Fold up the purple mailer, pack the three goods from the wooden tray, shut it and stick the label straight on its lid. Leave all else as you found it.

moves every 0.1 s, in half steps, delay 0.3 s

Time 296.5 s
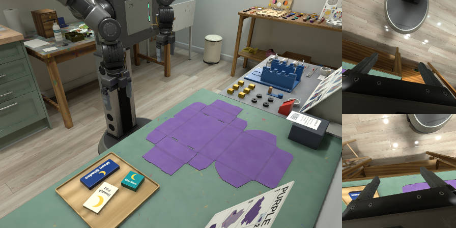C534 R447633466500600500556500583110e403518470 L493624567500600500555500583110e536521598

hold
R500496500 L500496500
R500486500e500486500 L500486500e500486500
R500472500e500472500 L500472500e500472500
R499458502e500460500 L499460502e500460500
R499450502e497454503 L499450502e499452504
R499448502e497452503 L499448502e501452504
R500450500e499454502 L500450500e501454502
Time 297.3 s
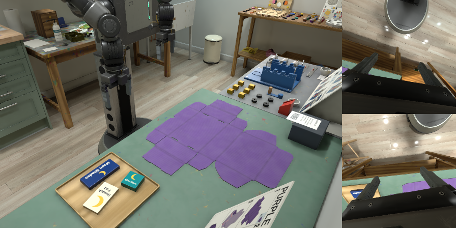C534 R447629466500600500556500583110e403515470 L493620567500600500555500583110e536518598

R500456500e500456500 L500456500e500456500
R500458500e500458500 L502458501e500456500
R500458500e500458500 L502458501e500458500
R500458500e500458500 L500458500e500458500
R499458502e502458501 L500458500e500458500
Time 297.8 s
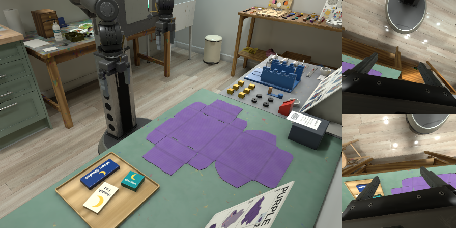C534 R447616466500600500556500583110e403503471 L493607567500600500555500583110e536506598

R499460502e502460499 L500460500e501460498
R500458500e501458498 L500458500e501458498
R500456500e501458498 L500458500e501456498
R500458500e502456499 L500458500e501456498
R499466502e505462495 L499466502e500464494
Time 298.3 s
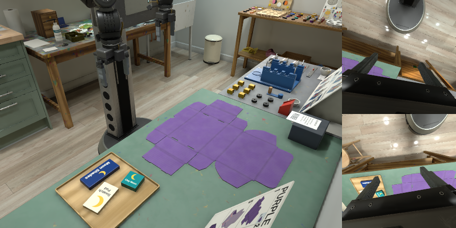C534 R447605466500600500556500583110e403492471 L493596567500600500555500583110e536495598

R500480500e505476495 L499478502e501476496
R502492501
hold
hold
hold
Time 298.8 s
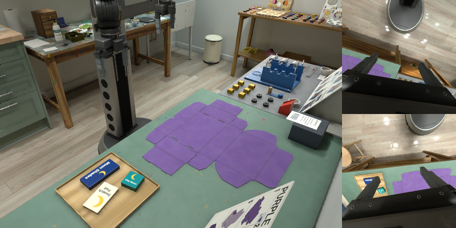C534 R447597466500600500556500583110e403483470 L493588568500600500555500583110e536485597

hold
B500500498
B500500492
B500500482
B500500470
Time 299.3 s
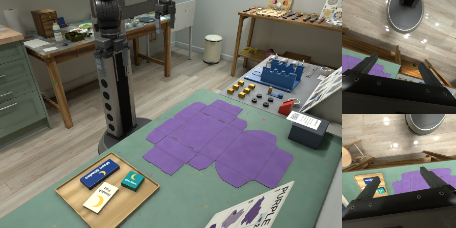C534 R447597466500600500556500583110e403482470 L493588568500600500555500583110e536485598

R494500498 L496500499 B500500459
B500500450
B500500442
B500500435
R499498502 B500500428
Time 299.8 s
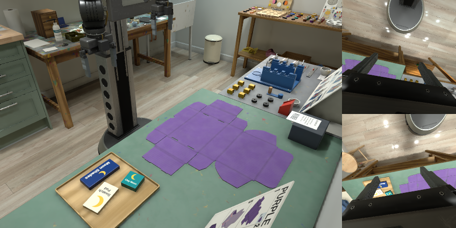C534 R432597465499600500564500577110e392482473 L488588561500600500563500577110e534485589

B500500424
R498500501 L498498499 B500500421
R498500501 B500500419
B500500420
B500500421
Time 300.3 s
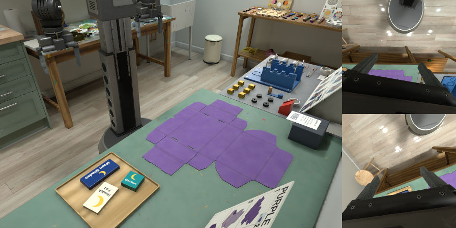C534 R393597470500600500581500558110e357482487 L472588548500600500581500559110e524485564

L501500502 B500500424
B500500428
B500500436
B500500444
R504498499 B500500451
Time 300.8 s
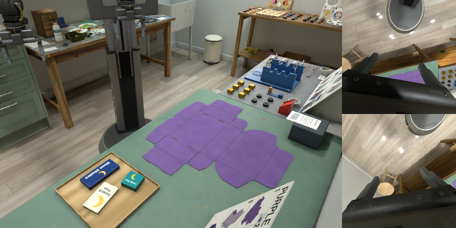C534 R352597487500600500595500532110e323483514 L451588539500600500595500533110e505485539

B500500460
B500500470
R502500499 L504500499 B500500481
hold
B506500499
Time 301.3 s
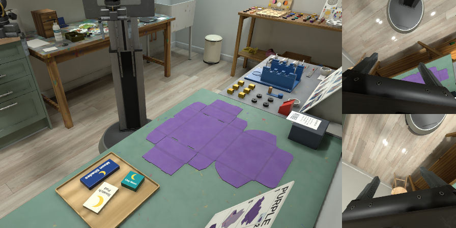C534 R329597504500600500599500514110e305482537 L436588537500600500599500514110e488485526

R504498499 B518500501
R504500495 B531500501
B542500501
B552500500
B558500500
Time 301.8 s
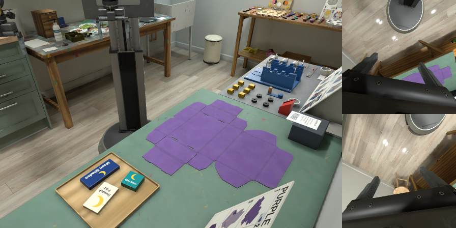C534 R328596502500600500599500512110e303482538 L435588533500600499599500512110e486485520

B563500500
B564500500
B565500500
B561500500
B553500500
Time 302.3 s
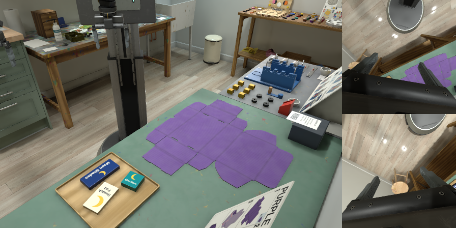C534 R331597471500600500599500512110e306482511 L439588502500600500599500512110e489485493

B545500500
B534500500
B522500500
B509500501
B501500506
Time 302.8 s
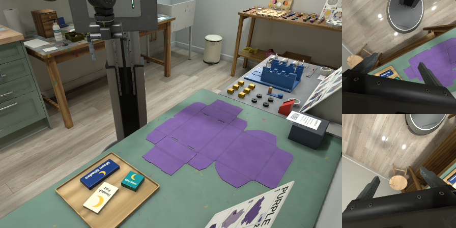C534 R335597442500600501599500512110e310482480 L442589472500600500599500512110e493485463

B499500516
B500500529
L505500497 B500500540
R506500493 B500500550
R505500495 B500500559
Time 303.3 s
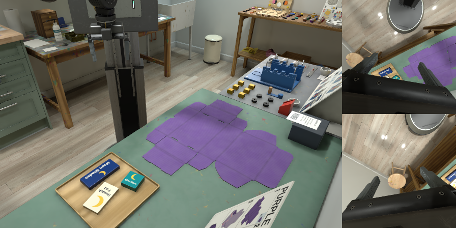C534 R338597437500600500599500515110e312482472 L445588471500600500599500515110e495485458

R504498501 B500500567
B500500572
L501500502 B500500576
B500500578
R502500499 B500500580
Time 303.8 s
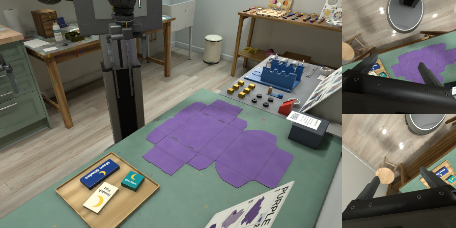C534 R365597417500600500594500535110e329482449 L462588473500600500593500536110e512485471

B500500579
B500500575
B500500570
R498500501 B500500564
B500500555
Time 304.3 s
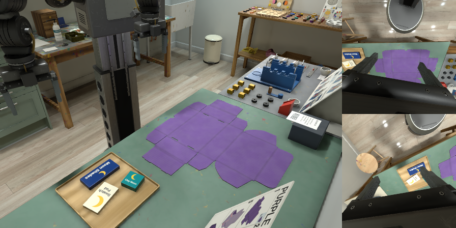C534 R407597402500600500580500561110e363482422 L483588483500600500579500561110e531485495

B500500546
B500500536
R496500501 B500500525
B500500513
R494500500 L496500499
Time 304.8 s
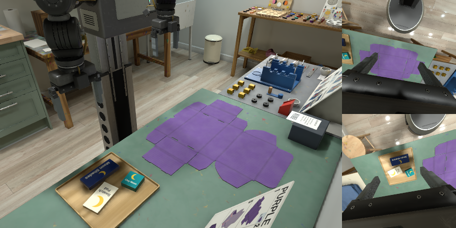C534 R438597398500600500565500576110e393482408 L496588494500600500565500576110e541485518

R496500499
hold
hold
hold
hold
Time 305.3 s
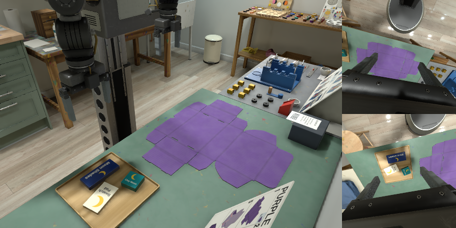C534 R442597398500600500563500578110e400483406 L497588496500600500562500579110e542485522

hold
R495500496
R490498491
R485496485499500498500
R482494482497498495500
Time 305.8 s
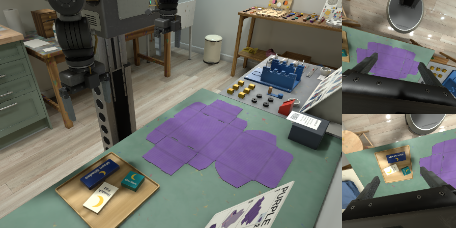C534 R442597398500600500563500578110e399483406 L497588496500600500562500578110e542485522

R475496478497498495500
R468498474497498495500
R463500471497498495500
R459502469498498493500
R456506473498496491500
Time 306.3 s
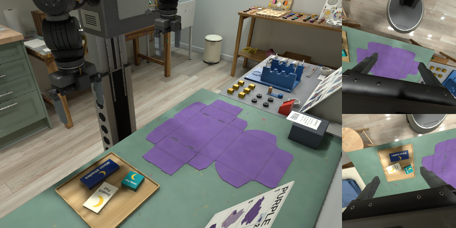C534 R438596394503600499562499579110e393484407 L497588496500600500562500578110e542485522

R455512477498494491500
R455520481501492490500e435538510
R457528484501490490500e433550510
R462536489501486488500e435562509
R470546498503484488500e440568508
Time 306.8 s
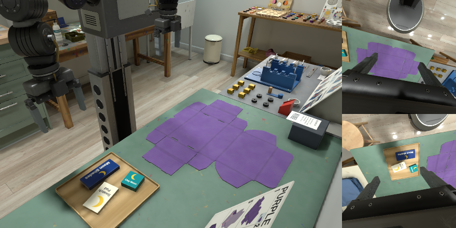C534 R426598387510599498558496581110e377489409 L497588496500600500562500578110e542485522

R478554504504480487500e446578505
R492562512504476487500e456586502
R507568519504472485500e467592499
R522574525504468485500e481596495
R539574530503462482500e496600491
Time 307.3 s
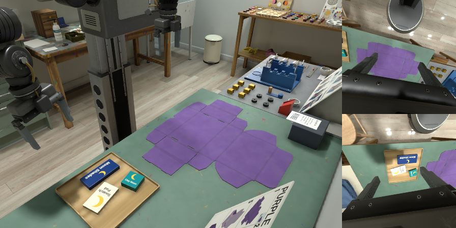C534 R418609385522598503545487589110e360505411 L497588496500600500562500578110e542485522

R554574536503456482500
R570570539501452482500
R582564542499448481500e544588477
R594556543495444480500e560580473
R606546545491438479500e576566468
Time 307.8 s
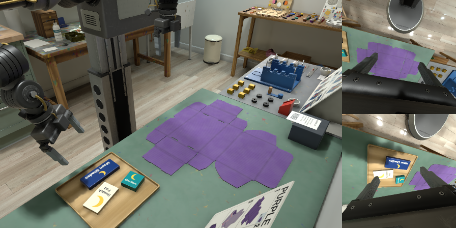C534 R427629393533593517510479597110e357531410 L497588496500600500562500578110e542485522

R608540545491436481500e588558467
R608526537487434482500e597542467
R603518534484432483500e602528469
R600508529482430484500e610516471
R598502522479428486500e618500473
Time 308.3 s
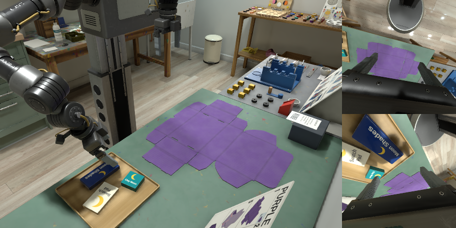C534 R453642404536588532455486588110e374551403 L497588496500600500562500578110e542485522

R596498515475428487500e623486477
R593496510472426488500e625476484
R590496507472422490500e636468491
R581496500473424492500e631464500
R574496494474430495500e622462510
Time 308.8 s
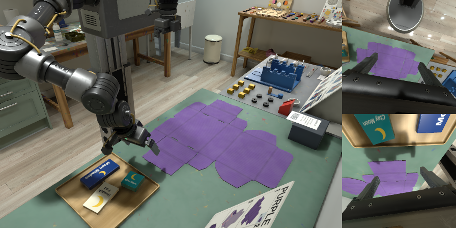C534 R478643410526590536410508543110e403553396 L497588496500600500562500578110e542485522

R565494491474436497500e612464515
R560490488475440499500e606460522
R554488484477446500500e595464525
R553484482477450500500e582468527
R547482480479456500500e573468527
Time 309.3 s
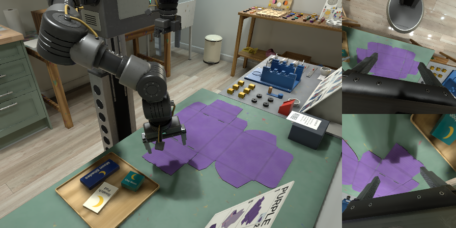C534 R498642409510596526404516477110e435544397 L497588496500600500562500578110e542485522

R543480481481460501500e563468528
R539478480481464501500e555470526
R534478483483470501500e547474524
R528480483487476501500e536476521
R522482488489480501500e529482515
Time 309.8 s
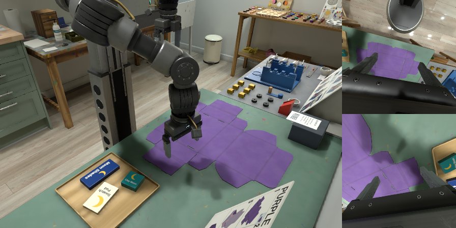C534 R511638404502599511422508437110e456535404 L497588496500600500562500578110e542485522

R515488490491486502500
R510492495494492500500
hold
hold
R500500500500500500460 L513510498500486500460
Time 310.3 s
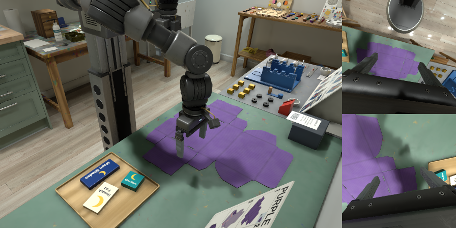C534 R517633401500600501435500424110e465530409 L497588496500600500562500578110e542485522

R500500500500500500460 L533522495500470500460
R500500500500500500460 L559540490500446500460
R502500501500500500460 L581554486500428500460
R502500501500500500460 L592562485500416500460
R502500501500500500460 L592560485500416500460
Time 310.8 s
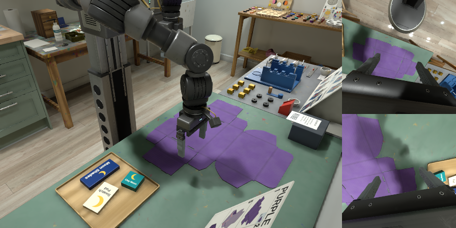C534 R517633400500600500436500423098e466530409 L501591495500600500550500586091e544487523

R500500500500500500460 L592562485498414499460
R498500499500500500460 L592562485498414499460e543556523
R498500501500500500467 L592562485501414498500
L592562485501414498500
R500508500 L588564484498412499500
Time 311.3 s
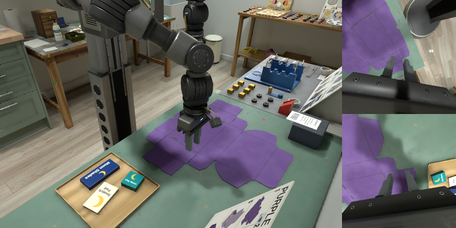C534 R517633400500600500436500423026e466530409 L525607491500600500477500597019e559502528

R500518500 L588564484498410499500
R499528502e502530501 L590566484500408500500
R498536499e499536502 L588568484500406500500
R498542499e503538505 L584568484499404498500
R498542499 L584570482499402498500
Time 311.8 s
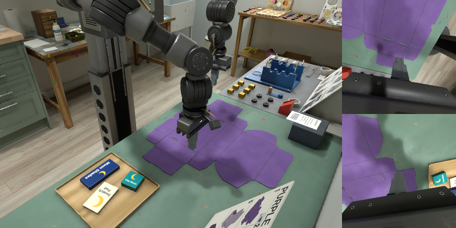C534 R517636400500600500436500423000e466531409 L549624487499600501414499551000e568519533

R499540502 L584570482499402498500
R499542502 L584570482498400499500
R499544502 L580568483498406499500
R498550501 L571570485499416498500
R498554499502500501500e508552517 L545566488501444498500
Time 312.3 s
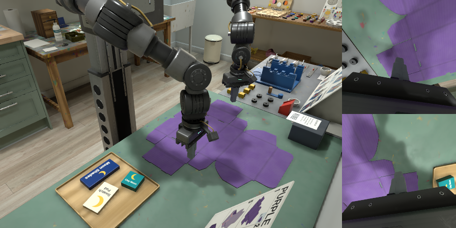C534 R517646400500600500436500423000e467540411 L571643484500600501406500466000e570538535

R500554500 L519558491499474498500
R499540502 L504540493498492499500
R499524502498500499500 L501524496
R501514502 L501516498
R500510500 L499512498
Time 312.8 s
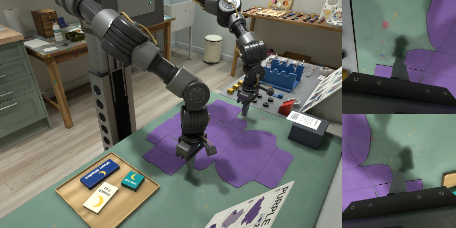C534 R517660401500600501436501423000e469552415 L584659481500600500436500423000e561557529

R499506498
hold
L498506499
L498506499500500500500
hold
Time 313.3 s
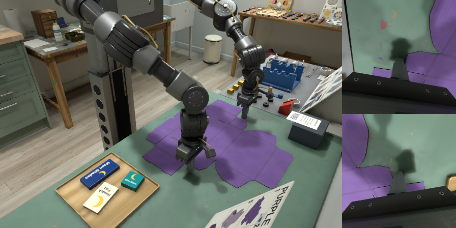C534 R517662401500600500436500423000e470555416 L584662481500600500436500423000e558561527

hold
R508504509 L490504491
R513502518 L484502485
R515502519 L482502484
R508500509 L490500491
R505496505 L491496493
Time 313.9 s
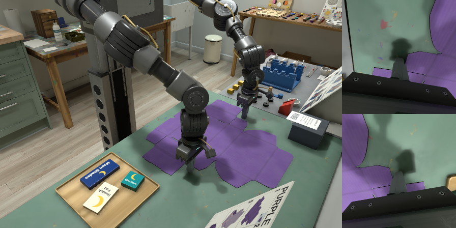C534 R517662401500600500436500423000e470555417 L584662481500600500436500423000e558560527

R505490505 L491490493
R506482508 L492482491
R508474509 L492474491
R509468511 L491468489
R511466513 L489466488
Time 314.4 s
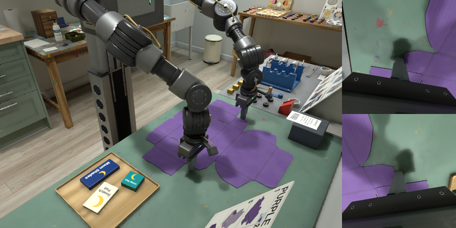C534 R518661403499600500436499423000e471554417 L582661480501600501436501423000e558560526

R512466516 L485466485
R516466517 L485466481
R515470519 L483470480
R515476515 L486476484
R497494497 L501494502
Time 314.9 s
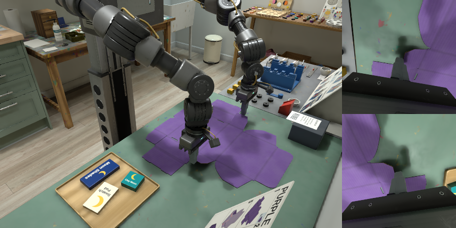C534 R519654405499600499436499423000e470548415 L581654478501600501436501423000e561554528

R481514478 L519512522
R475534470 L525534528
R481548478502500499500 L517548520498500501500
R494552492509500492500 L504550507491500508500
R503544503516500486500 L497542495484500514500
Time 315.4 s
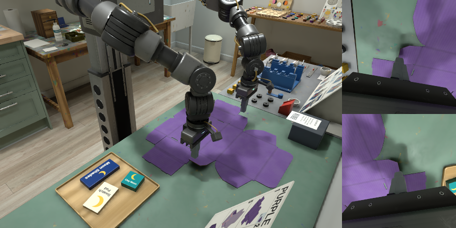C534 R520650405500600500436500423000e469546414 L581650478500600500436500423000e563551529

R509520511520500481500 L493522490479500517500
R511500513523500479500 L489504488476500518500
R511488513525500478500 L489488488473500521500
R511482513527500477500 L487482488472500525500
R513478518530500475500 L484476483470500525500
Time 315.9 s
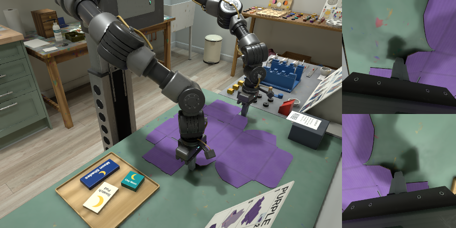C534 R519661403508599510437513424000e465555413 L582661479492599491436487424000e564560534

R517476521530500475500 L483474479470500525500
R518476524527500477500 L482474476473500523500
R517474520523500479500 L483476479477500521500
R517476520516500486500 L481476480484500514500
R519476522509500492500 L479476477490500507500
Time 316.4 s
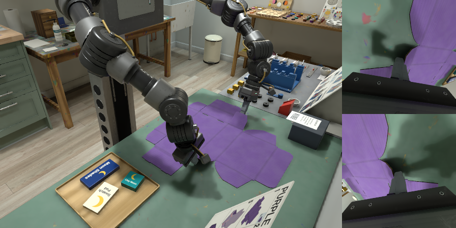C534 R522656407528590534442544431000e455557407 L579656476472590466442456431000e572561547

R523478527497500503500 L476480474503500497500
R526482532486500513500 L473482470516500488500
R531490538480500519500 L469490464522500481500
R531500536478500519500 L469498462522500481500
R533508538476500518500 L467508462522500481500
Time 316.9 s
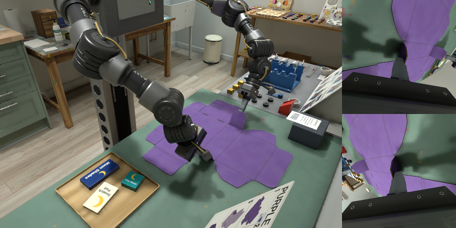C534 R527650413536583543447556437000e452557405 L574650470464583457447444436000e573562550

R531516536478500519500 L469518464522500481500
R528526533480500517500 L471530469520500483500
R523536529484500514500 L477536473516500486500
R517542521487500511500 L483542480513500489500
R511540513491500508500 L489540487509500490500
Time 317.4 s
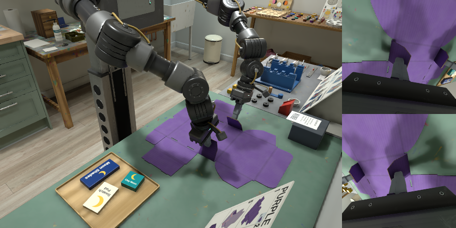C534 R535651422522594526440534428000e466553413 L566651460478594474440466428000e563557531

R504526507495500503500 L494526492
R501512502 L497512497
L500504500
R499502502 L500502500
R500486500 L501486502502500501500
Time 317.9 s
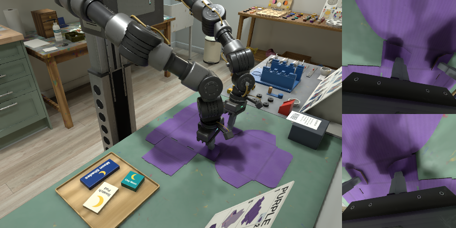C534 R539659427513598516437521425000e478558425 L562660455486598484437479425000e543563516

R499464498499500502500 L503464503
R495430495497500503500 L505430505502500499500
R488410492497500503500 L506410514503500497500
R465418484495500503500e468432453 L512418539505500495500
R439444472495500505500 L517444565507500496500
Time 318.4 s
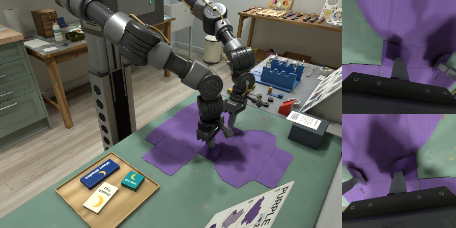C534 R539656427513598516437521425000e477555423 L562656455487598484438480425000e546560517

R417478462494500507500 L521476587507500496500
R406502458494500507500 L525502601507500496500
R399516459493500509500 L526516605508500494500e558496581
R401516459494500507500 L524518605508500494500e549496576
R401516459494500507500 L524516607507500496500
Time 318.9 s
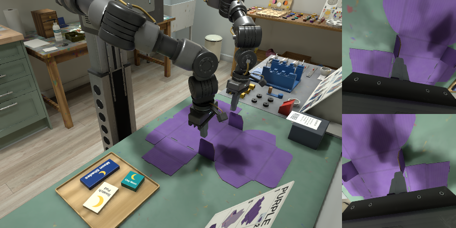C534 R527640421510599511436515424000e467541411 L565640467491599489437486424000e565548531

R399516459494500507500 L524516607507500496500
R401516459494500507500e431492472 L524518605507500496500
R403522460494500507500 L523524602508500494500
R420542467495500505500 L519542585505500495500
R440564477495500505500 L513562562505500497500
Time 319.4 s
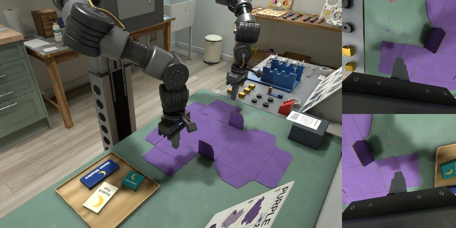C534 R501644410504600505436506424000e448541400 L572644495496600495436494423000e578547552

R468566487 L507564533
R491550495 L504550509
R501528498 L500530500
hold
hold
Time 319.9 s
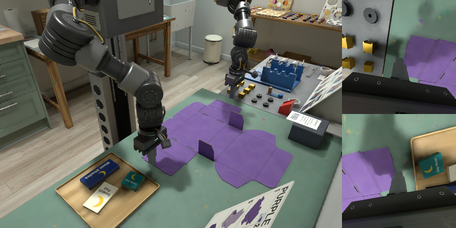C534 R483656403500600500436500423000e438546397 L576656514500600500436500423000e581553565

hold
hold
R501500498500498500500 L498500501
R499502496 L494500500
R499510498 L492508500
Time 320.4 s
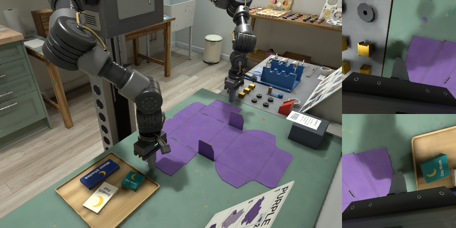C534 R483660403500600500436500423000e438548398 L576660514500600500436500423000e580556564

R500516500 L494516498
R503514505 L497516497
R507506506 L495508495
R510502509 L491502489
R511502512 L489502487
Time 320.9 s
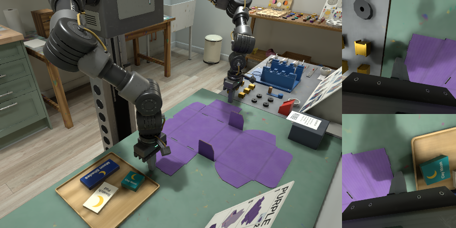C534 R483661402500600500436500423000e439550398 L575661514500600500436500423000e580557564

R508502509 L491502489
R507500506 L494500492
R507496506 L494496492
R506488508 L494488492
R506478508 L492478491498500501500
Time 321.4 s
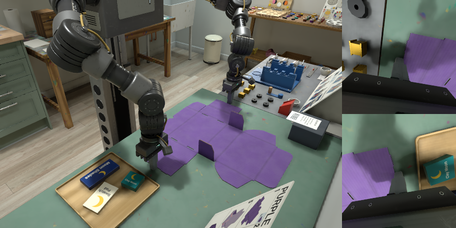C534 R484662404499600499436499423000e440550399 L574662513500600501436501423000e579558562

R508472509 L492472491
R509470511 L491468489
R513468514 L489468487
R514468516 L487468482
R515468519 L483468479
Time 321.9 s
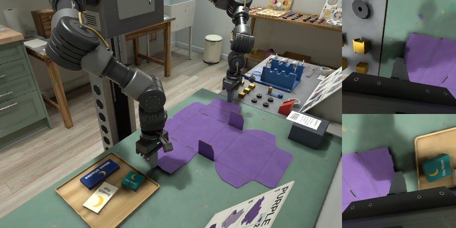C534 R485658404499600499436499423000e440548398 L573659512501600501437501423000e580556562

R519470522e513474499 L482468476
R522472525e514478502 L479472473e499482483
R523478527 L477478473e496482478
R524482526 L479482473
R513478514 L488478484
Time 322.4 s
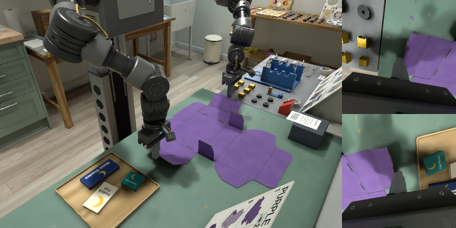C534 R487650407499600499436499423000e441542398 L571650509501600501437501423000e581551560

R499470502 L498470501
R480462505 L491462518
R467464522 L471464529
R459488551 L443488532
R456520575 L421518529
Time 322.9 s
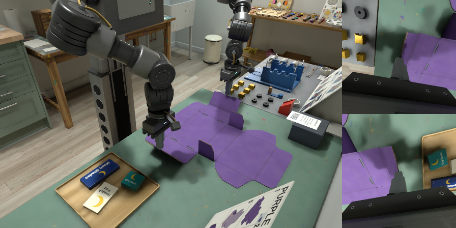C534 R490643411500600500436500423000e442538398 L568643506500600500437500423000e581546558

R459538584 L410538524
R462546581e512540508 L413546521
R469560564e516546511 L430560518
R478574548e516558515 L448574514
R490566526e509548511 L475566507
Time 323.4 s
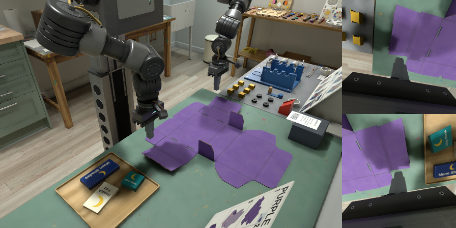C534 R480643424500600500436500423000e438540397 L552643513500600500436500423000e581549560

R495548509 L493548502
R500524500 L501524498
hold
R500500500 L500500500
hold
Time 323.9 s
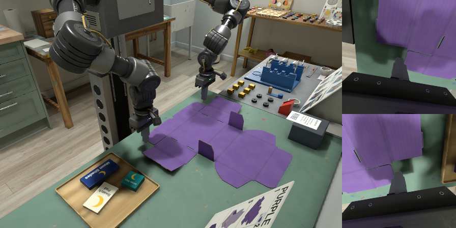C534 R475658435500600500436500423000e441552400 L541658515500600500436500423000e576561557

hold
R500510500 L498510499
R502518501 L497518497
R503514503 L493514494
R507506506 L494506492
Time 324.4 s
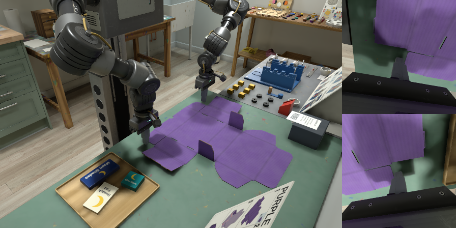C534 R475660435500600500436500423000e441553400 L541660515500600500436500423000e576562557

R508502509 L492502491
R509502511 L490502491
R508502509 L492502491
R505500505 L495500495
R505496505502498499500 L494496492
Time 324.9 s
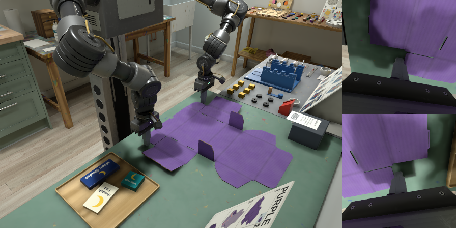C534 R476662436500600500437500423000e443555401 L540662514500600500436500423000e574564555

R507490506 L494490492
R506482508 L494482492
R507474510 L492474491
R509468511 L491468489
R511466512 L491466487
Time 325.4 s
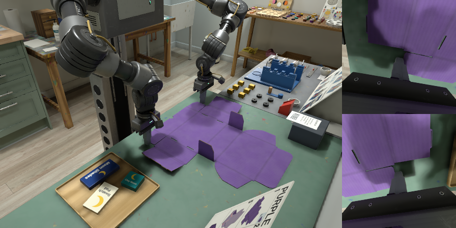C534 R477661436499600499437499422000e444554401 L540661513501600501436501423000e574564554

R513466514 L488466484e502474484
R514466516 L486466484
R515470519 L485470481
R512476516 L487476486e497476480
R499494498 L503494503e506482502
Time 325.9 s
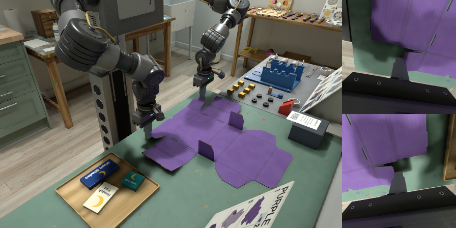C534 R478654438499600500437499422000e445549400 L538654512501600501437501423000e575559552

R482514476 L519512522
R475534470 L525532528
R481546480501500498500 L518548524499498502500
R494550492509500492500 L505552510491498508500
R505544504516500486500 L497542495482500513500
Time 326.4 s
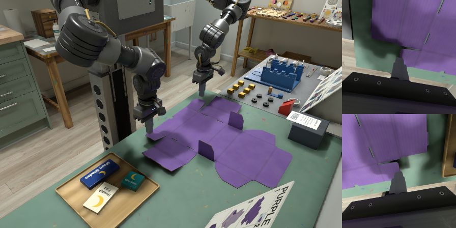C534 R478650438500600500437500422000e444547400 L538650512500600500436500423000e576555551

R507522510522500481500e443516490 L491522489479500517500
R509502513523500479500 L489502487476500518500
R511486513525500478500 L487488486473500521500
R512480516530500475500 L487480488470500525500
R513476518530500473500 L486476484470500527500
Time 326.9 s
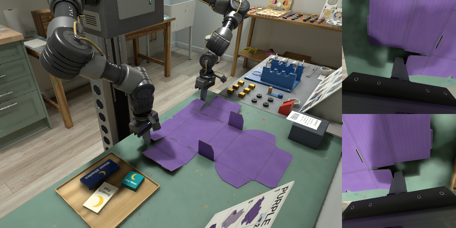C534 R477661436507599510437513423000e433555398 L540661513492599491437488423000e578563563

R517474520530500475500 L485474481470500525500
R519474522527500477500 L482474476471500523500
R519474520523500479500 L483474479476500518500
R517476521516500486500 L483476479484500514500
R519476522510500493500 L482476476490500507500
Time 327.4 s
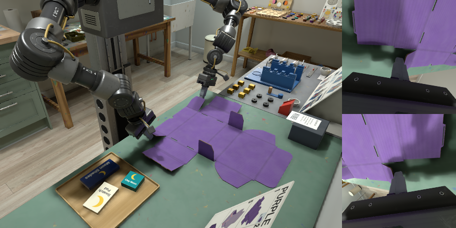C534 R480656440527590534443544430000e416555396 L536656510472590467443456430000e580566583

R521482527497500503500 L476482474503500497500
R526484532486500513500 L473484470516500488500
R531490538478500519500e591486503 L469490462521500483500e496476391
R533498538477500521500e607488510 L470498460522500481500
R531508538478500519500e612498522 L469508462524500480500
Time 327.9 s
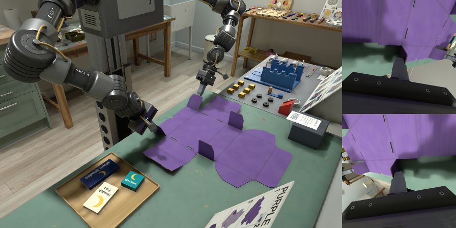C534 R485650446535583544448556436000e414556396 L531650504465583457448444436000e580567585

R531518536478500519500e614502531 L471516465522500481500
R528528533479500515500 L472526467520500483500
R525534528482500513500 L475536472516500486500
R517540521487500511500 L483540479513500489500
R511538513491500508500 L489540487509500492500
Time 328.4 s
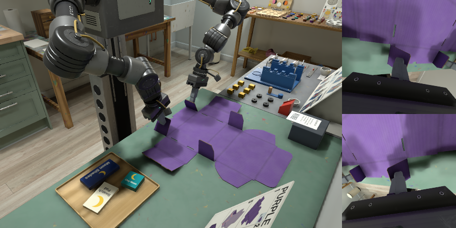C534 R493651456521594527440534427000e439554400 L524651494478594474441466427000e576563556

R504526507 L495526495505500495500
R501512504498500501500 L497512497
R499504502
R499500502 L500500500
R498484499 L500486500
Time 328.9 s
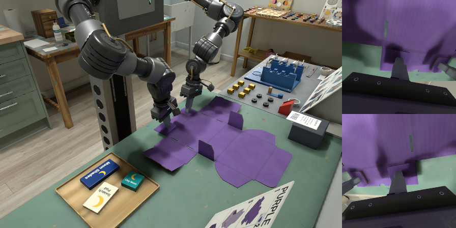C534 R497660461513598517438521424000e454559408 L520660489486598484438479424000e566566542

R497460497500500500500 L501464502500500500500
R495426495498500501500 L505430505501500498500
R493404494497504503512e510426486 L505408505503498497510
R492414491498522506500e508430488 L503418490505482504500
R491442487502542509528 L498442470507464510522
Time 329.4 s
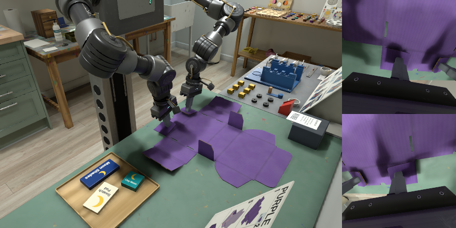C534 R497656460513598516438520424000e455557407 L520656489487598485438480424000e567564541

R490470485503560511500 L495472451508446517500
R490486485503570511519 L492494440509436521518
R490494485504574509500 L491506437508432523500
R489496487504576509518 L491506435506432523513
R489496487505574510500e495496496 L491506435504432522500e479524486
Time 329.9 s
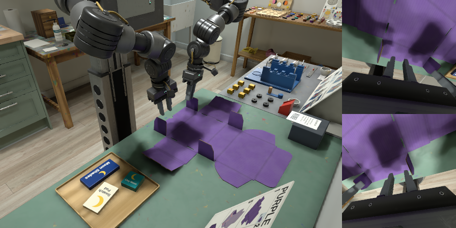C534 R495638458511599512419516444028e455544404 L520639484485598485459480411022e569554538

R489496487505574512518 L491506435504432522513
R489496487503574511500 L491506435506432523500
R489498487504574509516 L491506435506434523512
R491504487504570509500 L493510438505436520500
R491516489504564509503 L494518442505440520507
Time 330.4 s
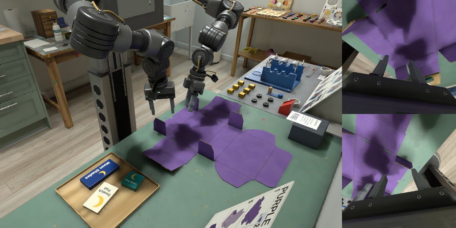C534 R492637454509599509401509507074e453543403 L518641467476595479522484404061e563561534

R495548496503544505500 L495540451504450516500
R500576500501522502500e502552513 L498560464503462511500
R501578502499508502500 L498572479500478506500
R502558501 L502568492
R499530502 L502552501
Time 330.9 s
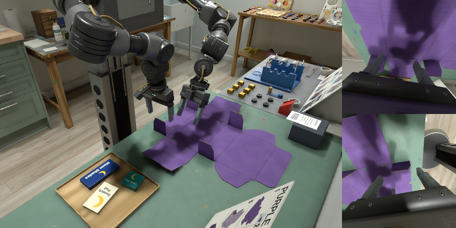C534 R490641451506600507420501560092e451547403 L516646452473591470571498429080e555570529

R499510502 L499532502
L499518502
L499518502500500500500
hold
L499518502
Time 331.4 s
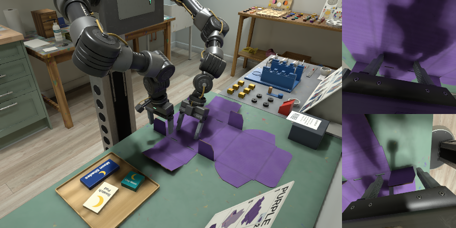C534 R490654451506600507423500563092e452556405 L516660449473591467578500437080e548578529

hold
hold
hold
hold
R503500497
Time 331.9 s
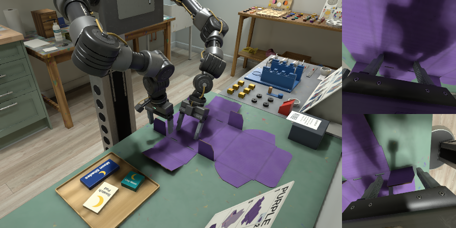C534 R490654452506600507422500563092e451556405 L516660449473590467577500437080e548578529

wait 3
R508496494
R513490489500498500500
R517482484
R520474481
R527468477
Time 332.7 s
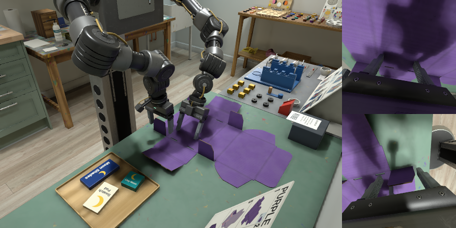C534 R490653451506600507422500563092e452556405 L516660449473590467577500437080e548578529

R536466469
R543470465
R549476458
R552486457
R552496455e521486508
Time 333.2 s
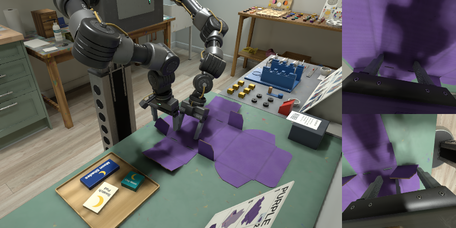C534 R495646447505600507422499562093e453550404 L516660449473590467577500437080e548578528

R552508455e522492510
R550514456
R539518465
R528516475
R514496487
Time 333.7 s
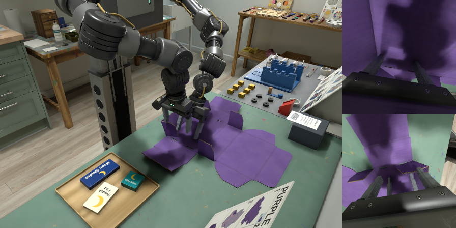C534 R507642437505600507422499562093e457545406 L516660449473590467577500437080e548578529

R504474495499500498506
R502456494
R510452486
R538468467
R563492445
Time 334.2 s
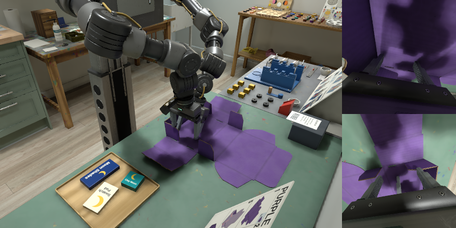C534 R513642433506600507422500562092e460545407 L516660449473590467577500437080e548578529

R573518440
R568534443
R545562465
R523582484e533548537
R507578496
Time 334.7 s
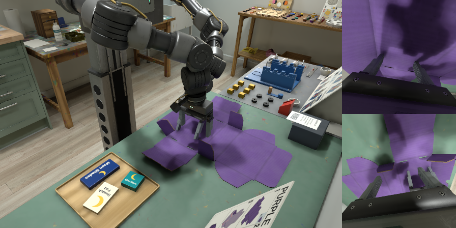C534 R524636423506600507422500562098e466541410 L516660449473590467577500437080e548578529

R502554499
R495524505
R487498511
R479476515
R474466519
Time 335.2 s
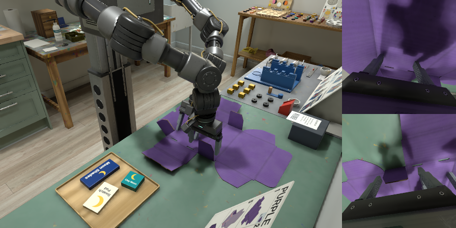C534 R530652419506600507422500562098e474551419 L516660449473590467577500437080e548578529

R461464526501496502500
R448468535503490503504
R440478537503482503500
R436488534503476505508
R435502531504474507500
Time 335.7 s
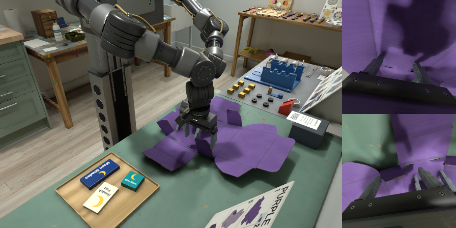C534 R525646423507600506421502562101e467547412 L516660449473590467577500437080e548578529

R439510532506476508500e480498488
R444520534504484507500e482502491
R454528530
R469532520
R483532510504500507500
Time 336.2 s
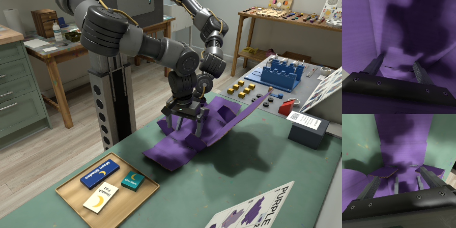C534 R511641431505600507411502546109e458543406 L516660449473590467577500437080e548578528

R491526502504500507503
R497522497
hold
R504520495 L499518502
hold
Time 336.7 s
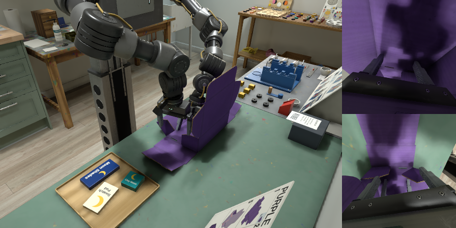C534 R504645437504600507410501543107e455545405 L516660449473590466578500437080e548578528

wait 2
L499500502
L499480502
L502442499e527468501
R497516497 L507414506502500499500
L516414530505500495500
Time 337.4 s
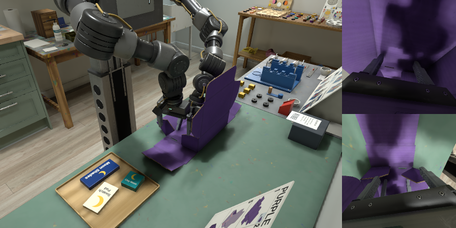C534 R504645437505600507410501544109e455546405 L516660450473590467577500437081e548578529

L529434558511500491503
L540452580516500488500
L545464590518500487500e550450529
L546470592520500487500e551430525
L548472595521500485500e548412520
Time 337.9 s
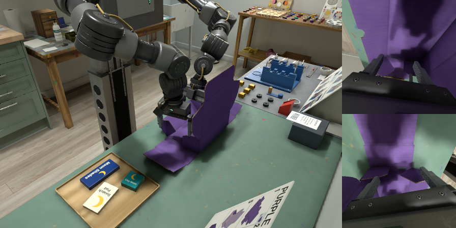C534 R504645436505600507410501543110e456546405 L519642456477592470578499437081e558569532

L548474595521500485500e543406518
L546478592520500487503e534420520
L535506573515500490500e520462518
L525538551512502493500e507502512
L513552527e498526506
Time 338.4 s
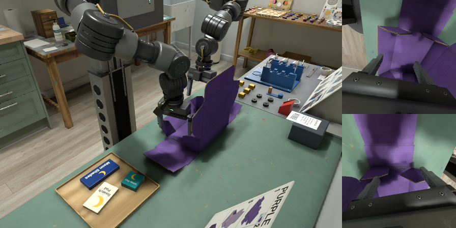C534 R504645436505600507410501543110e455546405 L530634480489598485578499438083e570551539

L509544505502500499490e496524501
L518526487
L530512475500500500482
L536504469
L538508469500500500495
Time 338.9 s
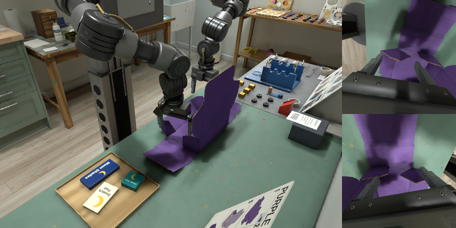C534 R504645436505600507410501543109e455546405 L535640492495600493578500437086e572550542

L536516469
L535522473
L527526479
L519530485
L510532493
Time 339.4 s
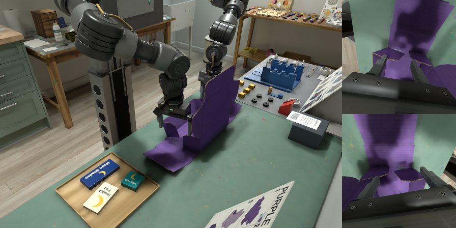C534 R504645436505600507410501543110e456546405 L543642485494600493578500437064e571549540

R496512499504500507500 L502532499
R496496499
R493476494503496505484 L494526507
R482466476501478496500
R467468455500460485466
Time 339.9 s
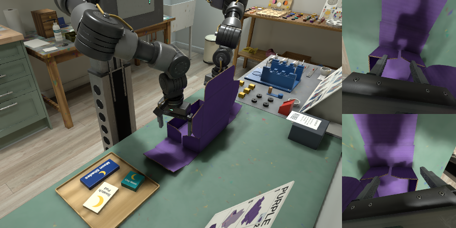C534 R504645436505600507410501543110e455546405 L548644481494600493578500438061e570551538

R454482441498446477500
R450492436497442474470
R452500436497440474500e390490471
R457504438497440474477e398492479
R465516440498438472500e410502487
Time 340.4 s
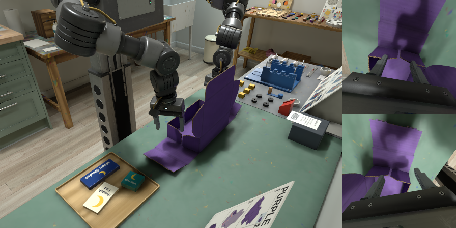C534 R498639428511599509402509520076e443540398 L549645481494600492578500438062e570551538

R471528442498438472477
R480542440497440474500
R487554442497440474481
R491562443498440472500
R494562448497444474493
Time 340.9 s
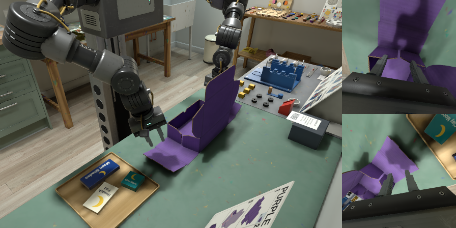C534 R487642413527595518411532467026e418540393 L548645481494600492578500438062e570551538

R500556471497462482500
R506546493498480491500
R507528504
hold
hold
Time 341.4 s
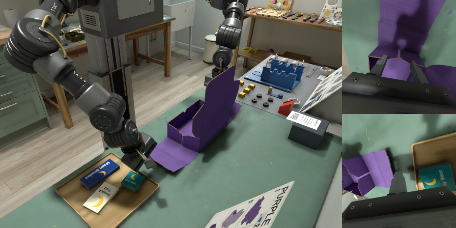C534 R485656400535588531445546430000e418550395 L548645481494600492578500438062e570551538

hold
hold
R512502501
R521502506500498500500
R523502513
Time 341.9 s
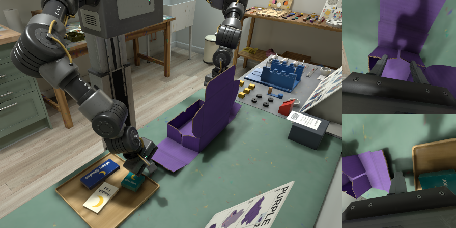C534 R486660400535588532448547429000e420552395 L548645481494600492578500438062e570551538

R522498519501500498500
R522478525511500491500
R525458528520498483516
R525450528517496476500
R524450524510496472536e466490494
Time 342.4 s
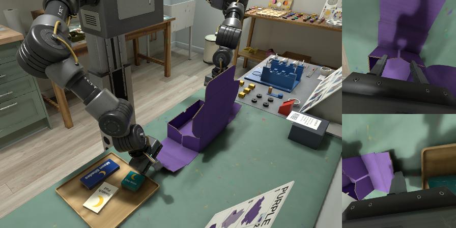C534 R490659403536587532448548429000e423553396 L548645481494600492578500438061e570551538

R526454526506496471500e466494496
R533460530502496470538
R540468534496496470500
R542476535489496472527
R541484531484498475500
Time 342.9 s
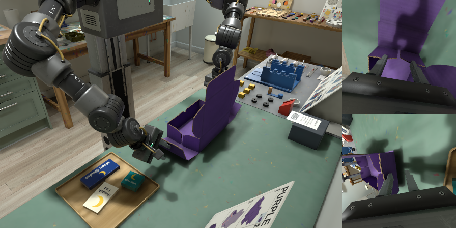C534 R496647410553573543464565433040e416551395 L548645481495600492578499438062e570551538

R539492530483500479506
R537500529485500481500
R536504533487500486493
R531502538490502493500
R525500543494502498487
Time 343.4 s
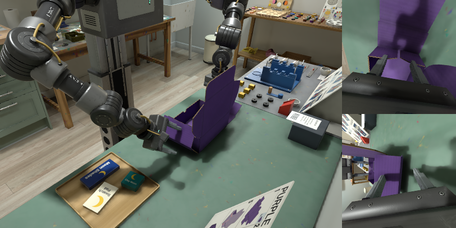C534 R506642418568563537480564426076e412554395 L548645481495600492578499437062e570551538

R523504542493504504500
R526508541491506508500
R526512539488508511500e545498502
R523516536485510515500e551498504
R519522528480512517500
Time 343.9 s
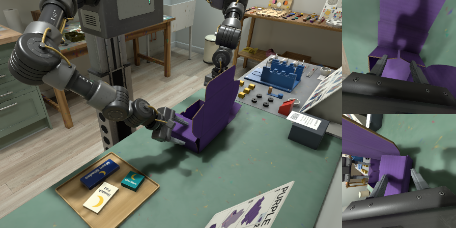C534 R514642428572563530481559421063e415558396 L548645481494600492578499437062e570551538

R512526522478516519494
R506526514476518520500
R500526506475518522487
R497526503474518524500
R496528507474518524490
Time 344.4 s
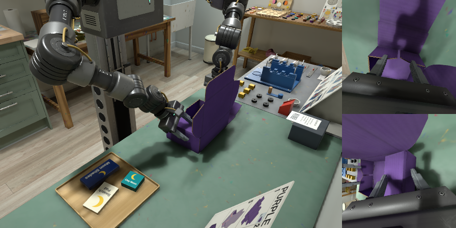C534 R518646436565575511464543417062e427559398 L548645481494600492578499438062e570551538

R496530501475518522500
R495530503480516519490
R492530498482516518487
R494528498485514516488
R495520496490508512500 L496524507
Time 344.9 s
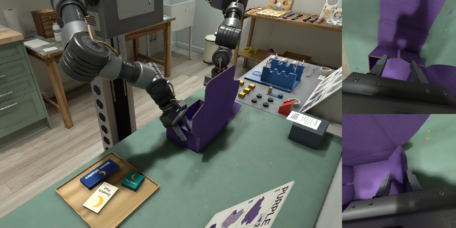C534 R516651435549585481445513418037e444559403 L548645481494600492578499438062e570551538

R495514495498502506490
R493512494503500503490
R493508494504500501490
R495508495503500503490
R497506497503500503495 L496524507
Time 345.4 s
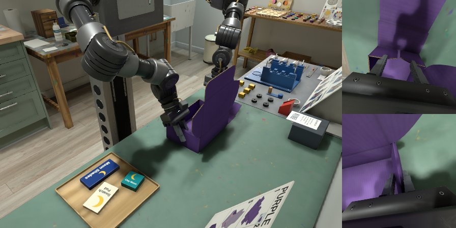C534 R515654434540586468438499422021e455562409 L548645481494600492578499438062e570551538

R497506497
Re502492499
hold
hold
hold
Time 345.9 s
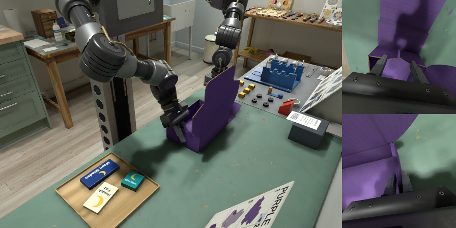C534 R514655433540586469438501422016e454562408 L548645481494600492578500438062e570551538

R497506497499500502492
hold
hold
hold
R500506500
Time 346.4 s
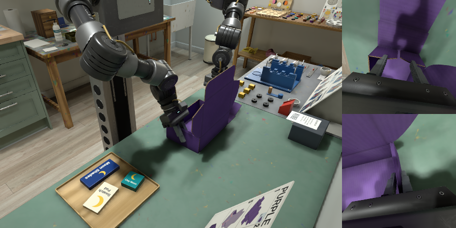C534 R514655433540586469438500422015e455561409 L548645481494600492578500438062e570551538

R500510500
R500514500
R500522500501500502492
R501530498
R504536499 L496524507
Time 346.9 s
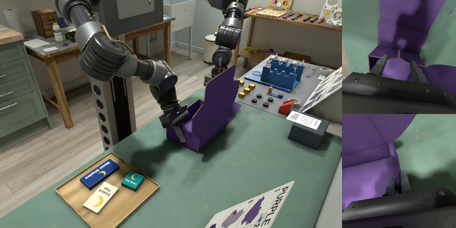C534 R514655433540586468438500422011e455561409 L548645481494600492578499438062e570551538

R506540500503500503497
hold
hold
R504534499503500503504
hold
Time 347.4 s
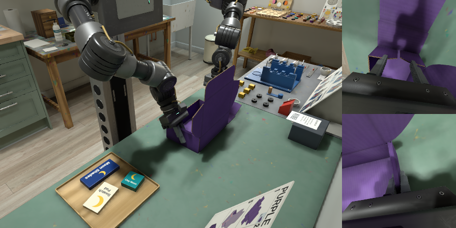C534 R514656432540586468438500422009e454562409 L548645481495600492578499438061e570551538

hold
hold
hold
L496524505
hold
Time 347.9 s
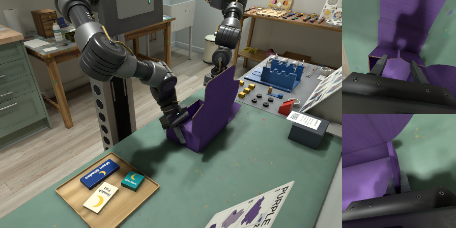C534 R514656433539587469438499422009e455562409 L548645481495600492578499438061e570551538

hold
R504524499
R504510499
R502494501501500498510
R502492501499500498504
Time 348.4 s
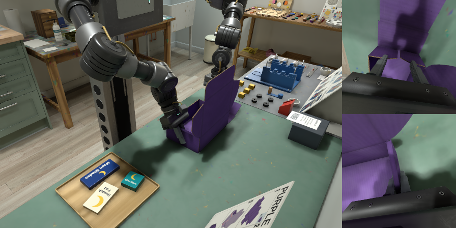C534 R514657433538587469438500422009e455562409 L548645481494600492578499438062e570551538

hold
R502498501
hold
hold
R501502498502500501493
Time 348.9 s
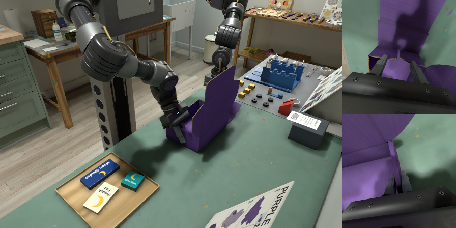C534 R514656433539587469438500422014e455562409 L548645481495600492578499438062e570551538

R501502498500500500487
hold
hold
R504500501500500500497
hold
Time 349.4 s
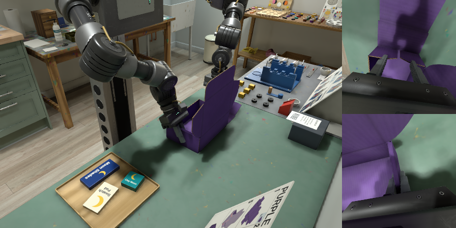C534 R513656433539587469438500422009e454562409 L548645481495600492578499438062e570551538

R504502501
R504508501
R504516501
R504522499502500501508
R504528499
R507528498
R509528498
hold
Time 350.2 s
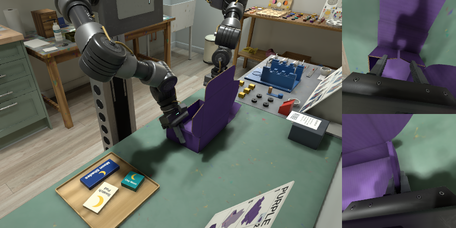C534 R513656433538587469438500422009e454562409 L548645481495600492578499438062e570551538

hold
R507520496497498495514 L498506508
R507516496 L499486510502504501494
R505516495 L514474523495520496500
R504516495 L529470537486540492483
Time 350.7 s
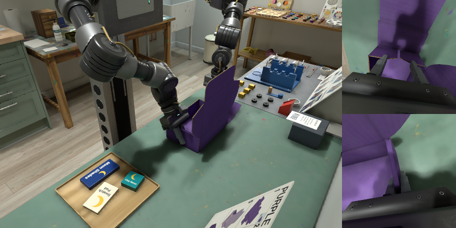C534 R513658433537588470437500422010e455563409 L548645481495600492578499438062e570551538

L540480551482554491500
L544492556481560493488e546476592
L544500558479560492500
L542500556480560490491
L541506553480560490500
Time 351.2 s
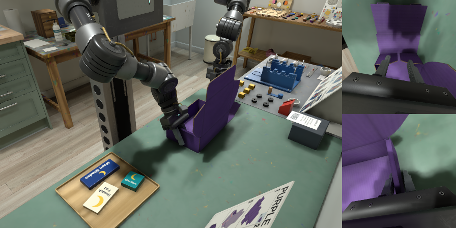C534 R514658433538588471438500421024e454562409 L552639489497599486560491421047e577546550

L543514548479560492491
L544526542479560492500
L544534534480560490491
L544544527480562490500e501516548
L545552523480562490489e498518535
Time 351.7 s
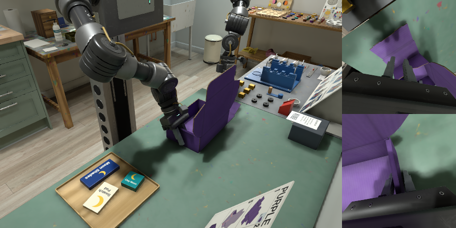C534 R514658433538588471438500421024e454562409 L563640504493595471509471405020e585544576

L546556521478560490500e496526520
L540556520480556490500
L524550509487538494500
L505544495493520496500
L498528491
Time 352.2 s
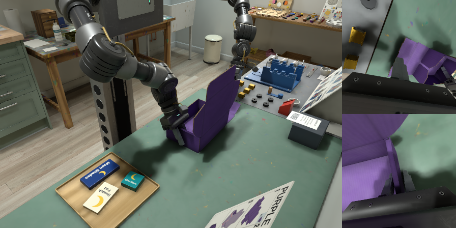C534 R514658433537588471438500421024e454562409 L574651512481590460457456421000e585549588

hold
hold
hold
hold
hold
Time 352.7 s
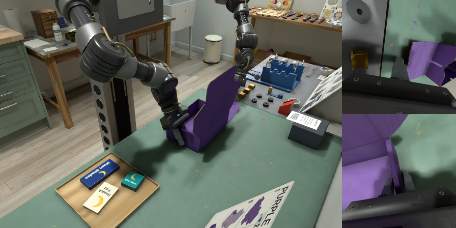C534 R514658433537588471438500421024e454562409 L576659513477588458442453434000e584555586

L504504495
hold
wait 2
L496504493
L492504485
L488504478
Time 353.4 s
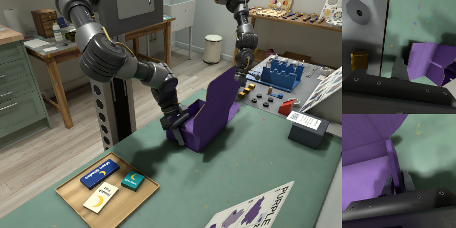C534 R514658433537588471438500421024e454562409 L577660512477588458442453433000e584555586

L484498475499500502500
L479480471491502510500
L478460469479504515516
L480452469471504513500
L484452475471504506536
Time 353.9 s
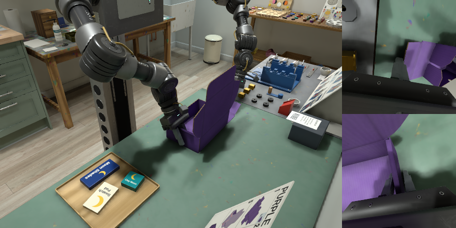C534 R514658433537588471438500421024e454562409 L574659508476587458442452434000e584556583

L484454468469504499500
L479460459471504494530
L476468452474502488500
L475478449477502485525e497510497
L478488452478502481500
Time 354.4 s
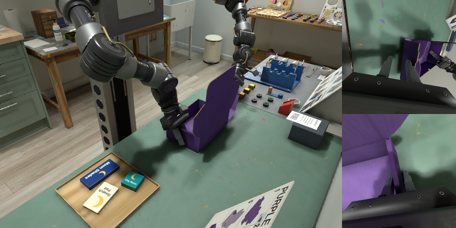C534 R514658433537588471438500421024e454562409 L569647501470573438443434450042e584556592

L480496455481502478507
L479502457485500479500
L475504455488500484492
L470504460495500490500
L466504465502498494487
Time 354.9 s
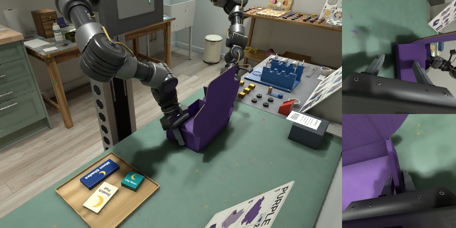C534 R514658433537588471438500421024e454562409 L563642489480563425432436464076e583559591

L464506467508496494500
L466510467510494493500
L468514466513492489500e496496441
L471520469518490488500e493496431
L476526474523488486500
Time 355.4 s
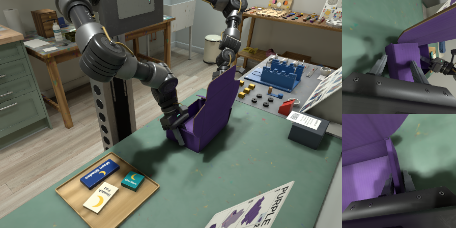C534 R514658433537588471438500421024e454562409 L555642480487563424428441463063e581564584

L480528482524484482494
L486528490526482481500
L495528496527482479487
L496528501529482479500
L491530502528482481490
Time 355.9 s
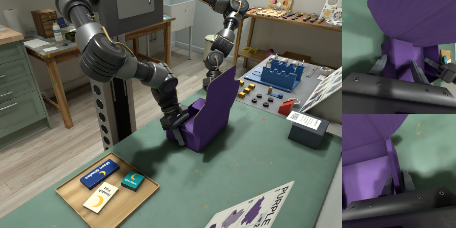C534 R514658433537588471438500421024e454562409 L548646474504575434427457447063e579564568

L495532503528482483490
L493534502525484484490
L498532506523486486490
R504514495 L498528506520488487490
R504504495 L503518505514492494490
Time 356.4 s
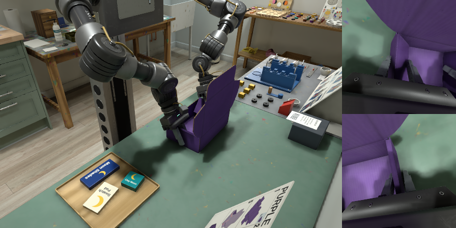C534 R514658433537588471438501421024e454562409 L549652476530585456433486428038e572564549

R501492496495502496503 L502514507506496502490
R499464502499502502500 L504510507503500503490
R498434508506500508500 L504508507501502502490
R499416504513500514500e518432488 L503506505501502502490
R498418499515500519500 L503506505501500502490
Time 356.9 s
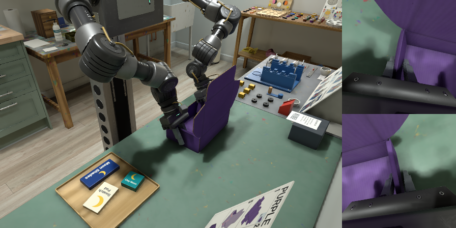C534 R513656433537588471438500422024e454562409 L550655478540586468438500421022e564568539

R499448498510500515500 L501506502501500502491
R500480500 L501506502502500501492
R500500500 L501506502502500501492
R499500498500502500473 L499504502502500501497
hold
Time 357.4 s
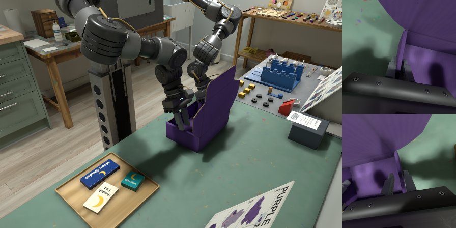C534 R513639434527594479438500421027e457548406 L550655478539586468438500422015e564568539

L500504500
hold
hold
L500500500500500500500
L500500500500500500496
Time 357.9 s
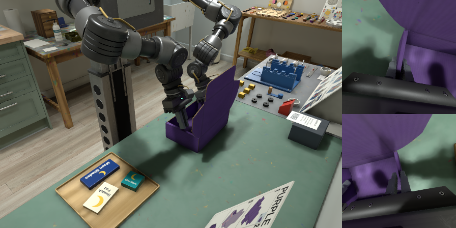C534 R513639434527594479438500422003e458548406 L550655478539586469438500421014e564568539

L500500500500500500509
hold
hold
R499500502 L503502503500500500490
R499502504 L503504505
R499512504
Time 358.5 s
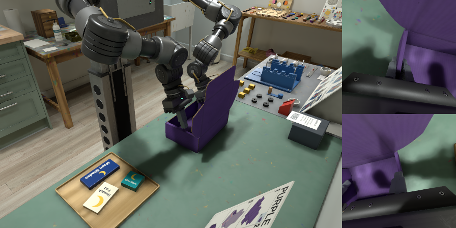C534 R513639433527594479438500422000e458548406 L550655478539586469438500421015e564568539

R499524502 L499504502502500501494
R500530500 L499506502
R500528500 L499510502
R499528498 L500518500
L500526500
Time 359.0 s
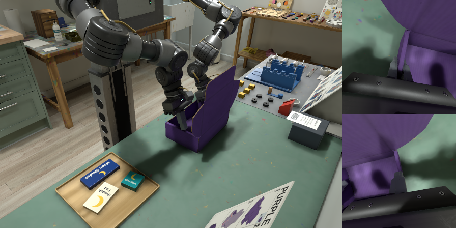C534 R513642434527594479438500422000e458550407 L550655479539586469438500421009e564568540

L501532498
L503538497
hold
hold
hold
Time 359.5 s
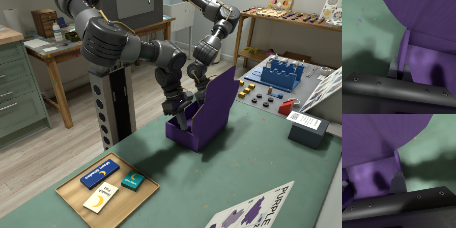C534 R513642434528593478438500422000e458551407 L550656479540586469438500421009e564568540

L503528497498502499504
hold
hold
hold
hold
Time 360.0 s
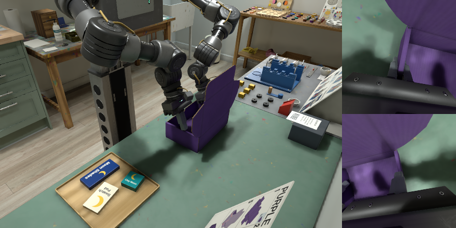C534 R513642434528593478438500422000e458551407 L550657479539587470438500421009e564569540

hold
L505504495502500501500
hold
L504504493500500500500
L504504495
L503502497500500500500
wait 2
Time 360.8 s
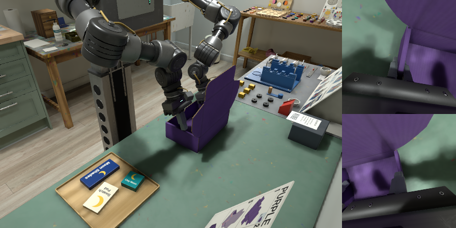C534 R513642434528594478437500422000e458551407 L550657479538588470438500422009e564569540

hold
hold
L503502497500500500513
hold
hold
hold
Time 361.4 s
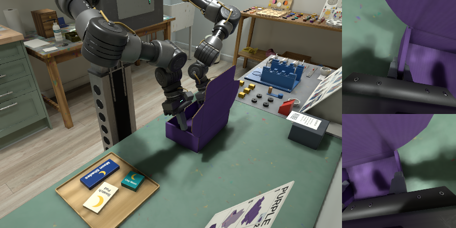C534 R513642434528594478438500422000e458551407 L550657479538588470438500422009e564569540

R499516498 L503504497499500498500
R499496498 L502504499497500497500
R490474493501506502510 L498486501500500500504
R475450485502516501507 L493454504507500506500
R457450477502526501512e482454482 L491424504511500513500e516440482
R446472472504534501500e482454482 L493414502515500519500e520410474
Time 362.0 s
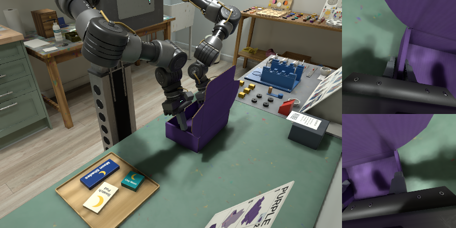C534 R513642434527594479438500422000e458551407 L550657479538587470438500421022e564569540

R438490468504538501514e478468483 L498430499514500516474e515414477
R439500466504540501500e475474485 L500466500510500509500
R441502466504540501507e475472485 L500498500
R443502467504538501500 L500518500
R440504468504538501507 L500528500
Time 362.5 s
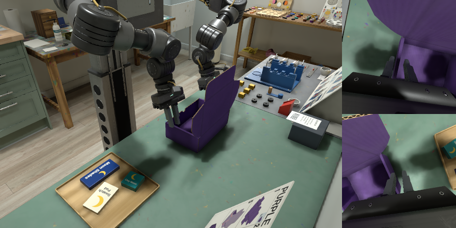C534 R502633428521595475421502439018e453541403 L549640480529593477438500422026e568553536

R438506470504540501500 L499530502
R438508468504538501506 L499528502
R441512466504538501500 L501530502
R443514465504538501507 L501520502
R445514466504538501500 L501504502e502494499
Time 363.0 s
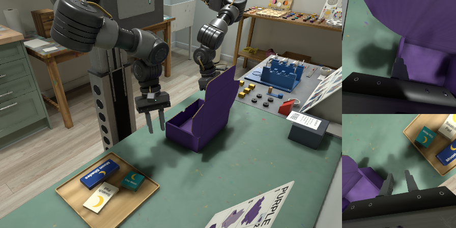C534 R486634420512595473404503471032e444538398 L549642479528594479438500422000e567554536

R443514467504538501507 L501486502e504472493
R440512468504538501500 L500470500e504450487
R438510470504538501506 L498466499e503452488
R437512472504540501500 Le502474494
R442512471504538501507
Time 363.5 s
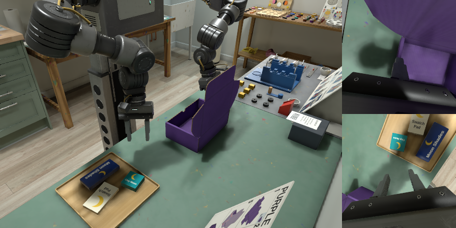C534 R471637411502596474400503505052e430539395 L550642480527594479438501422000e568552535

R444512471504538501500
R442514469504538501507
R440514470504538501500e450498500
R441512473502536501504
R452508478502530499500
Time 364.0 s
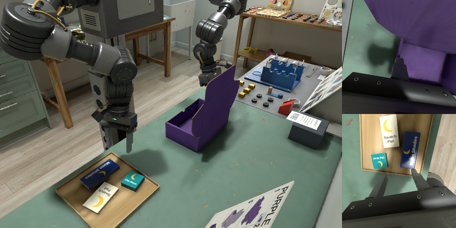C534 R455640403493597478408502539065e416540393 L549637480527594479438501422000e568545534

R467506484502522501500
R488502492
hold
hold
hold
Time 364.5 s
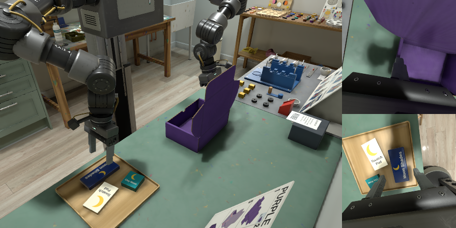C534 R442643397487598484423500564076e404540393 L549637480527594479438501422000e568545534

hold
hold
R498500501 L498498501
L497498503
hold
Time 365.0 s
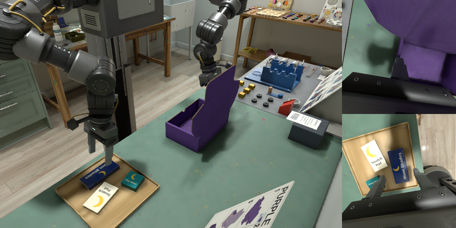C534 R442643396486598484424500565076e404540393 L549637480527594479438501422000e568545534

hold
hold
R501524502
R501548504500498500500 L500500500
R501560502
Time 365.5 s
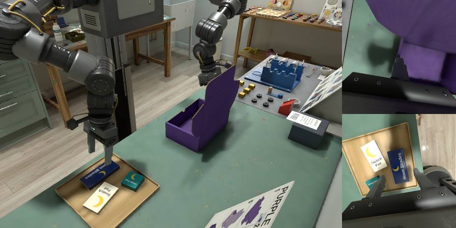C534 R441643397486598484424500564076e404540393 L549637480527594479438501422000e568545534

R502556501
R500548500
R499540502501500498494
R499526502
R499514502500500500494
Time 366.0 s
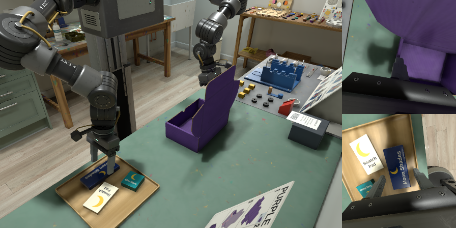C534 R442655397486598484423500564076e407546394 L549637480527594479438501422000e568545534

R502506501500500500494
R500502500
R500500500500500500494
hold
R500500500500500500494
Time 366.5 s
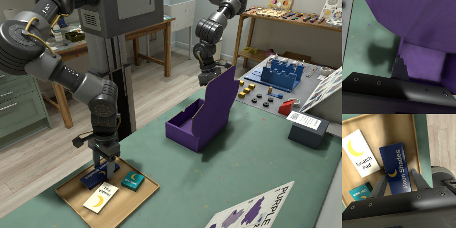C534 R442660397487598484423500564064e408550394 L549637480527594479438501422000e568545534

hold
hold
R500480500e501482496 L499482502499498504500
R501458502500500500494 L501464504498494508510e514466510
R512430510498494499500 L503454511498482520507e524460526
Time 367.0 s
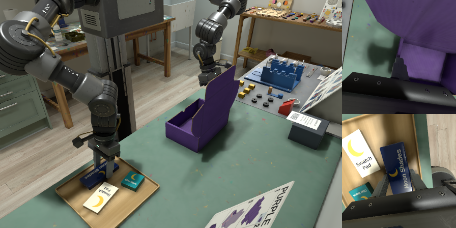C534 R441660397487598484423500564056e408550394 L549637480527594479438501422000e568545534

R522414519500486500500 L501454517497470532509e533470545
R542426529500476500500 L500456521497462541500e542482564
R559448540499466502500 L502458521496458545500
R568468546499462502500 L503458520497458547500
R570474547499462502500 L505456520496456549506
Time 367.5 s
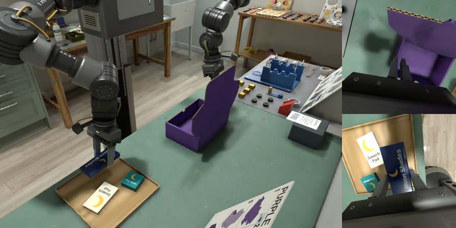C534 R444645399489598483419501559056e407542393 L549627482514597480452489413005e573539539

R567476548500462500500 L504458516494456548500
R567474548500462500500 L505458512495458546504
R567476550500462500500e584472512 L510460507495458546500
R567480550500462500500e589466517 L515464500495458546503
R571484551500462500500 L521468491494456548500
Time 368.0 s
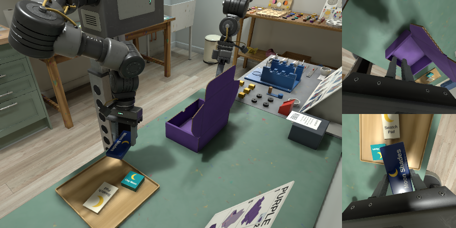C534 R462637411494598480404500528056e423539393 L550616487482595475497474403018e582538558

R572486554500462500500 L527472485495456546504
R573490556500462500500 L534474476495456546500
R573492556500462500500 L538478467495458546503
R575496559500462500500 L543484460495458546500
R578500562501462498500e575498542 L547488459496460545500
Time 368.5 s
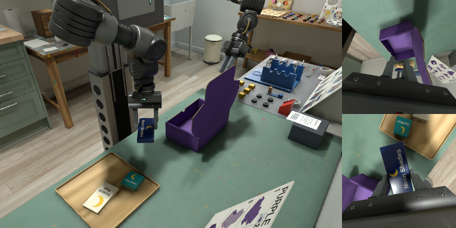C534 R480633425501598479400500494056e445534399 L555608485457580459544479413025e585544574

R577500564501462498500 L541490466496466536500
R577500564500462500500 L528492475497474526500
R577500564500462500500 L515494485498486514500
R577498564501462498500 L504498495498496506503
R578498562501462498500
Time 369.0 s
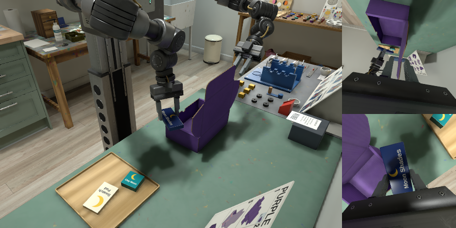C534 R500632441508598481408500460056e465534409 L566604476448560439575499434028e584553578

R577502564500462500500
R577510564500464500500e554504557
R572524560501466498500
R547556538501476498500
R522588519501488498500 L500498500
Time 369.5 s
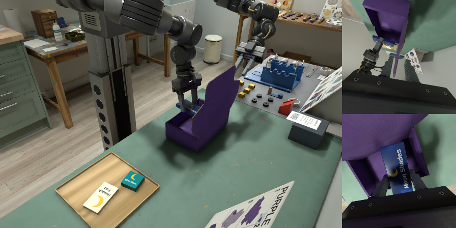C534 R520633457514598485427500432056e480536422 L567603475448557437578502437031e583555578

R503602503
R499596498
R497572497
R498546499498500499510
R498520499498500499507
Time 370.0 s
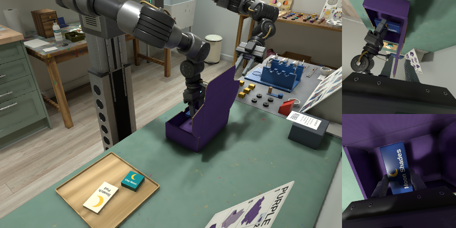C534 R529652465516598488438500421056e487548433 L567603475448557437578502437031e583556579

hold
hold
hold
hold
R500500500
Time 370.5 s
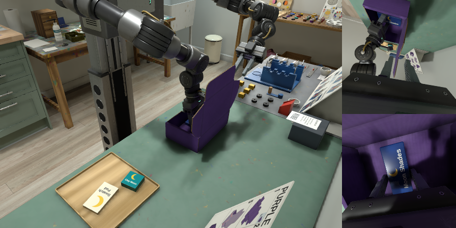C534 R529660465516598487438500421063e487556435 L567603475448557437578502437031e583556578

hold
hold
R500480500
R500458500e505462491
R500426500
R496406499500502500500
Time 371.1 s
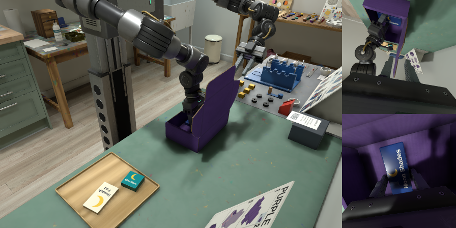C534 R529660465517598487438500422063e486556435 L567603475448557437578502437031e583556578

R487400486500506500500
R475412472501512502503
R453444447501522502500
R436474426500530500500
R426494416500534500500e438486434
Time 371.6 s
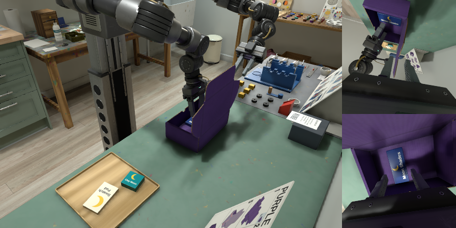C534 R528641464517598487437500423063e487542430 L567603475448557437578502437031e583556578

R425498414499536502500
R424498416499536502500
R426498418500536500500
R424500416500536500503
R426500416500534500500
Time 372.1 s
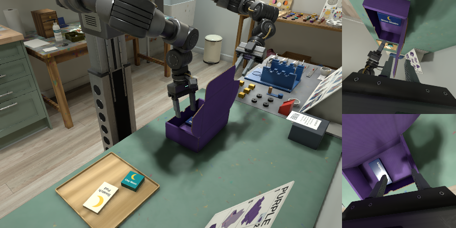C534 R513634446513598483419500441066e473535415 L567604475448557437578502437031e583556578

R426502416499534502500e419492456
R426506418499534502500e419492462
R427510419500536500500
R427512419500536500503
R426514418500534500500
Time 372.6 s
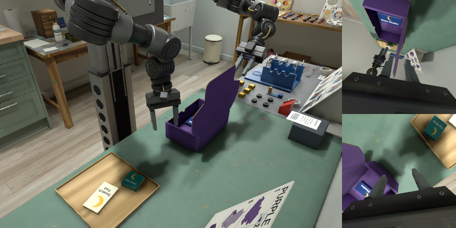C534 R493634424507598480405500470069e452534401 L567603475448557437578502437031e583556578

R426514418500534500500
R426516418500534500500e421498486
R427516419500536500500e426498489
R427514419500534500500
R427514421499534502503
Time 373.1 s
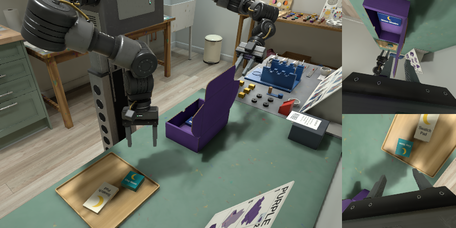C534 R474637402500598479400500501072e429535394 L567603475448557437578502437031e583556578

R427514421499534502500
R431516422498534499500
R445512438498526499500
R460508457500518500500
R481502480500510500500
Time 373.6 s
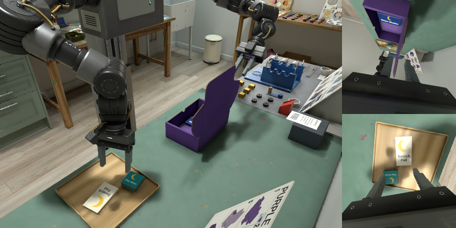C534 R455641381493598481405500532075e411536393 L567603475448557437578502437031e583556578

hold
hold
hold
hold
R500524500500500500503
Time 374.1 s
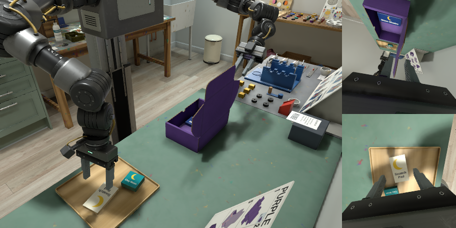C534 R446643371491598482411500546075e405538393 L567603475448557437578502437031e583556578

R498548501e518522501
R497560503e520526502
R499554502
R500548500
R498540499500500500494
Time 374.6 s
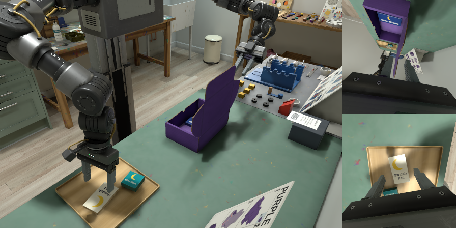C534 R446648372490598482411500546078e407540393 L567603475448557437578502437031e583556578

R499528502
R499516502
hold
R500500500498500499494
hold
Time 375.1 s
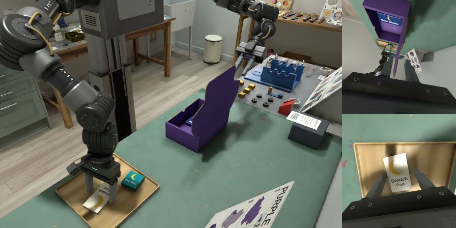C534 R446659372490598482411500546076e411547394 L567603475448557437578502437031e583556578

R500498500500500500494
hold
R500500500500500500494
hold
hold
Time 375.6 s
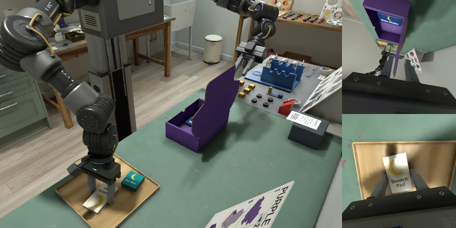C534 R446660372490598481411500546060e411547394 L567603475448557437578502437031e583556578

R500482500
R501460502500498500494
R510432509500494500500
R519418522500488500500
R537428540500476500500e501458496
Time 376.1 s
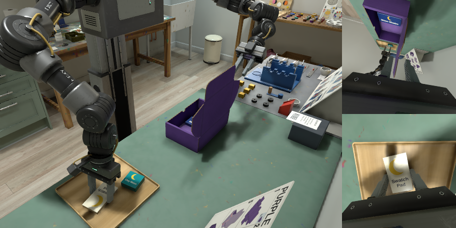C534 R446659372490598482411500546058e411547394 L567603475448557437578502437031e583556578

R551454554500468500500e523474498
R559472563500464500500e540482499
R561480563502462501500e542488499 Le501496502
R560482565502462501500
R560480565500462500500
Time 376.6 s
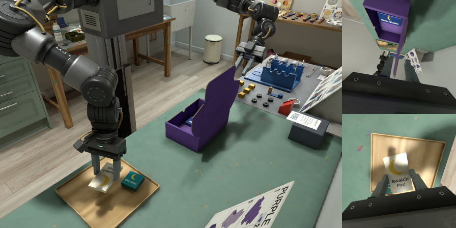C534 R453642379494598480405501531057e409537393 L567603475448557437578502437031e583555578

R556482566500462500500
R559480565500462500500
R560482565500462500500
R562484566500464500500e568488511
R566484569500462500500
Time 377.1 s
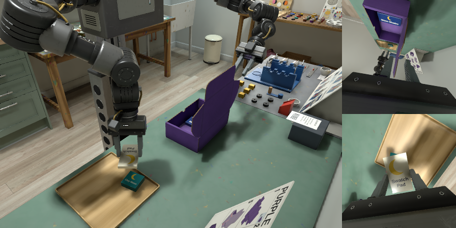C534 R468637396501598479400500497057e421535393 L567603475448557437578502437031e584555579

R567486571500462500500
R570490574502464501500
R574492577502464501500
R575496580500464500500e590496536
R576500578501466498500
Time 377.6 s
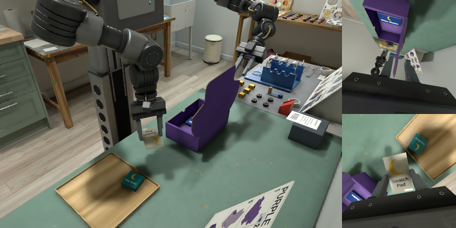C534 R485633413508598480407500464057e438533396 L567603475448557437578502437031e584555578

R577500578501466498500
R576502578500468500500
R572512575500468500500
R566528569500470500500
R543560546501480498500
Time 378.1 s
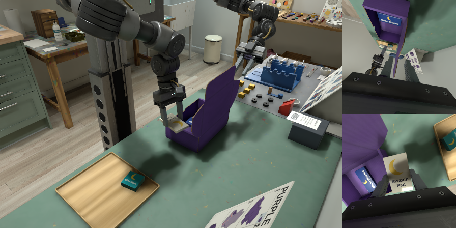C534 R504632434513598484423500436057e460533406 L567603475448557437578502437031e584555579

R521588523e521564527
R503600503501498498500e507568519
R499594498
R497572497
R498544499498500499510
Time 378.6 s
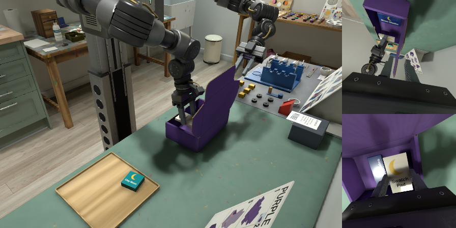C534 R518644448516598487438500422057e474543417 L567603475448557437578502437031e584555579

R498520499498500499507
hold
hold
hold
hold
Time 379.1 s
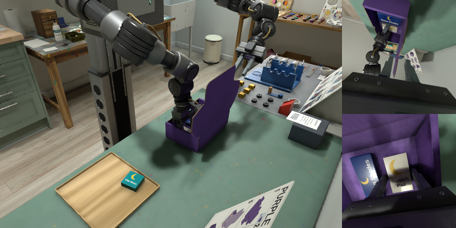C534 R518660448516598487438500421067e475554420 L567603475448557437578502437031e584555579

hold
R499482502
R500460500
R500430500
R498410499500502500500
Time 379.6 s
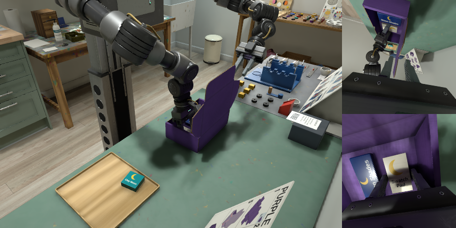C534 R518660448517598487438500422064e474554420 L567603475448557437578502437031e584555579

R492400491500506500500
R481410480501514502503e486426477
R465440463501524502500
R452472451500532500500
R445492445500536500500
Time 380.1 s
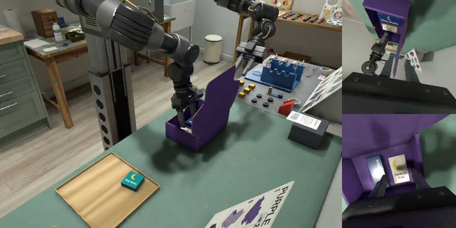C534 R517642448517598487437500423064e473542416 L567603475448557437578502437031e584555579

R446496443500538500500
R447498445499538502500
R447500445499538502500
R447500445500538500503
R449504444500538500500
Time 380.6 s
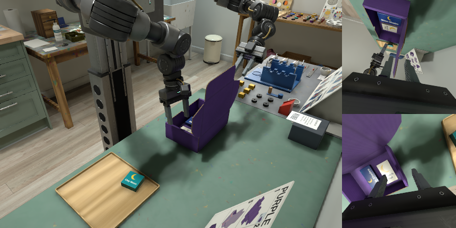C534 R506634435513598483418501443067e463535408 L567603475448557437578502437031e584555579

R450506442500538500500e452496478
R451508440500538500500
R452508441500536500500
R454512441499536502503
R455514439499538502500
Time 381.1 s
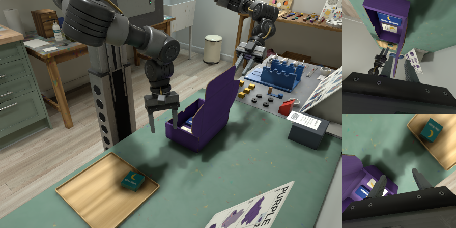C534 R493634421506598480403500474070e450535401 L567603475448557437578502437031e584555579

R457516438500538500500
R459518440500536500500
R457518438500536500500
R457518438500538500500
R459516440500536500503e469502493
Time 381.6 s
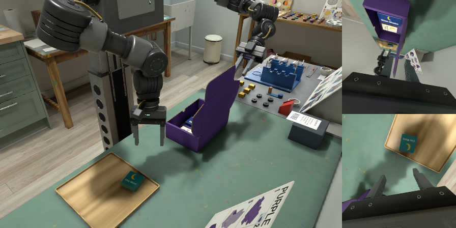C534 R481637405498598479400500508073e437536396 L567603475448557437578502437031e584555579

R464514450500530500500
R474510461498524499500
R486504477498514499500
hold
R500500500
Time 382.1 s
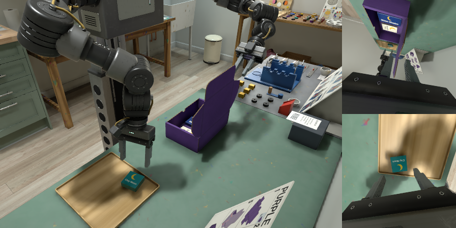C534 R470642390492598481408500538076e428538394 L567604475448557437578502437031e584555579

hold
hold
hold
hold
R500524500
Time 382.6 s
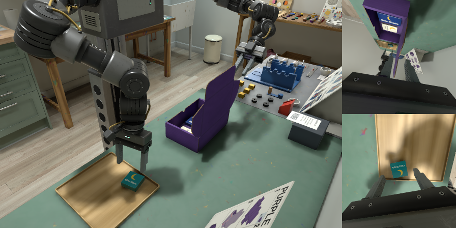C534 R469643387491598481410500544076e426539394 L567603475448557437578502437031e584555579

R500548500
R500560500
R501554498
R500548500
R499540502500500500494
R499526502
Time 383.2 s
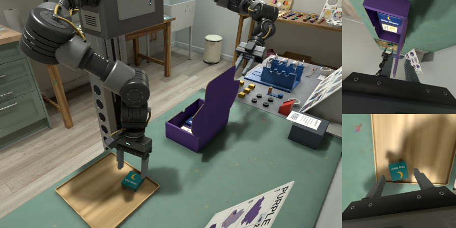C534 R469651387491598481410500544076e428544395 L567603475448557437578502437031e584555579

R500514500
R502506499
R502502501500500500494
hold
R499498502500500500494
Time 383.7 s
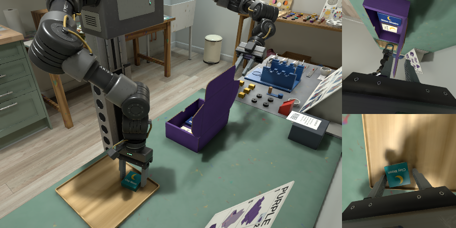C534 R468660387491598481410500544070e430550396 L567603475448557437578502437031e584555579

hold
R498500499500500500494
hold
R500500500500500500494
R500500500
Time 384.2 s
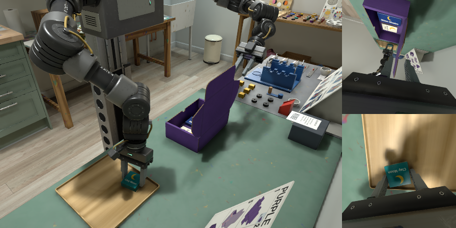C534 R469660387491598481410500544058e431550396 L567603475448557437578502437031e584555579

R500500500500500500494
R500496500
R500480500
R501460502500498500500
R505434510500492500500e490452491
R512416522500486500500
R523424538500476500500
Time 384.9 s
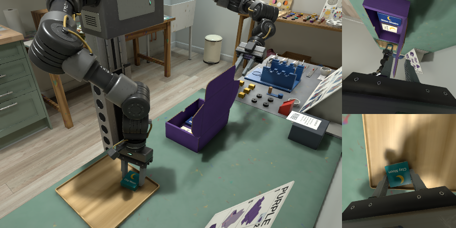C534 R469658387491598481410500544055e430549396 L567603475448557437578502437031e584555579

R529448550500468500500
R534464557500462500500
R535472558499462502500
R537476559502462501500
R539478559502462501500e541484510
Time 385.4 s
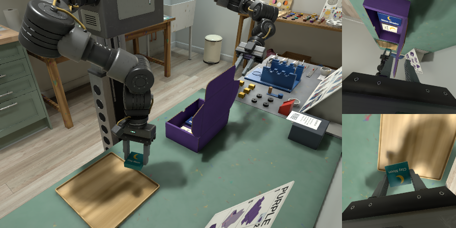C534 R473641394495598480404501529055e429538394 L567603475448557437578502437031e584555579

R541480560500462500500e547482511
R543482560500462500500
R545486561500462500500
R549488560500462500500
R552492559500462500500
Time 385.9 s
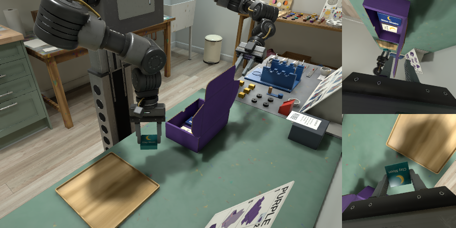C534 R483635409502598479400500494055e439534397 L567603475448557437578502437031e584555579

R555494562500462500500
R557498562500462500500
R560500561500462500500
R562500561501462498500e557502535
R561500563501462498500e557498535
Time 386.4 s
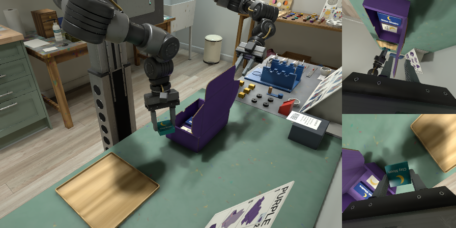C534 R496632425508598481408500460055e453533402 L567603475448557437578502437031e584555579

R559504563500464500500e557502539
R556516560500464500500e552512538
R545546546500472500500
R527580529500482500500
R511594512501492498500
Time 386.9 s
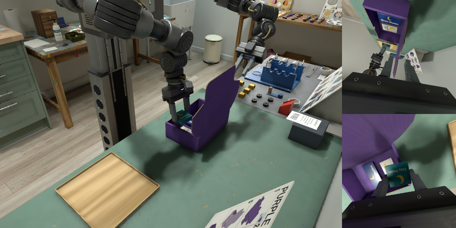C534 R511633441514598484427500432055e468534411 L567604475448557437578502437031e584555579

R501592502
R499572498
R499546498500500500510
R498520499500500500507
hold
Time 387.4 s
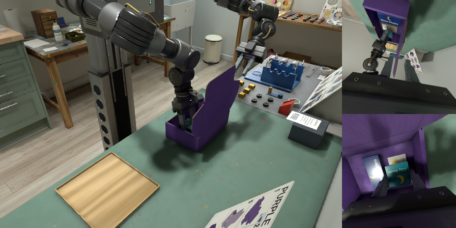C534 R518652448516598487438500422055e474549418 L567603475448557437578502437031e584555579

hold
hold
R500500500
hold
hold
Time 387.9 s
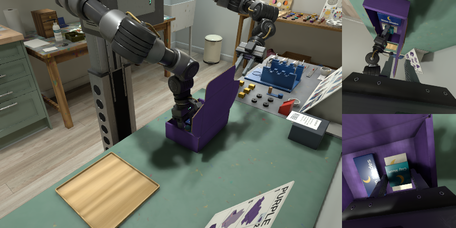C534 R518658448516598487438500422062e474553419 L567603475448557437578502437031e584555579

hold
hold
R500480500 L492506491500498500497
R500456500 L484514483
R500424500e503440488 L471528469500500500500
R497406497502502501496e499422483 L463540456
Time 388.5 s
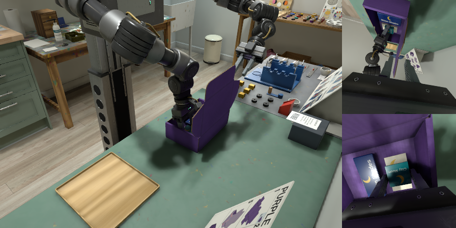C534 R518657448516598487438500422062e474553419 L567604475448557437578502437031e584555579

R485404487510512501500e474430468 L456546450
R472418475522524504488e444444449 L458544451
R459444463534536506500 L468534460
R452468455540542505492 L478522475501500498479
R447480452544546506500 L489512487
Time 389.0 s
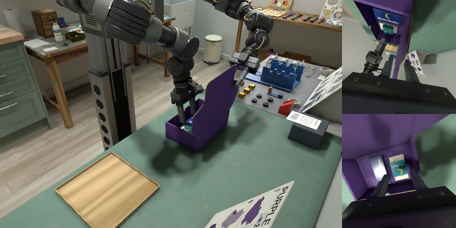C534 R516637447516598491434504425051e472539415 L559613465448557437578502437030e581560570

R451482453546548507492 L495504496500500500486
R457482454546548505500
R461482454545548504493 L498502501
R471482454544548506500
R482484455544548506492 L498502499
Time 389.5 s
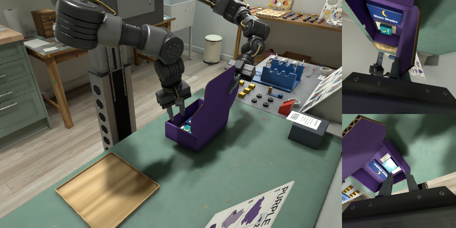C534 R504629435513597522410521462034e447536399 L555617460448558437578502437003e578564564

R494484455546548505500
R502486455545546504492
R513486454545548504500
R521486454544548506496
R540488449542546506500
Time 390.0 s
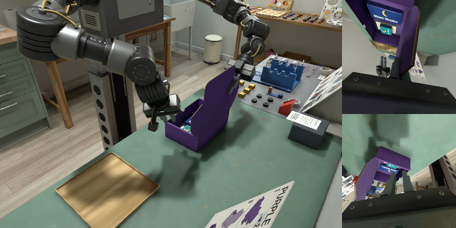C534 R499624423525583551403522512012e425541394 L555617460448558437578502437003e578564564

R559490446540542505495
R582496455532536503500
R589500473522526502500
R572500502512514501500
R542500529
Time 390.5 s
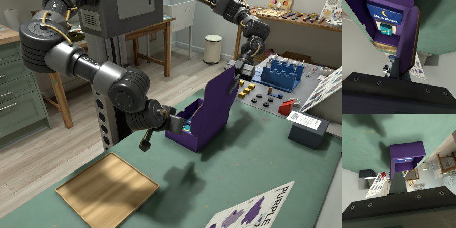C534 R509621410545562564417503555000e424549395 L554617460448558437578502437003e578564564

R501500540
R474500540498500499514e447506489
R473498536
R488498534501500498534
R507498533
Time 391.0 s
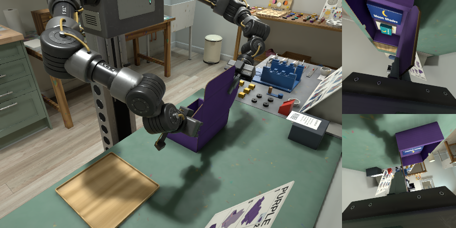C534 R520621414550558565422498562000e433554398 L555617460448558437578502437003e578564564

R519500535500498500540
R526500534500498500527
R527500535502500501512
R524500540
R520500545500500500493
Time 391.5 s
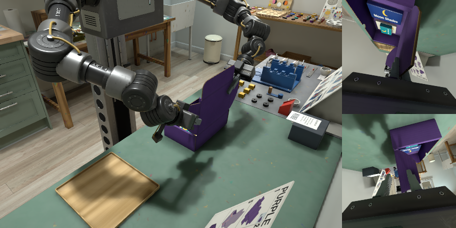C534 R520621422550558564422499562049e427556397 L554617460446558438577502436003e578563564

R525500543
R532500534500500500487
R537500523
R539500517501500498479
R532500511
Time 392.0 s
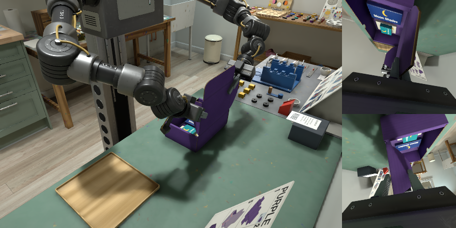C534 R526621432550558565422498562041e430559398 L554617460448558437578502437003e578564564

R524500509500500500485
R513500504
hold
hold
L497502497500500500517
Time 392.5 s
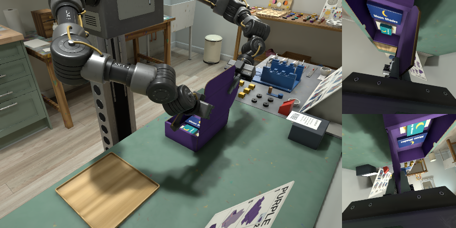C534 R533621435550558564422498563009e437560401 L555617460448558437578502437003e578564564

hold
hold
hold
hold
hold
L501496502
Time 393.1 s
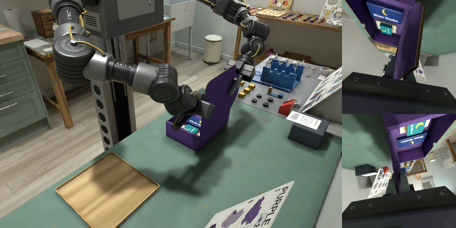C534 R534621435550558565422498562009e438560401 L554617460448558437578502437020e578564564

L509488513
L520476524
L537460544
L552450559500500500490
R500500500 L565458558
L567482548500500500480
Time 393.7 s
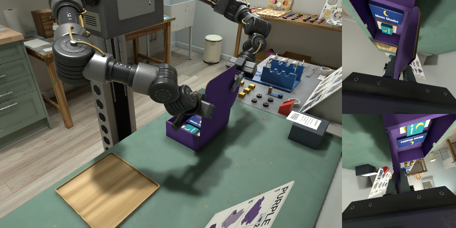C534 R534621435550557565422498562009e438560401 L557614463448558437578502437020e579563567

L556528529
L539570515
L515574506
L500554506
L479526515
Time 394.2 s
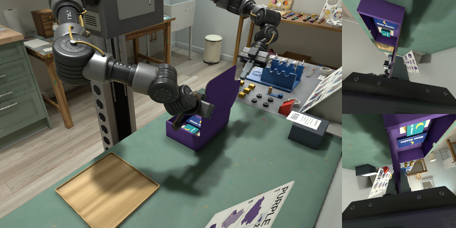C534 R533621435550557564422498562009e438560401 L572611475448558437578502438000e583557577

L462508524500500500514
L459500519e500510535
L463500504500500500534e499506516
L468500487
L471500477499500502537
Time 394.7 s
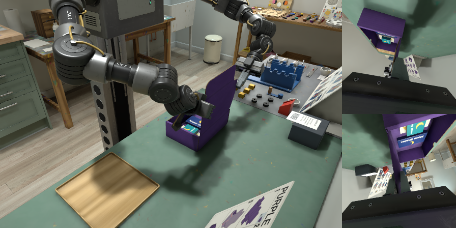C534 R533621435550558565422498562009e438560401 L569621479448558437578502438000e581563579

L473500470
L472500467
L465498469
L460498472500500500493
L464498467
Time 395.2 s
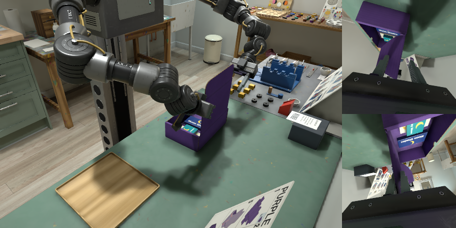C534 R533621435549558565421498561010e439559401 L562621474448557437578502438054e580565578

L476500462500500500480
L486500461
L490500462500500500473
L493500467
L493500475
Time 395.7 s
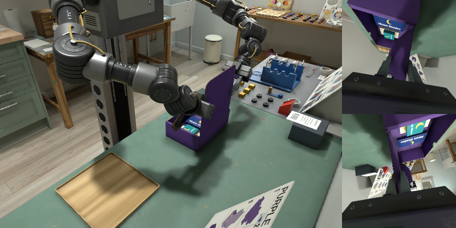C534 R533621435550558565422498562009e439560401 L554621466448558437578502438035e578567571

L496500484500500500492
hold
hold
hold
R503500503500502500505
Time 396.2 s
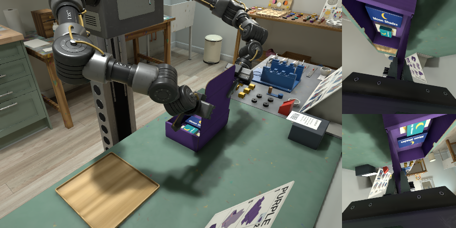C534 R533621435550558565422498562009e438560401 L553621460448558437578502437010e577567564

hold
hold
hold
R498500499500500500510
R492500500
R485500500500500500518
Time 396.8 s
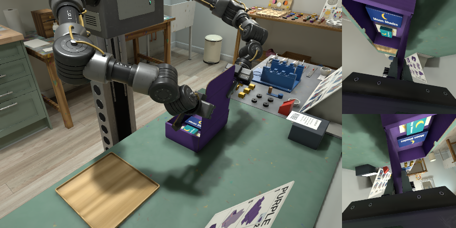C534 R534621435550558565422498562015e438560401 L553621460448558437578502437009e577567564

R476500495
R470500489500500500516
R462498479
R461498470500500500503
R452500457
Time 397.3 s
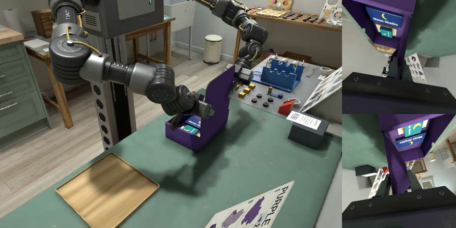C534 R531621435550558565422498562043e436560400 L553621460448558437578502438009e577567564

R450498450500500500489
R468486458498500501500
R498468470495498503466e507464491
R520448474491498508500e527448493
R530430473487500511468
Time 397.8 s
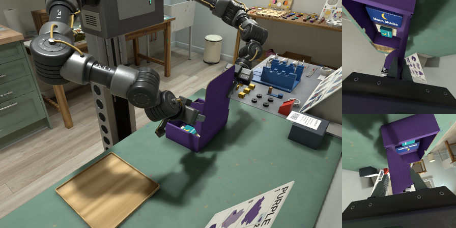C534 R520621426550558564422498563058e426558397 L553621460448558437578502438009e577567564

R541420489484500512500
R550416508484500512486
R555424526484500514500
R558432537484500514500
R557456556484498514500
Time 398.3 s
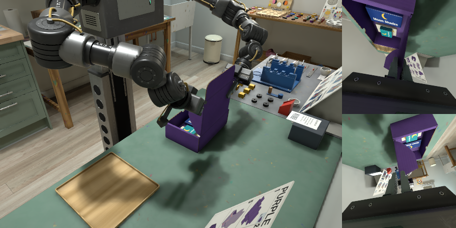C534 R524607419546566559422499563011e432545396 L553621460448558437578502438009e577567564

R553476569484498512500
R542490564489500509500
R526496547492500506500
R496502536e506492502
R472506534498500501514e479504492 L500500500
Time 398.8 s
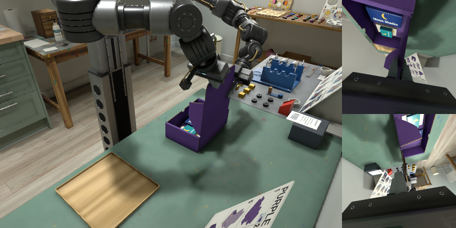C534 R538592431537579549422499562000e450533401 L553621460448558437578502438009e577567564

R463512527e470514489
R471522521502500501534e480518488
R484532512e490518493
R492542506501500502533e494526500 L505498497499498502500
R495548503
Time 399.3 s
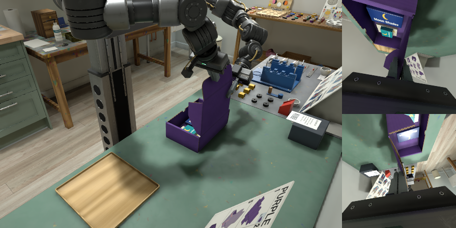C534 R537593441535582545422499563008e452532401 L553621460448558437578502437011e577567564

R498546499501498502505
R496536499509498513500
R496524499516500523495 L502498501500498500504
R496518501522500531500
R498516501524500532500
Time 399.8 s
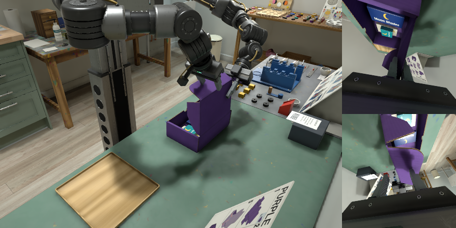C534 R535601443534582547422497562056e450538401 L553621460448557437578501437011e577567564

R498518501521500527500 L502498499501500502500
R498520499517500521500
R498516499509500513500
hold
hold
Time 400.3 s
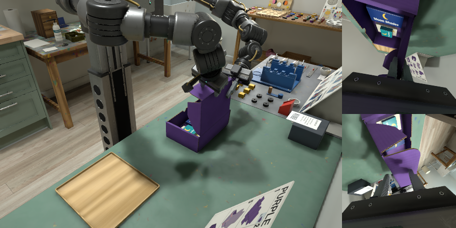C534 R535605443515577562426467559051e463537408 L553621460448557437578501437010e577567564

L502498499500498500500
hold
hold
L502498501502498501510
L502498501502498501504
R501508498500500500500 L501498502500498500514
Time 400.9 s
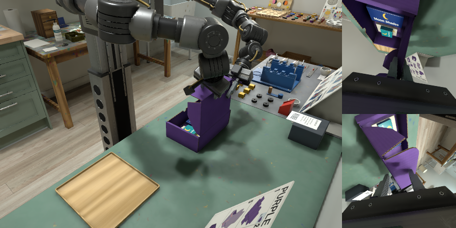C534 R534606443511575565428460557051e467537411 L553621460448557437578501437010e577567564

R501510498501502502500 L500500506500500500500
R503512497 L499502516500502500525
R503512497501500502500 L503500526
R502512499 L511500534500500500516
R501510498 L521500541
R500510500500500500500 L527500549499500502504
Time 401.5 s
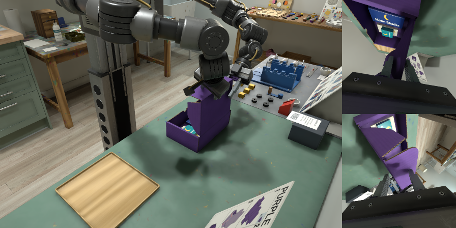C534 R534607443510575566429459558051e468538411 L553621461448557437577501437038e577567565

R500510500 L535500560
R498512501495500495497 L538502557501498496497e514484554
R492514506491500487500 L534502543500496485500
R485516510485500481500 L527502530499492475494
R477516516482502476500 L529504529499490468500
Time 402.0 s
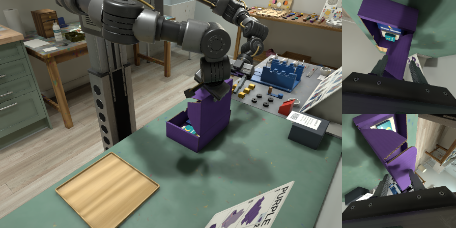C534 R534608443509574567430457557051e470538413 L558621473447557437578502437058e580566577

R474516519480502476500 L534506526498488464497
R471518521481500478500 L538506519498488464500
R469524522483500480500 L540508512498488464496
R468530524485500481500 L542510506498488464500
R469532522485500481500 L541512501498488464497
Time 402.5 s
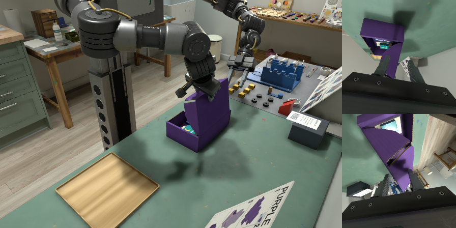C534 R530612446521580557425476561049e454544404 L567622483466566433580483443049e582563590

R474528518485500481500e457522490 L540510499498488464500
R479526515485500481500e463518491 L540510497498488464497
R482524513487500482500 L543510496497488466500
R485526510487500482497 L543510496498486464496
R487526509485500481508 L545508494498486464500
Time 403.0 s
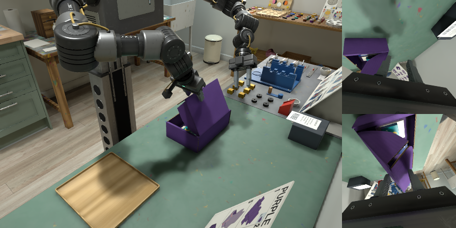C534 R523618453535582545423498563049e442551400 L578624485496571430576456452042e581563595

R488528507483500480506 L546510492498488464497
R488530507483500480500 L549508487498488464500e493518490
R490528505483500480505 L555510482498488464497e491520479
R490526505482500482500 L562512474498488464500e489524472
R490524505484500483506 L567514461497488468500e488526455
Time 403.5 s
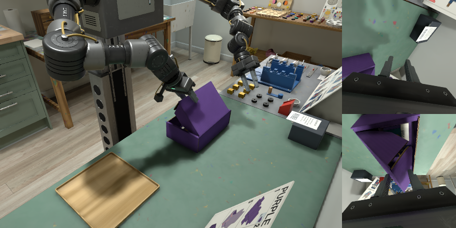C534 R519623456550580534424520562048e433557399 L589626483526566430563433460032e580568595

R488526507485500481500 L577516447496490472500e487524436
R487526509485500479504 L572516444498492477497
R485528510483500479500 L555510453499494483500
R483528510485502481505 L531504471499496489500
R480526511487502486500 L513500489
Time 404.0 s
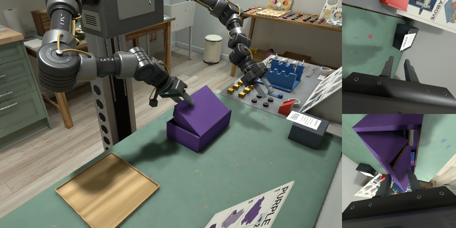C534 R516629458563574523429542557043e425566400 L606630475551553433544416467029e577573585

R482526513497500497525
R483528516506500508500
R486528513514500516535
R491528508519500522500
R497524503518500524500
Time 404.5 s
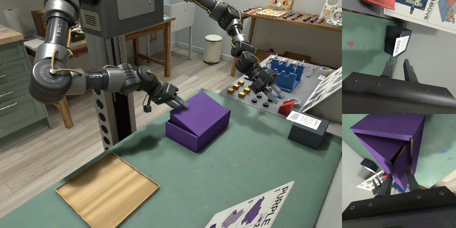C534 R512636461572568515436556552037e415578405 L614631469558549434538413469026e575575577

R498520501518498524500
R498516501519498522500
R500512500515500519500e533480495
R502510499511500513500
R502512499504500507500
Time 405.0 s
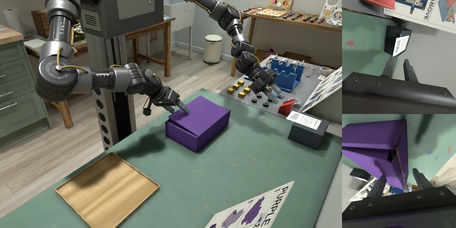C534 R510642463560576526428537559072e421575404 L614631469557549434538413469026e575575577

R500510500
R500506500
R500494500
R500478500
R506460487499500504483
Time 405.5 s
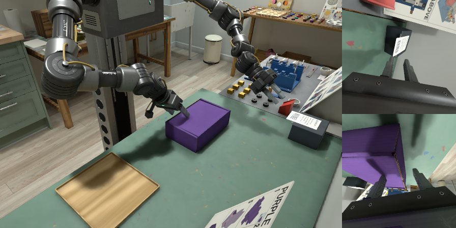C534 R510645463552579532425524561073e426573403 L614631469557549434538413469026e575575577

R516448465498502514500
R527448441496502522460 L500500500
R534458426495502526500
R536468419496502530460
R536470419496504530500
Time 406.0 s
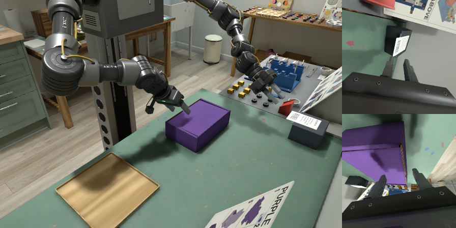C534 R511638459549582531424522561064e429567401 L614631469557549434538413469026e575575577

R531474430495504526479
R522480446495502519500
R513488468496500513500e535470508
Re522478504
hold
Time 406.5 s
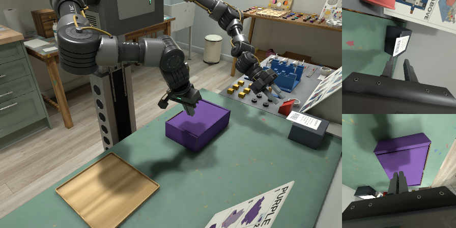C534 R520629440529592526423506563000e444552401 L614631469557549434538413469026e575575577

R500500500
hold
L502502499499500498500
L510516493495500495500
L519534485493500490500
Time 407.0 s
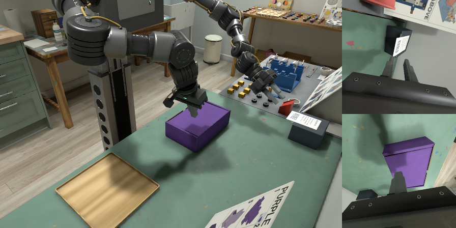C534 R522627436523594525422503563000e449547402 L614631469557549434538413469026e575575577

L534550474487498486500
L543552466484498483497
L540536470489500487500
L532512476
L518500487499500498477
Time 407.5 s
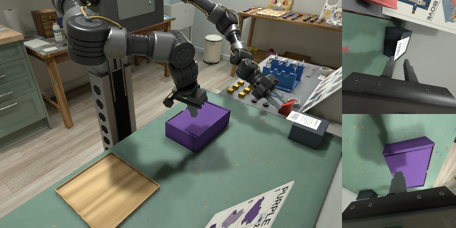C534 R522627436523594525422503563000e449547402 L618637465561541432532409474026e571580571

L505496495
hold
hold
hold
L486498513
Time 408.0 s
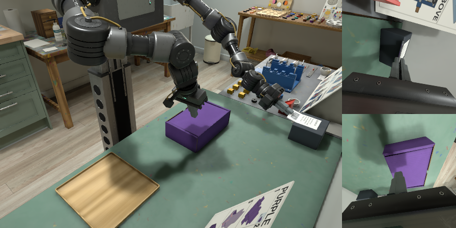C534 R522627436523594525422503563000e449547402 L625641460563534430526406478001e565585561

L472490525
L453480541e530486563
L449470546
L442466550
L435464552
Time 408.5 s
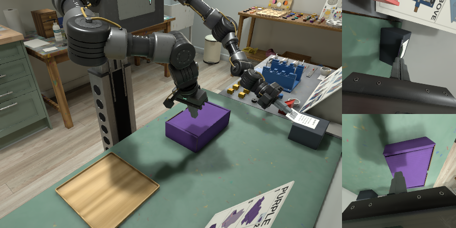C534 R522628435523594525422502563000e449547402 L622640462563534430526406478000e567584565

L426462554
L419462552e510492553
L409468536e501500527
L402476516e490516499
L396488493e477532473
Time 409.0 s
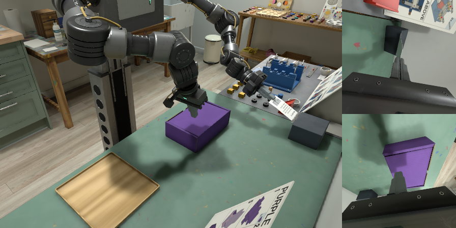C534 R522628436523594525422503563000e449547402 L607632475563534430526406478000e573581583

L394496478e466544451
L394500472e458548436
L394502472500500500500e448552429
L394502470e429562434
L394502470e405580448
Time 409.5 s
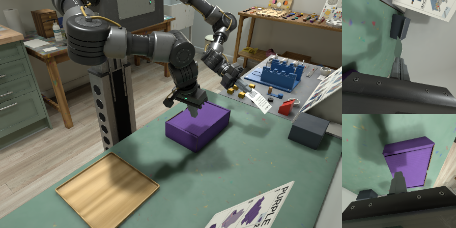C534 R522627436523594525422503563000e449547402 L581626478562534430526406478000e569586581

L394502470e384592463
L396502472e370590473
L398502473e363578477
L398502473e357566482
L396502472e352554485
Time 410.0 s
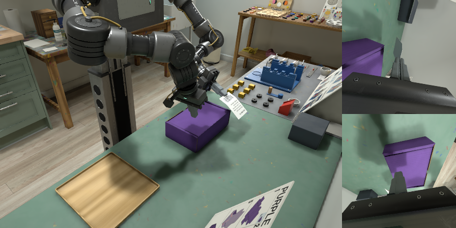C534 R522628436523594525422503563000e449547402 L554627470562535429527406477000e549603567

L401500474e358540488
L423500478e385524494
L446500485500502500500e419514500
L473500492
L490500499
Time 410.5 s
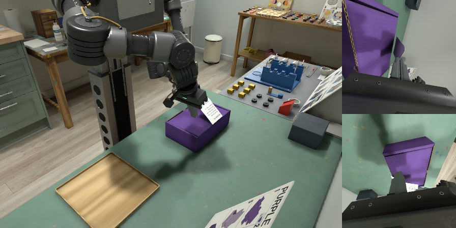C534 R522627436523594525422503563000e449547402 L527627462562534430527406478000e512619562

hold
L500500500
hold
L500504500
L499512502e489504509
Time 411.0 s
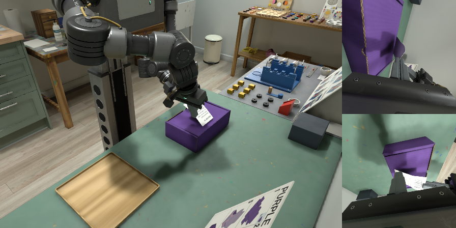C534 R522627436523594525422503563000e449547402 L520628460562534429526406477000e501621562

R505502505 L499518502e484506514
R514504516 L498518501e484504514
R530510532500502500500 L495520503e484504514
R550516550 L496522505e483506516
R558528558500502500500 L494526507e478506519
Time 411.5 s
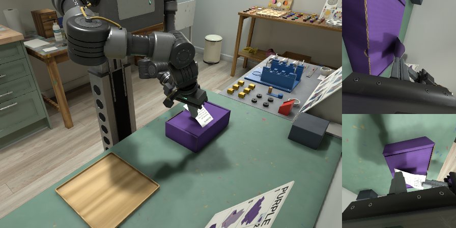C534 R522628436523594525422503563000e449547402 L520630460562534429526406477000e500622563

R553542555 L493528509e478506519
R535550539500502500500 L491530508
R516546517 L492528506
R503536503 L495520503
R499530498
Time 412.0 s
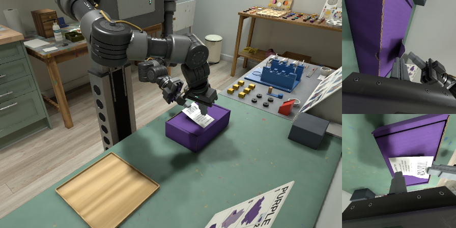C534 R533634448523594525423502564000e462552410 L518636462562535429527406477000e495623567

R498522499
L499500502
hold
hold
L500500500500500500510
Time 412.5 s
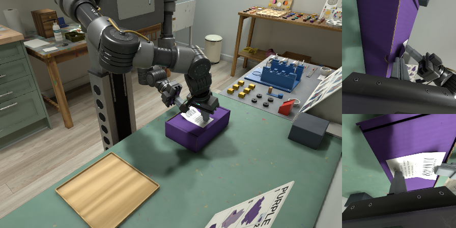C534 R535642450524594525424502564000e464558413 L517640462562534429526406478000e494623569

L500500500500500500509
hold
hold
hold
hold
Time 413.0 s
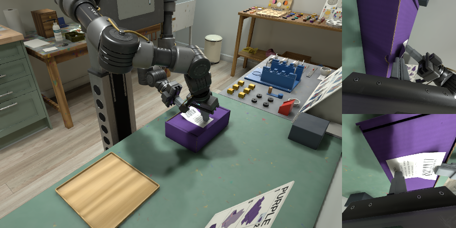C534 R535642450524594525424503565000e464558413 L517640462562534429526406478002e494624569

R499504502 L495500505
R495492505 L486500513
R485488515 L474498526
R470488525 L459492542e458504538
R467502528 L466482559500500500509e451506557
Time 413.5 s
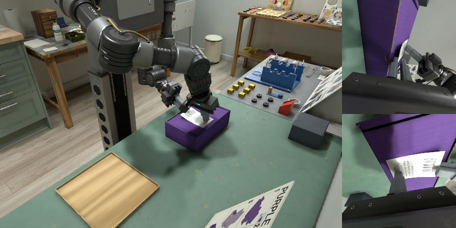C534 R535642450524594525424503565000e464558413 L517640463562534429526406477009e494624569

R480516517 L492472573e458506575
R495520505 L520466576498500499518e484504577
R502514501 L534466576498498499500e509502571
R499504502 L533470566500498500503
R497492503 L522480546
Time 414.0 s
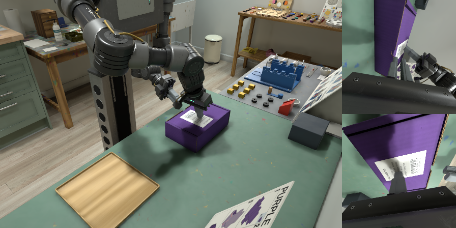C534 R530642455524594525424503564000e461559412 L510637475561535429526406477016e485625581

R488486513500500500500 L512488524e494500527
R473488523 Le492500514
R468502526
R481518515
R495522505 L502500501
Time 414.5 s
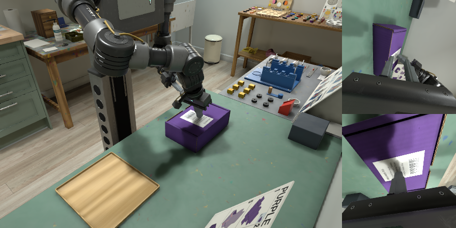C534 R529641456524594524424503565000e461559411 L516630489562535429527406477030e486625594

hold
R499504502
R496492505
R485486515
R470488525
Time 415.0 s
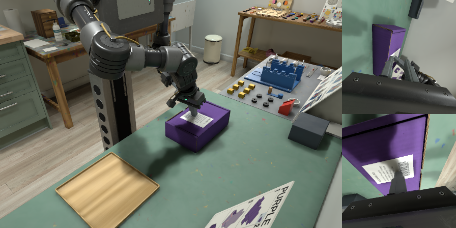C534 R524643459524594524424503565000e458561410 L516630489562534429527406478030e485625595

R468502526
R480518517
R495522505
R500514500
hold
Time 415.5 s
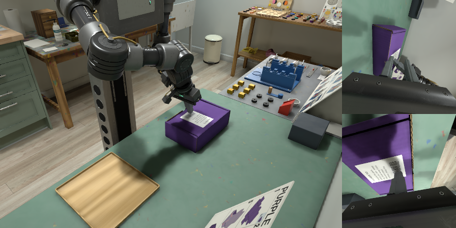C534 R520641463524594524424503565000e457561410 L516630490562534430527406478030e485625595

hold
hold
hold
L503502497
hold
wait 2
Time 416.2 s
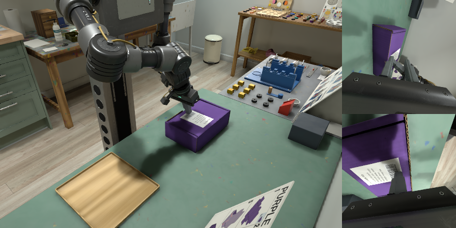C534 R519643464524594524424503564000e456563410 L516630490562534429526406478030e485625595

R500496500
R501478498500500500510
R501450488500500500508
R497428474500500500516e492446477
R495422461e485438473
R492426448500500500520
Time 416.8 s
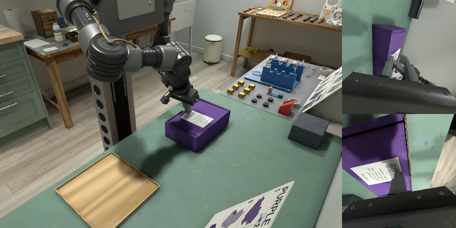C534 R519641464524594524424503565000e456562409 L517630489562534430527406478030e485625594

R493430444
R493436446501500502504
R496450457
R498466472500500500500
R499484487
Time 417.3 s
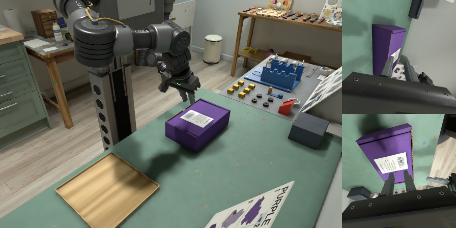C534 R518623453525594524424503565026e451548403 L517630489562534429527406478030e485625594

hold
R500500500
hold
hold
hold
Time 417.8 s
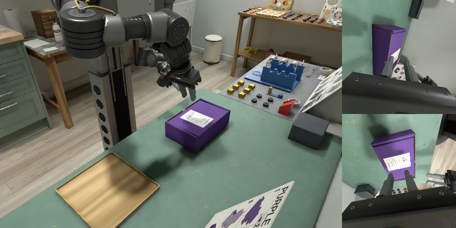C534 R517615447524594524424503565030e448542400 L517630489562534429527406478030e485625594

hold
hold
hold
hold
hold
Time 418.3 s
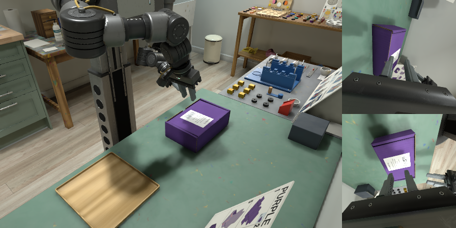C534 R517615447524594524424503565030e448542400 L517630489562534430527406478030e485625594

hold
hold
hold
hold
hold
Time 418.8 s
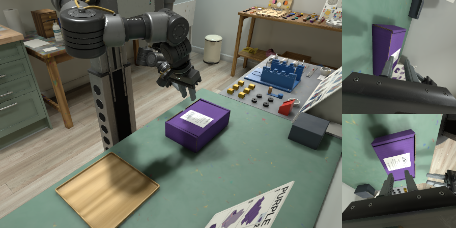C534 R517615447524594524424503565030e448542400 L517630489562534430527406478030e485625594

done
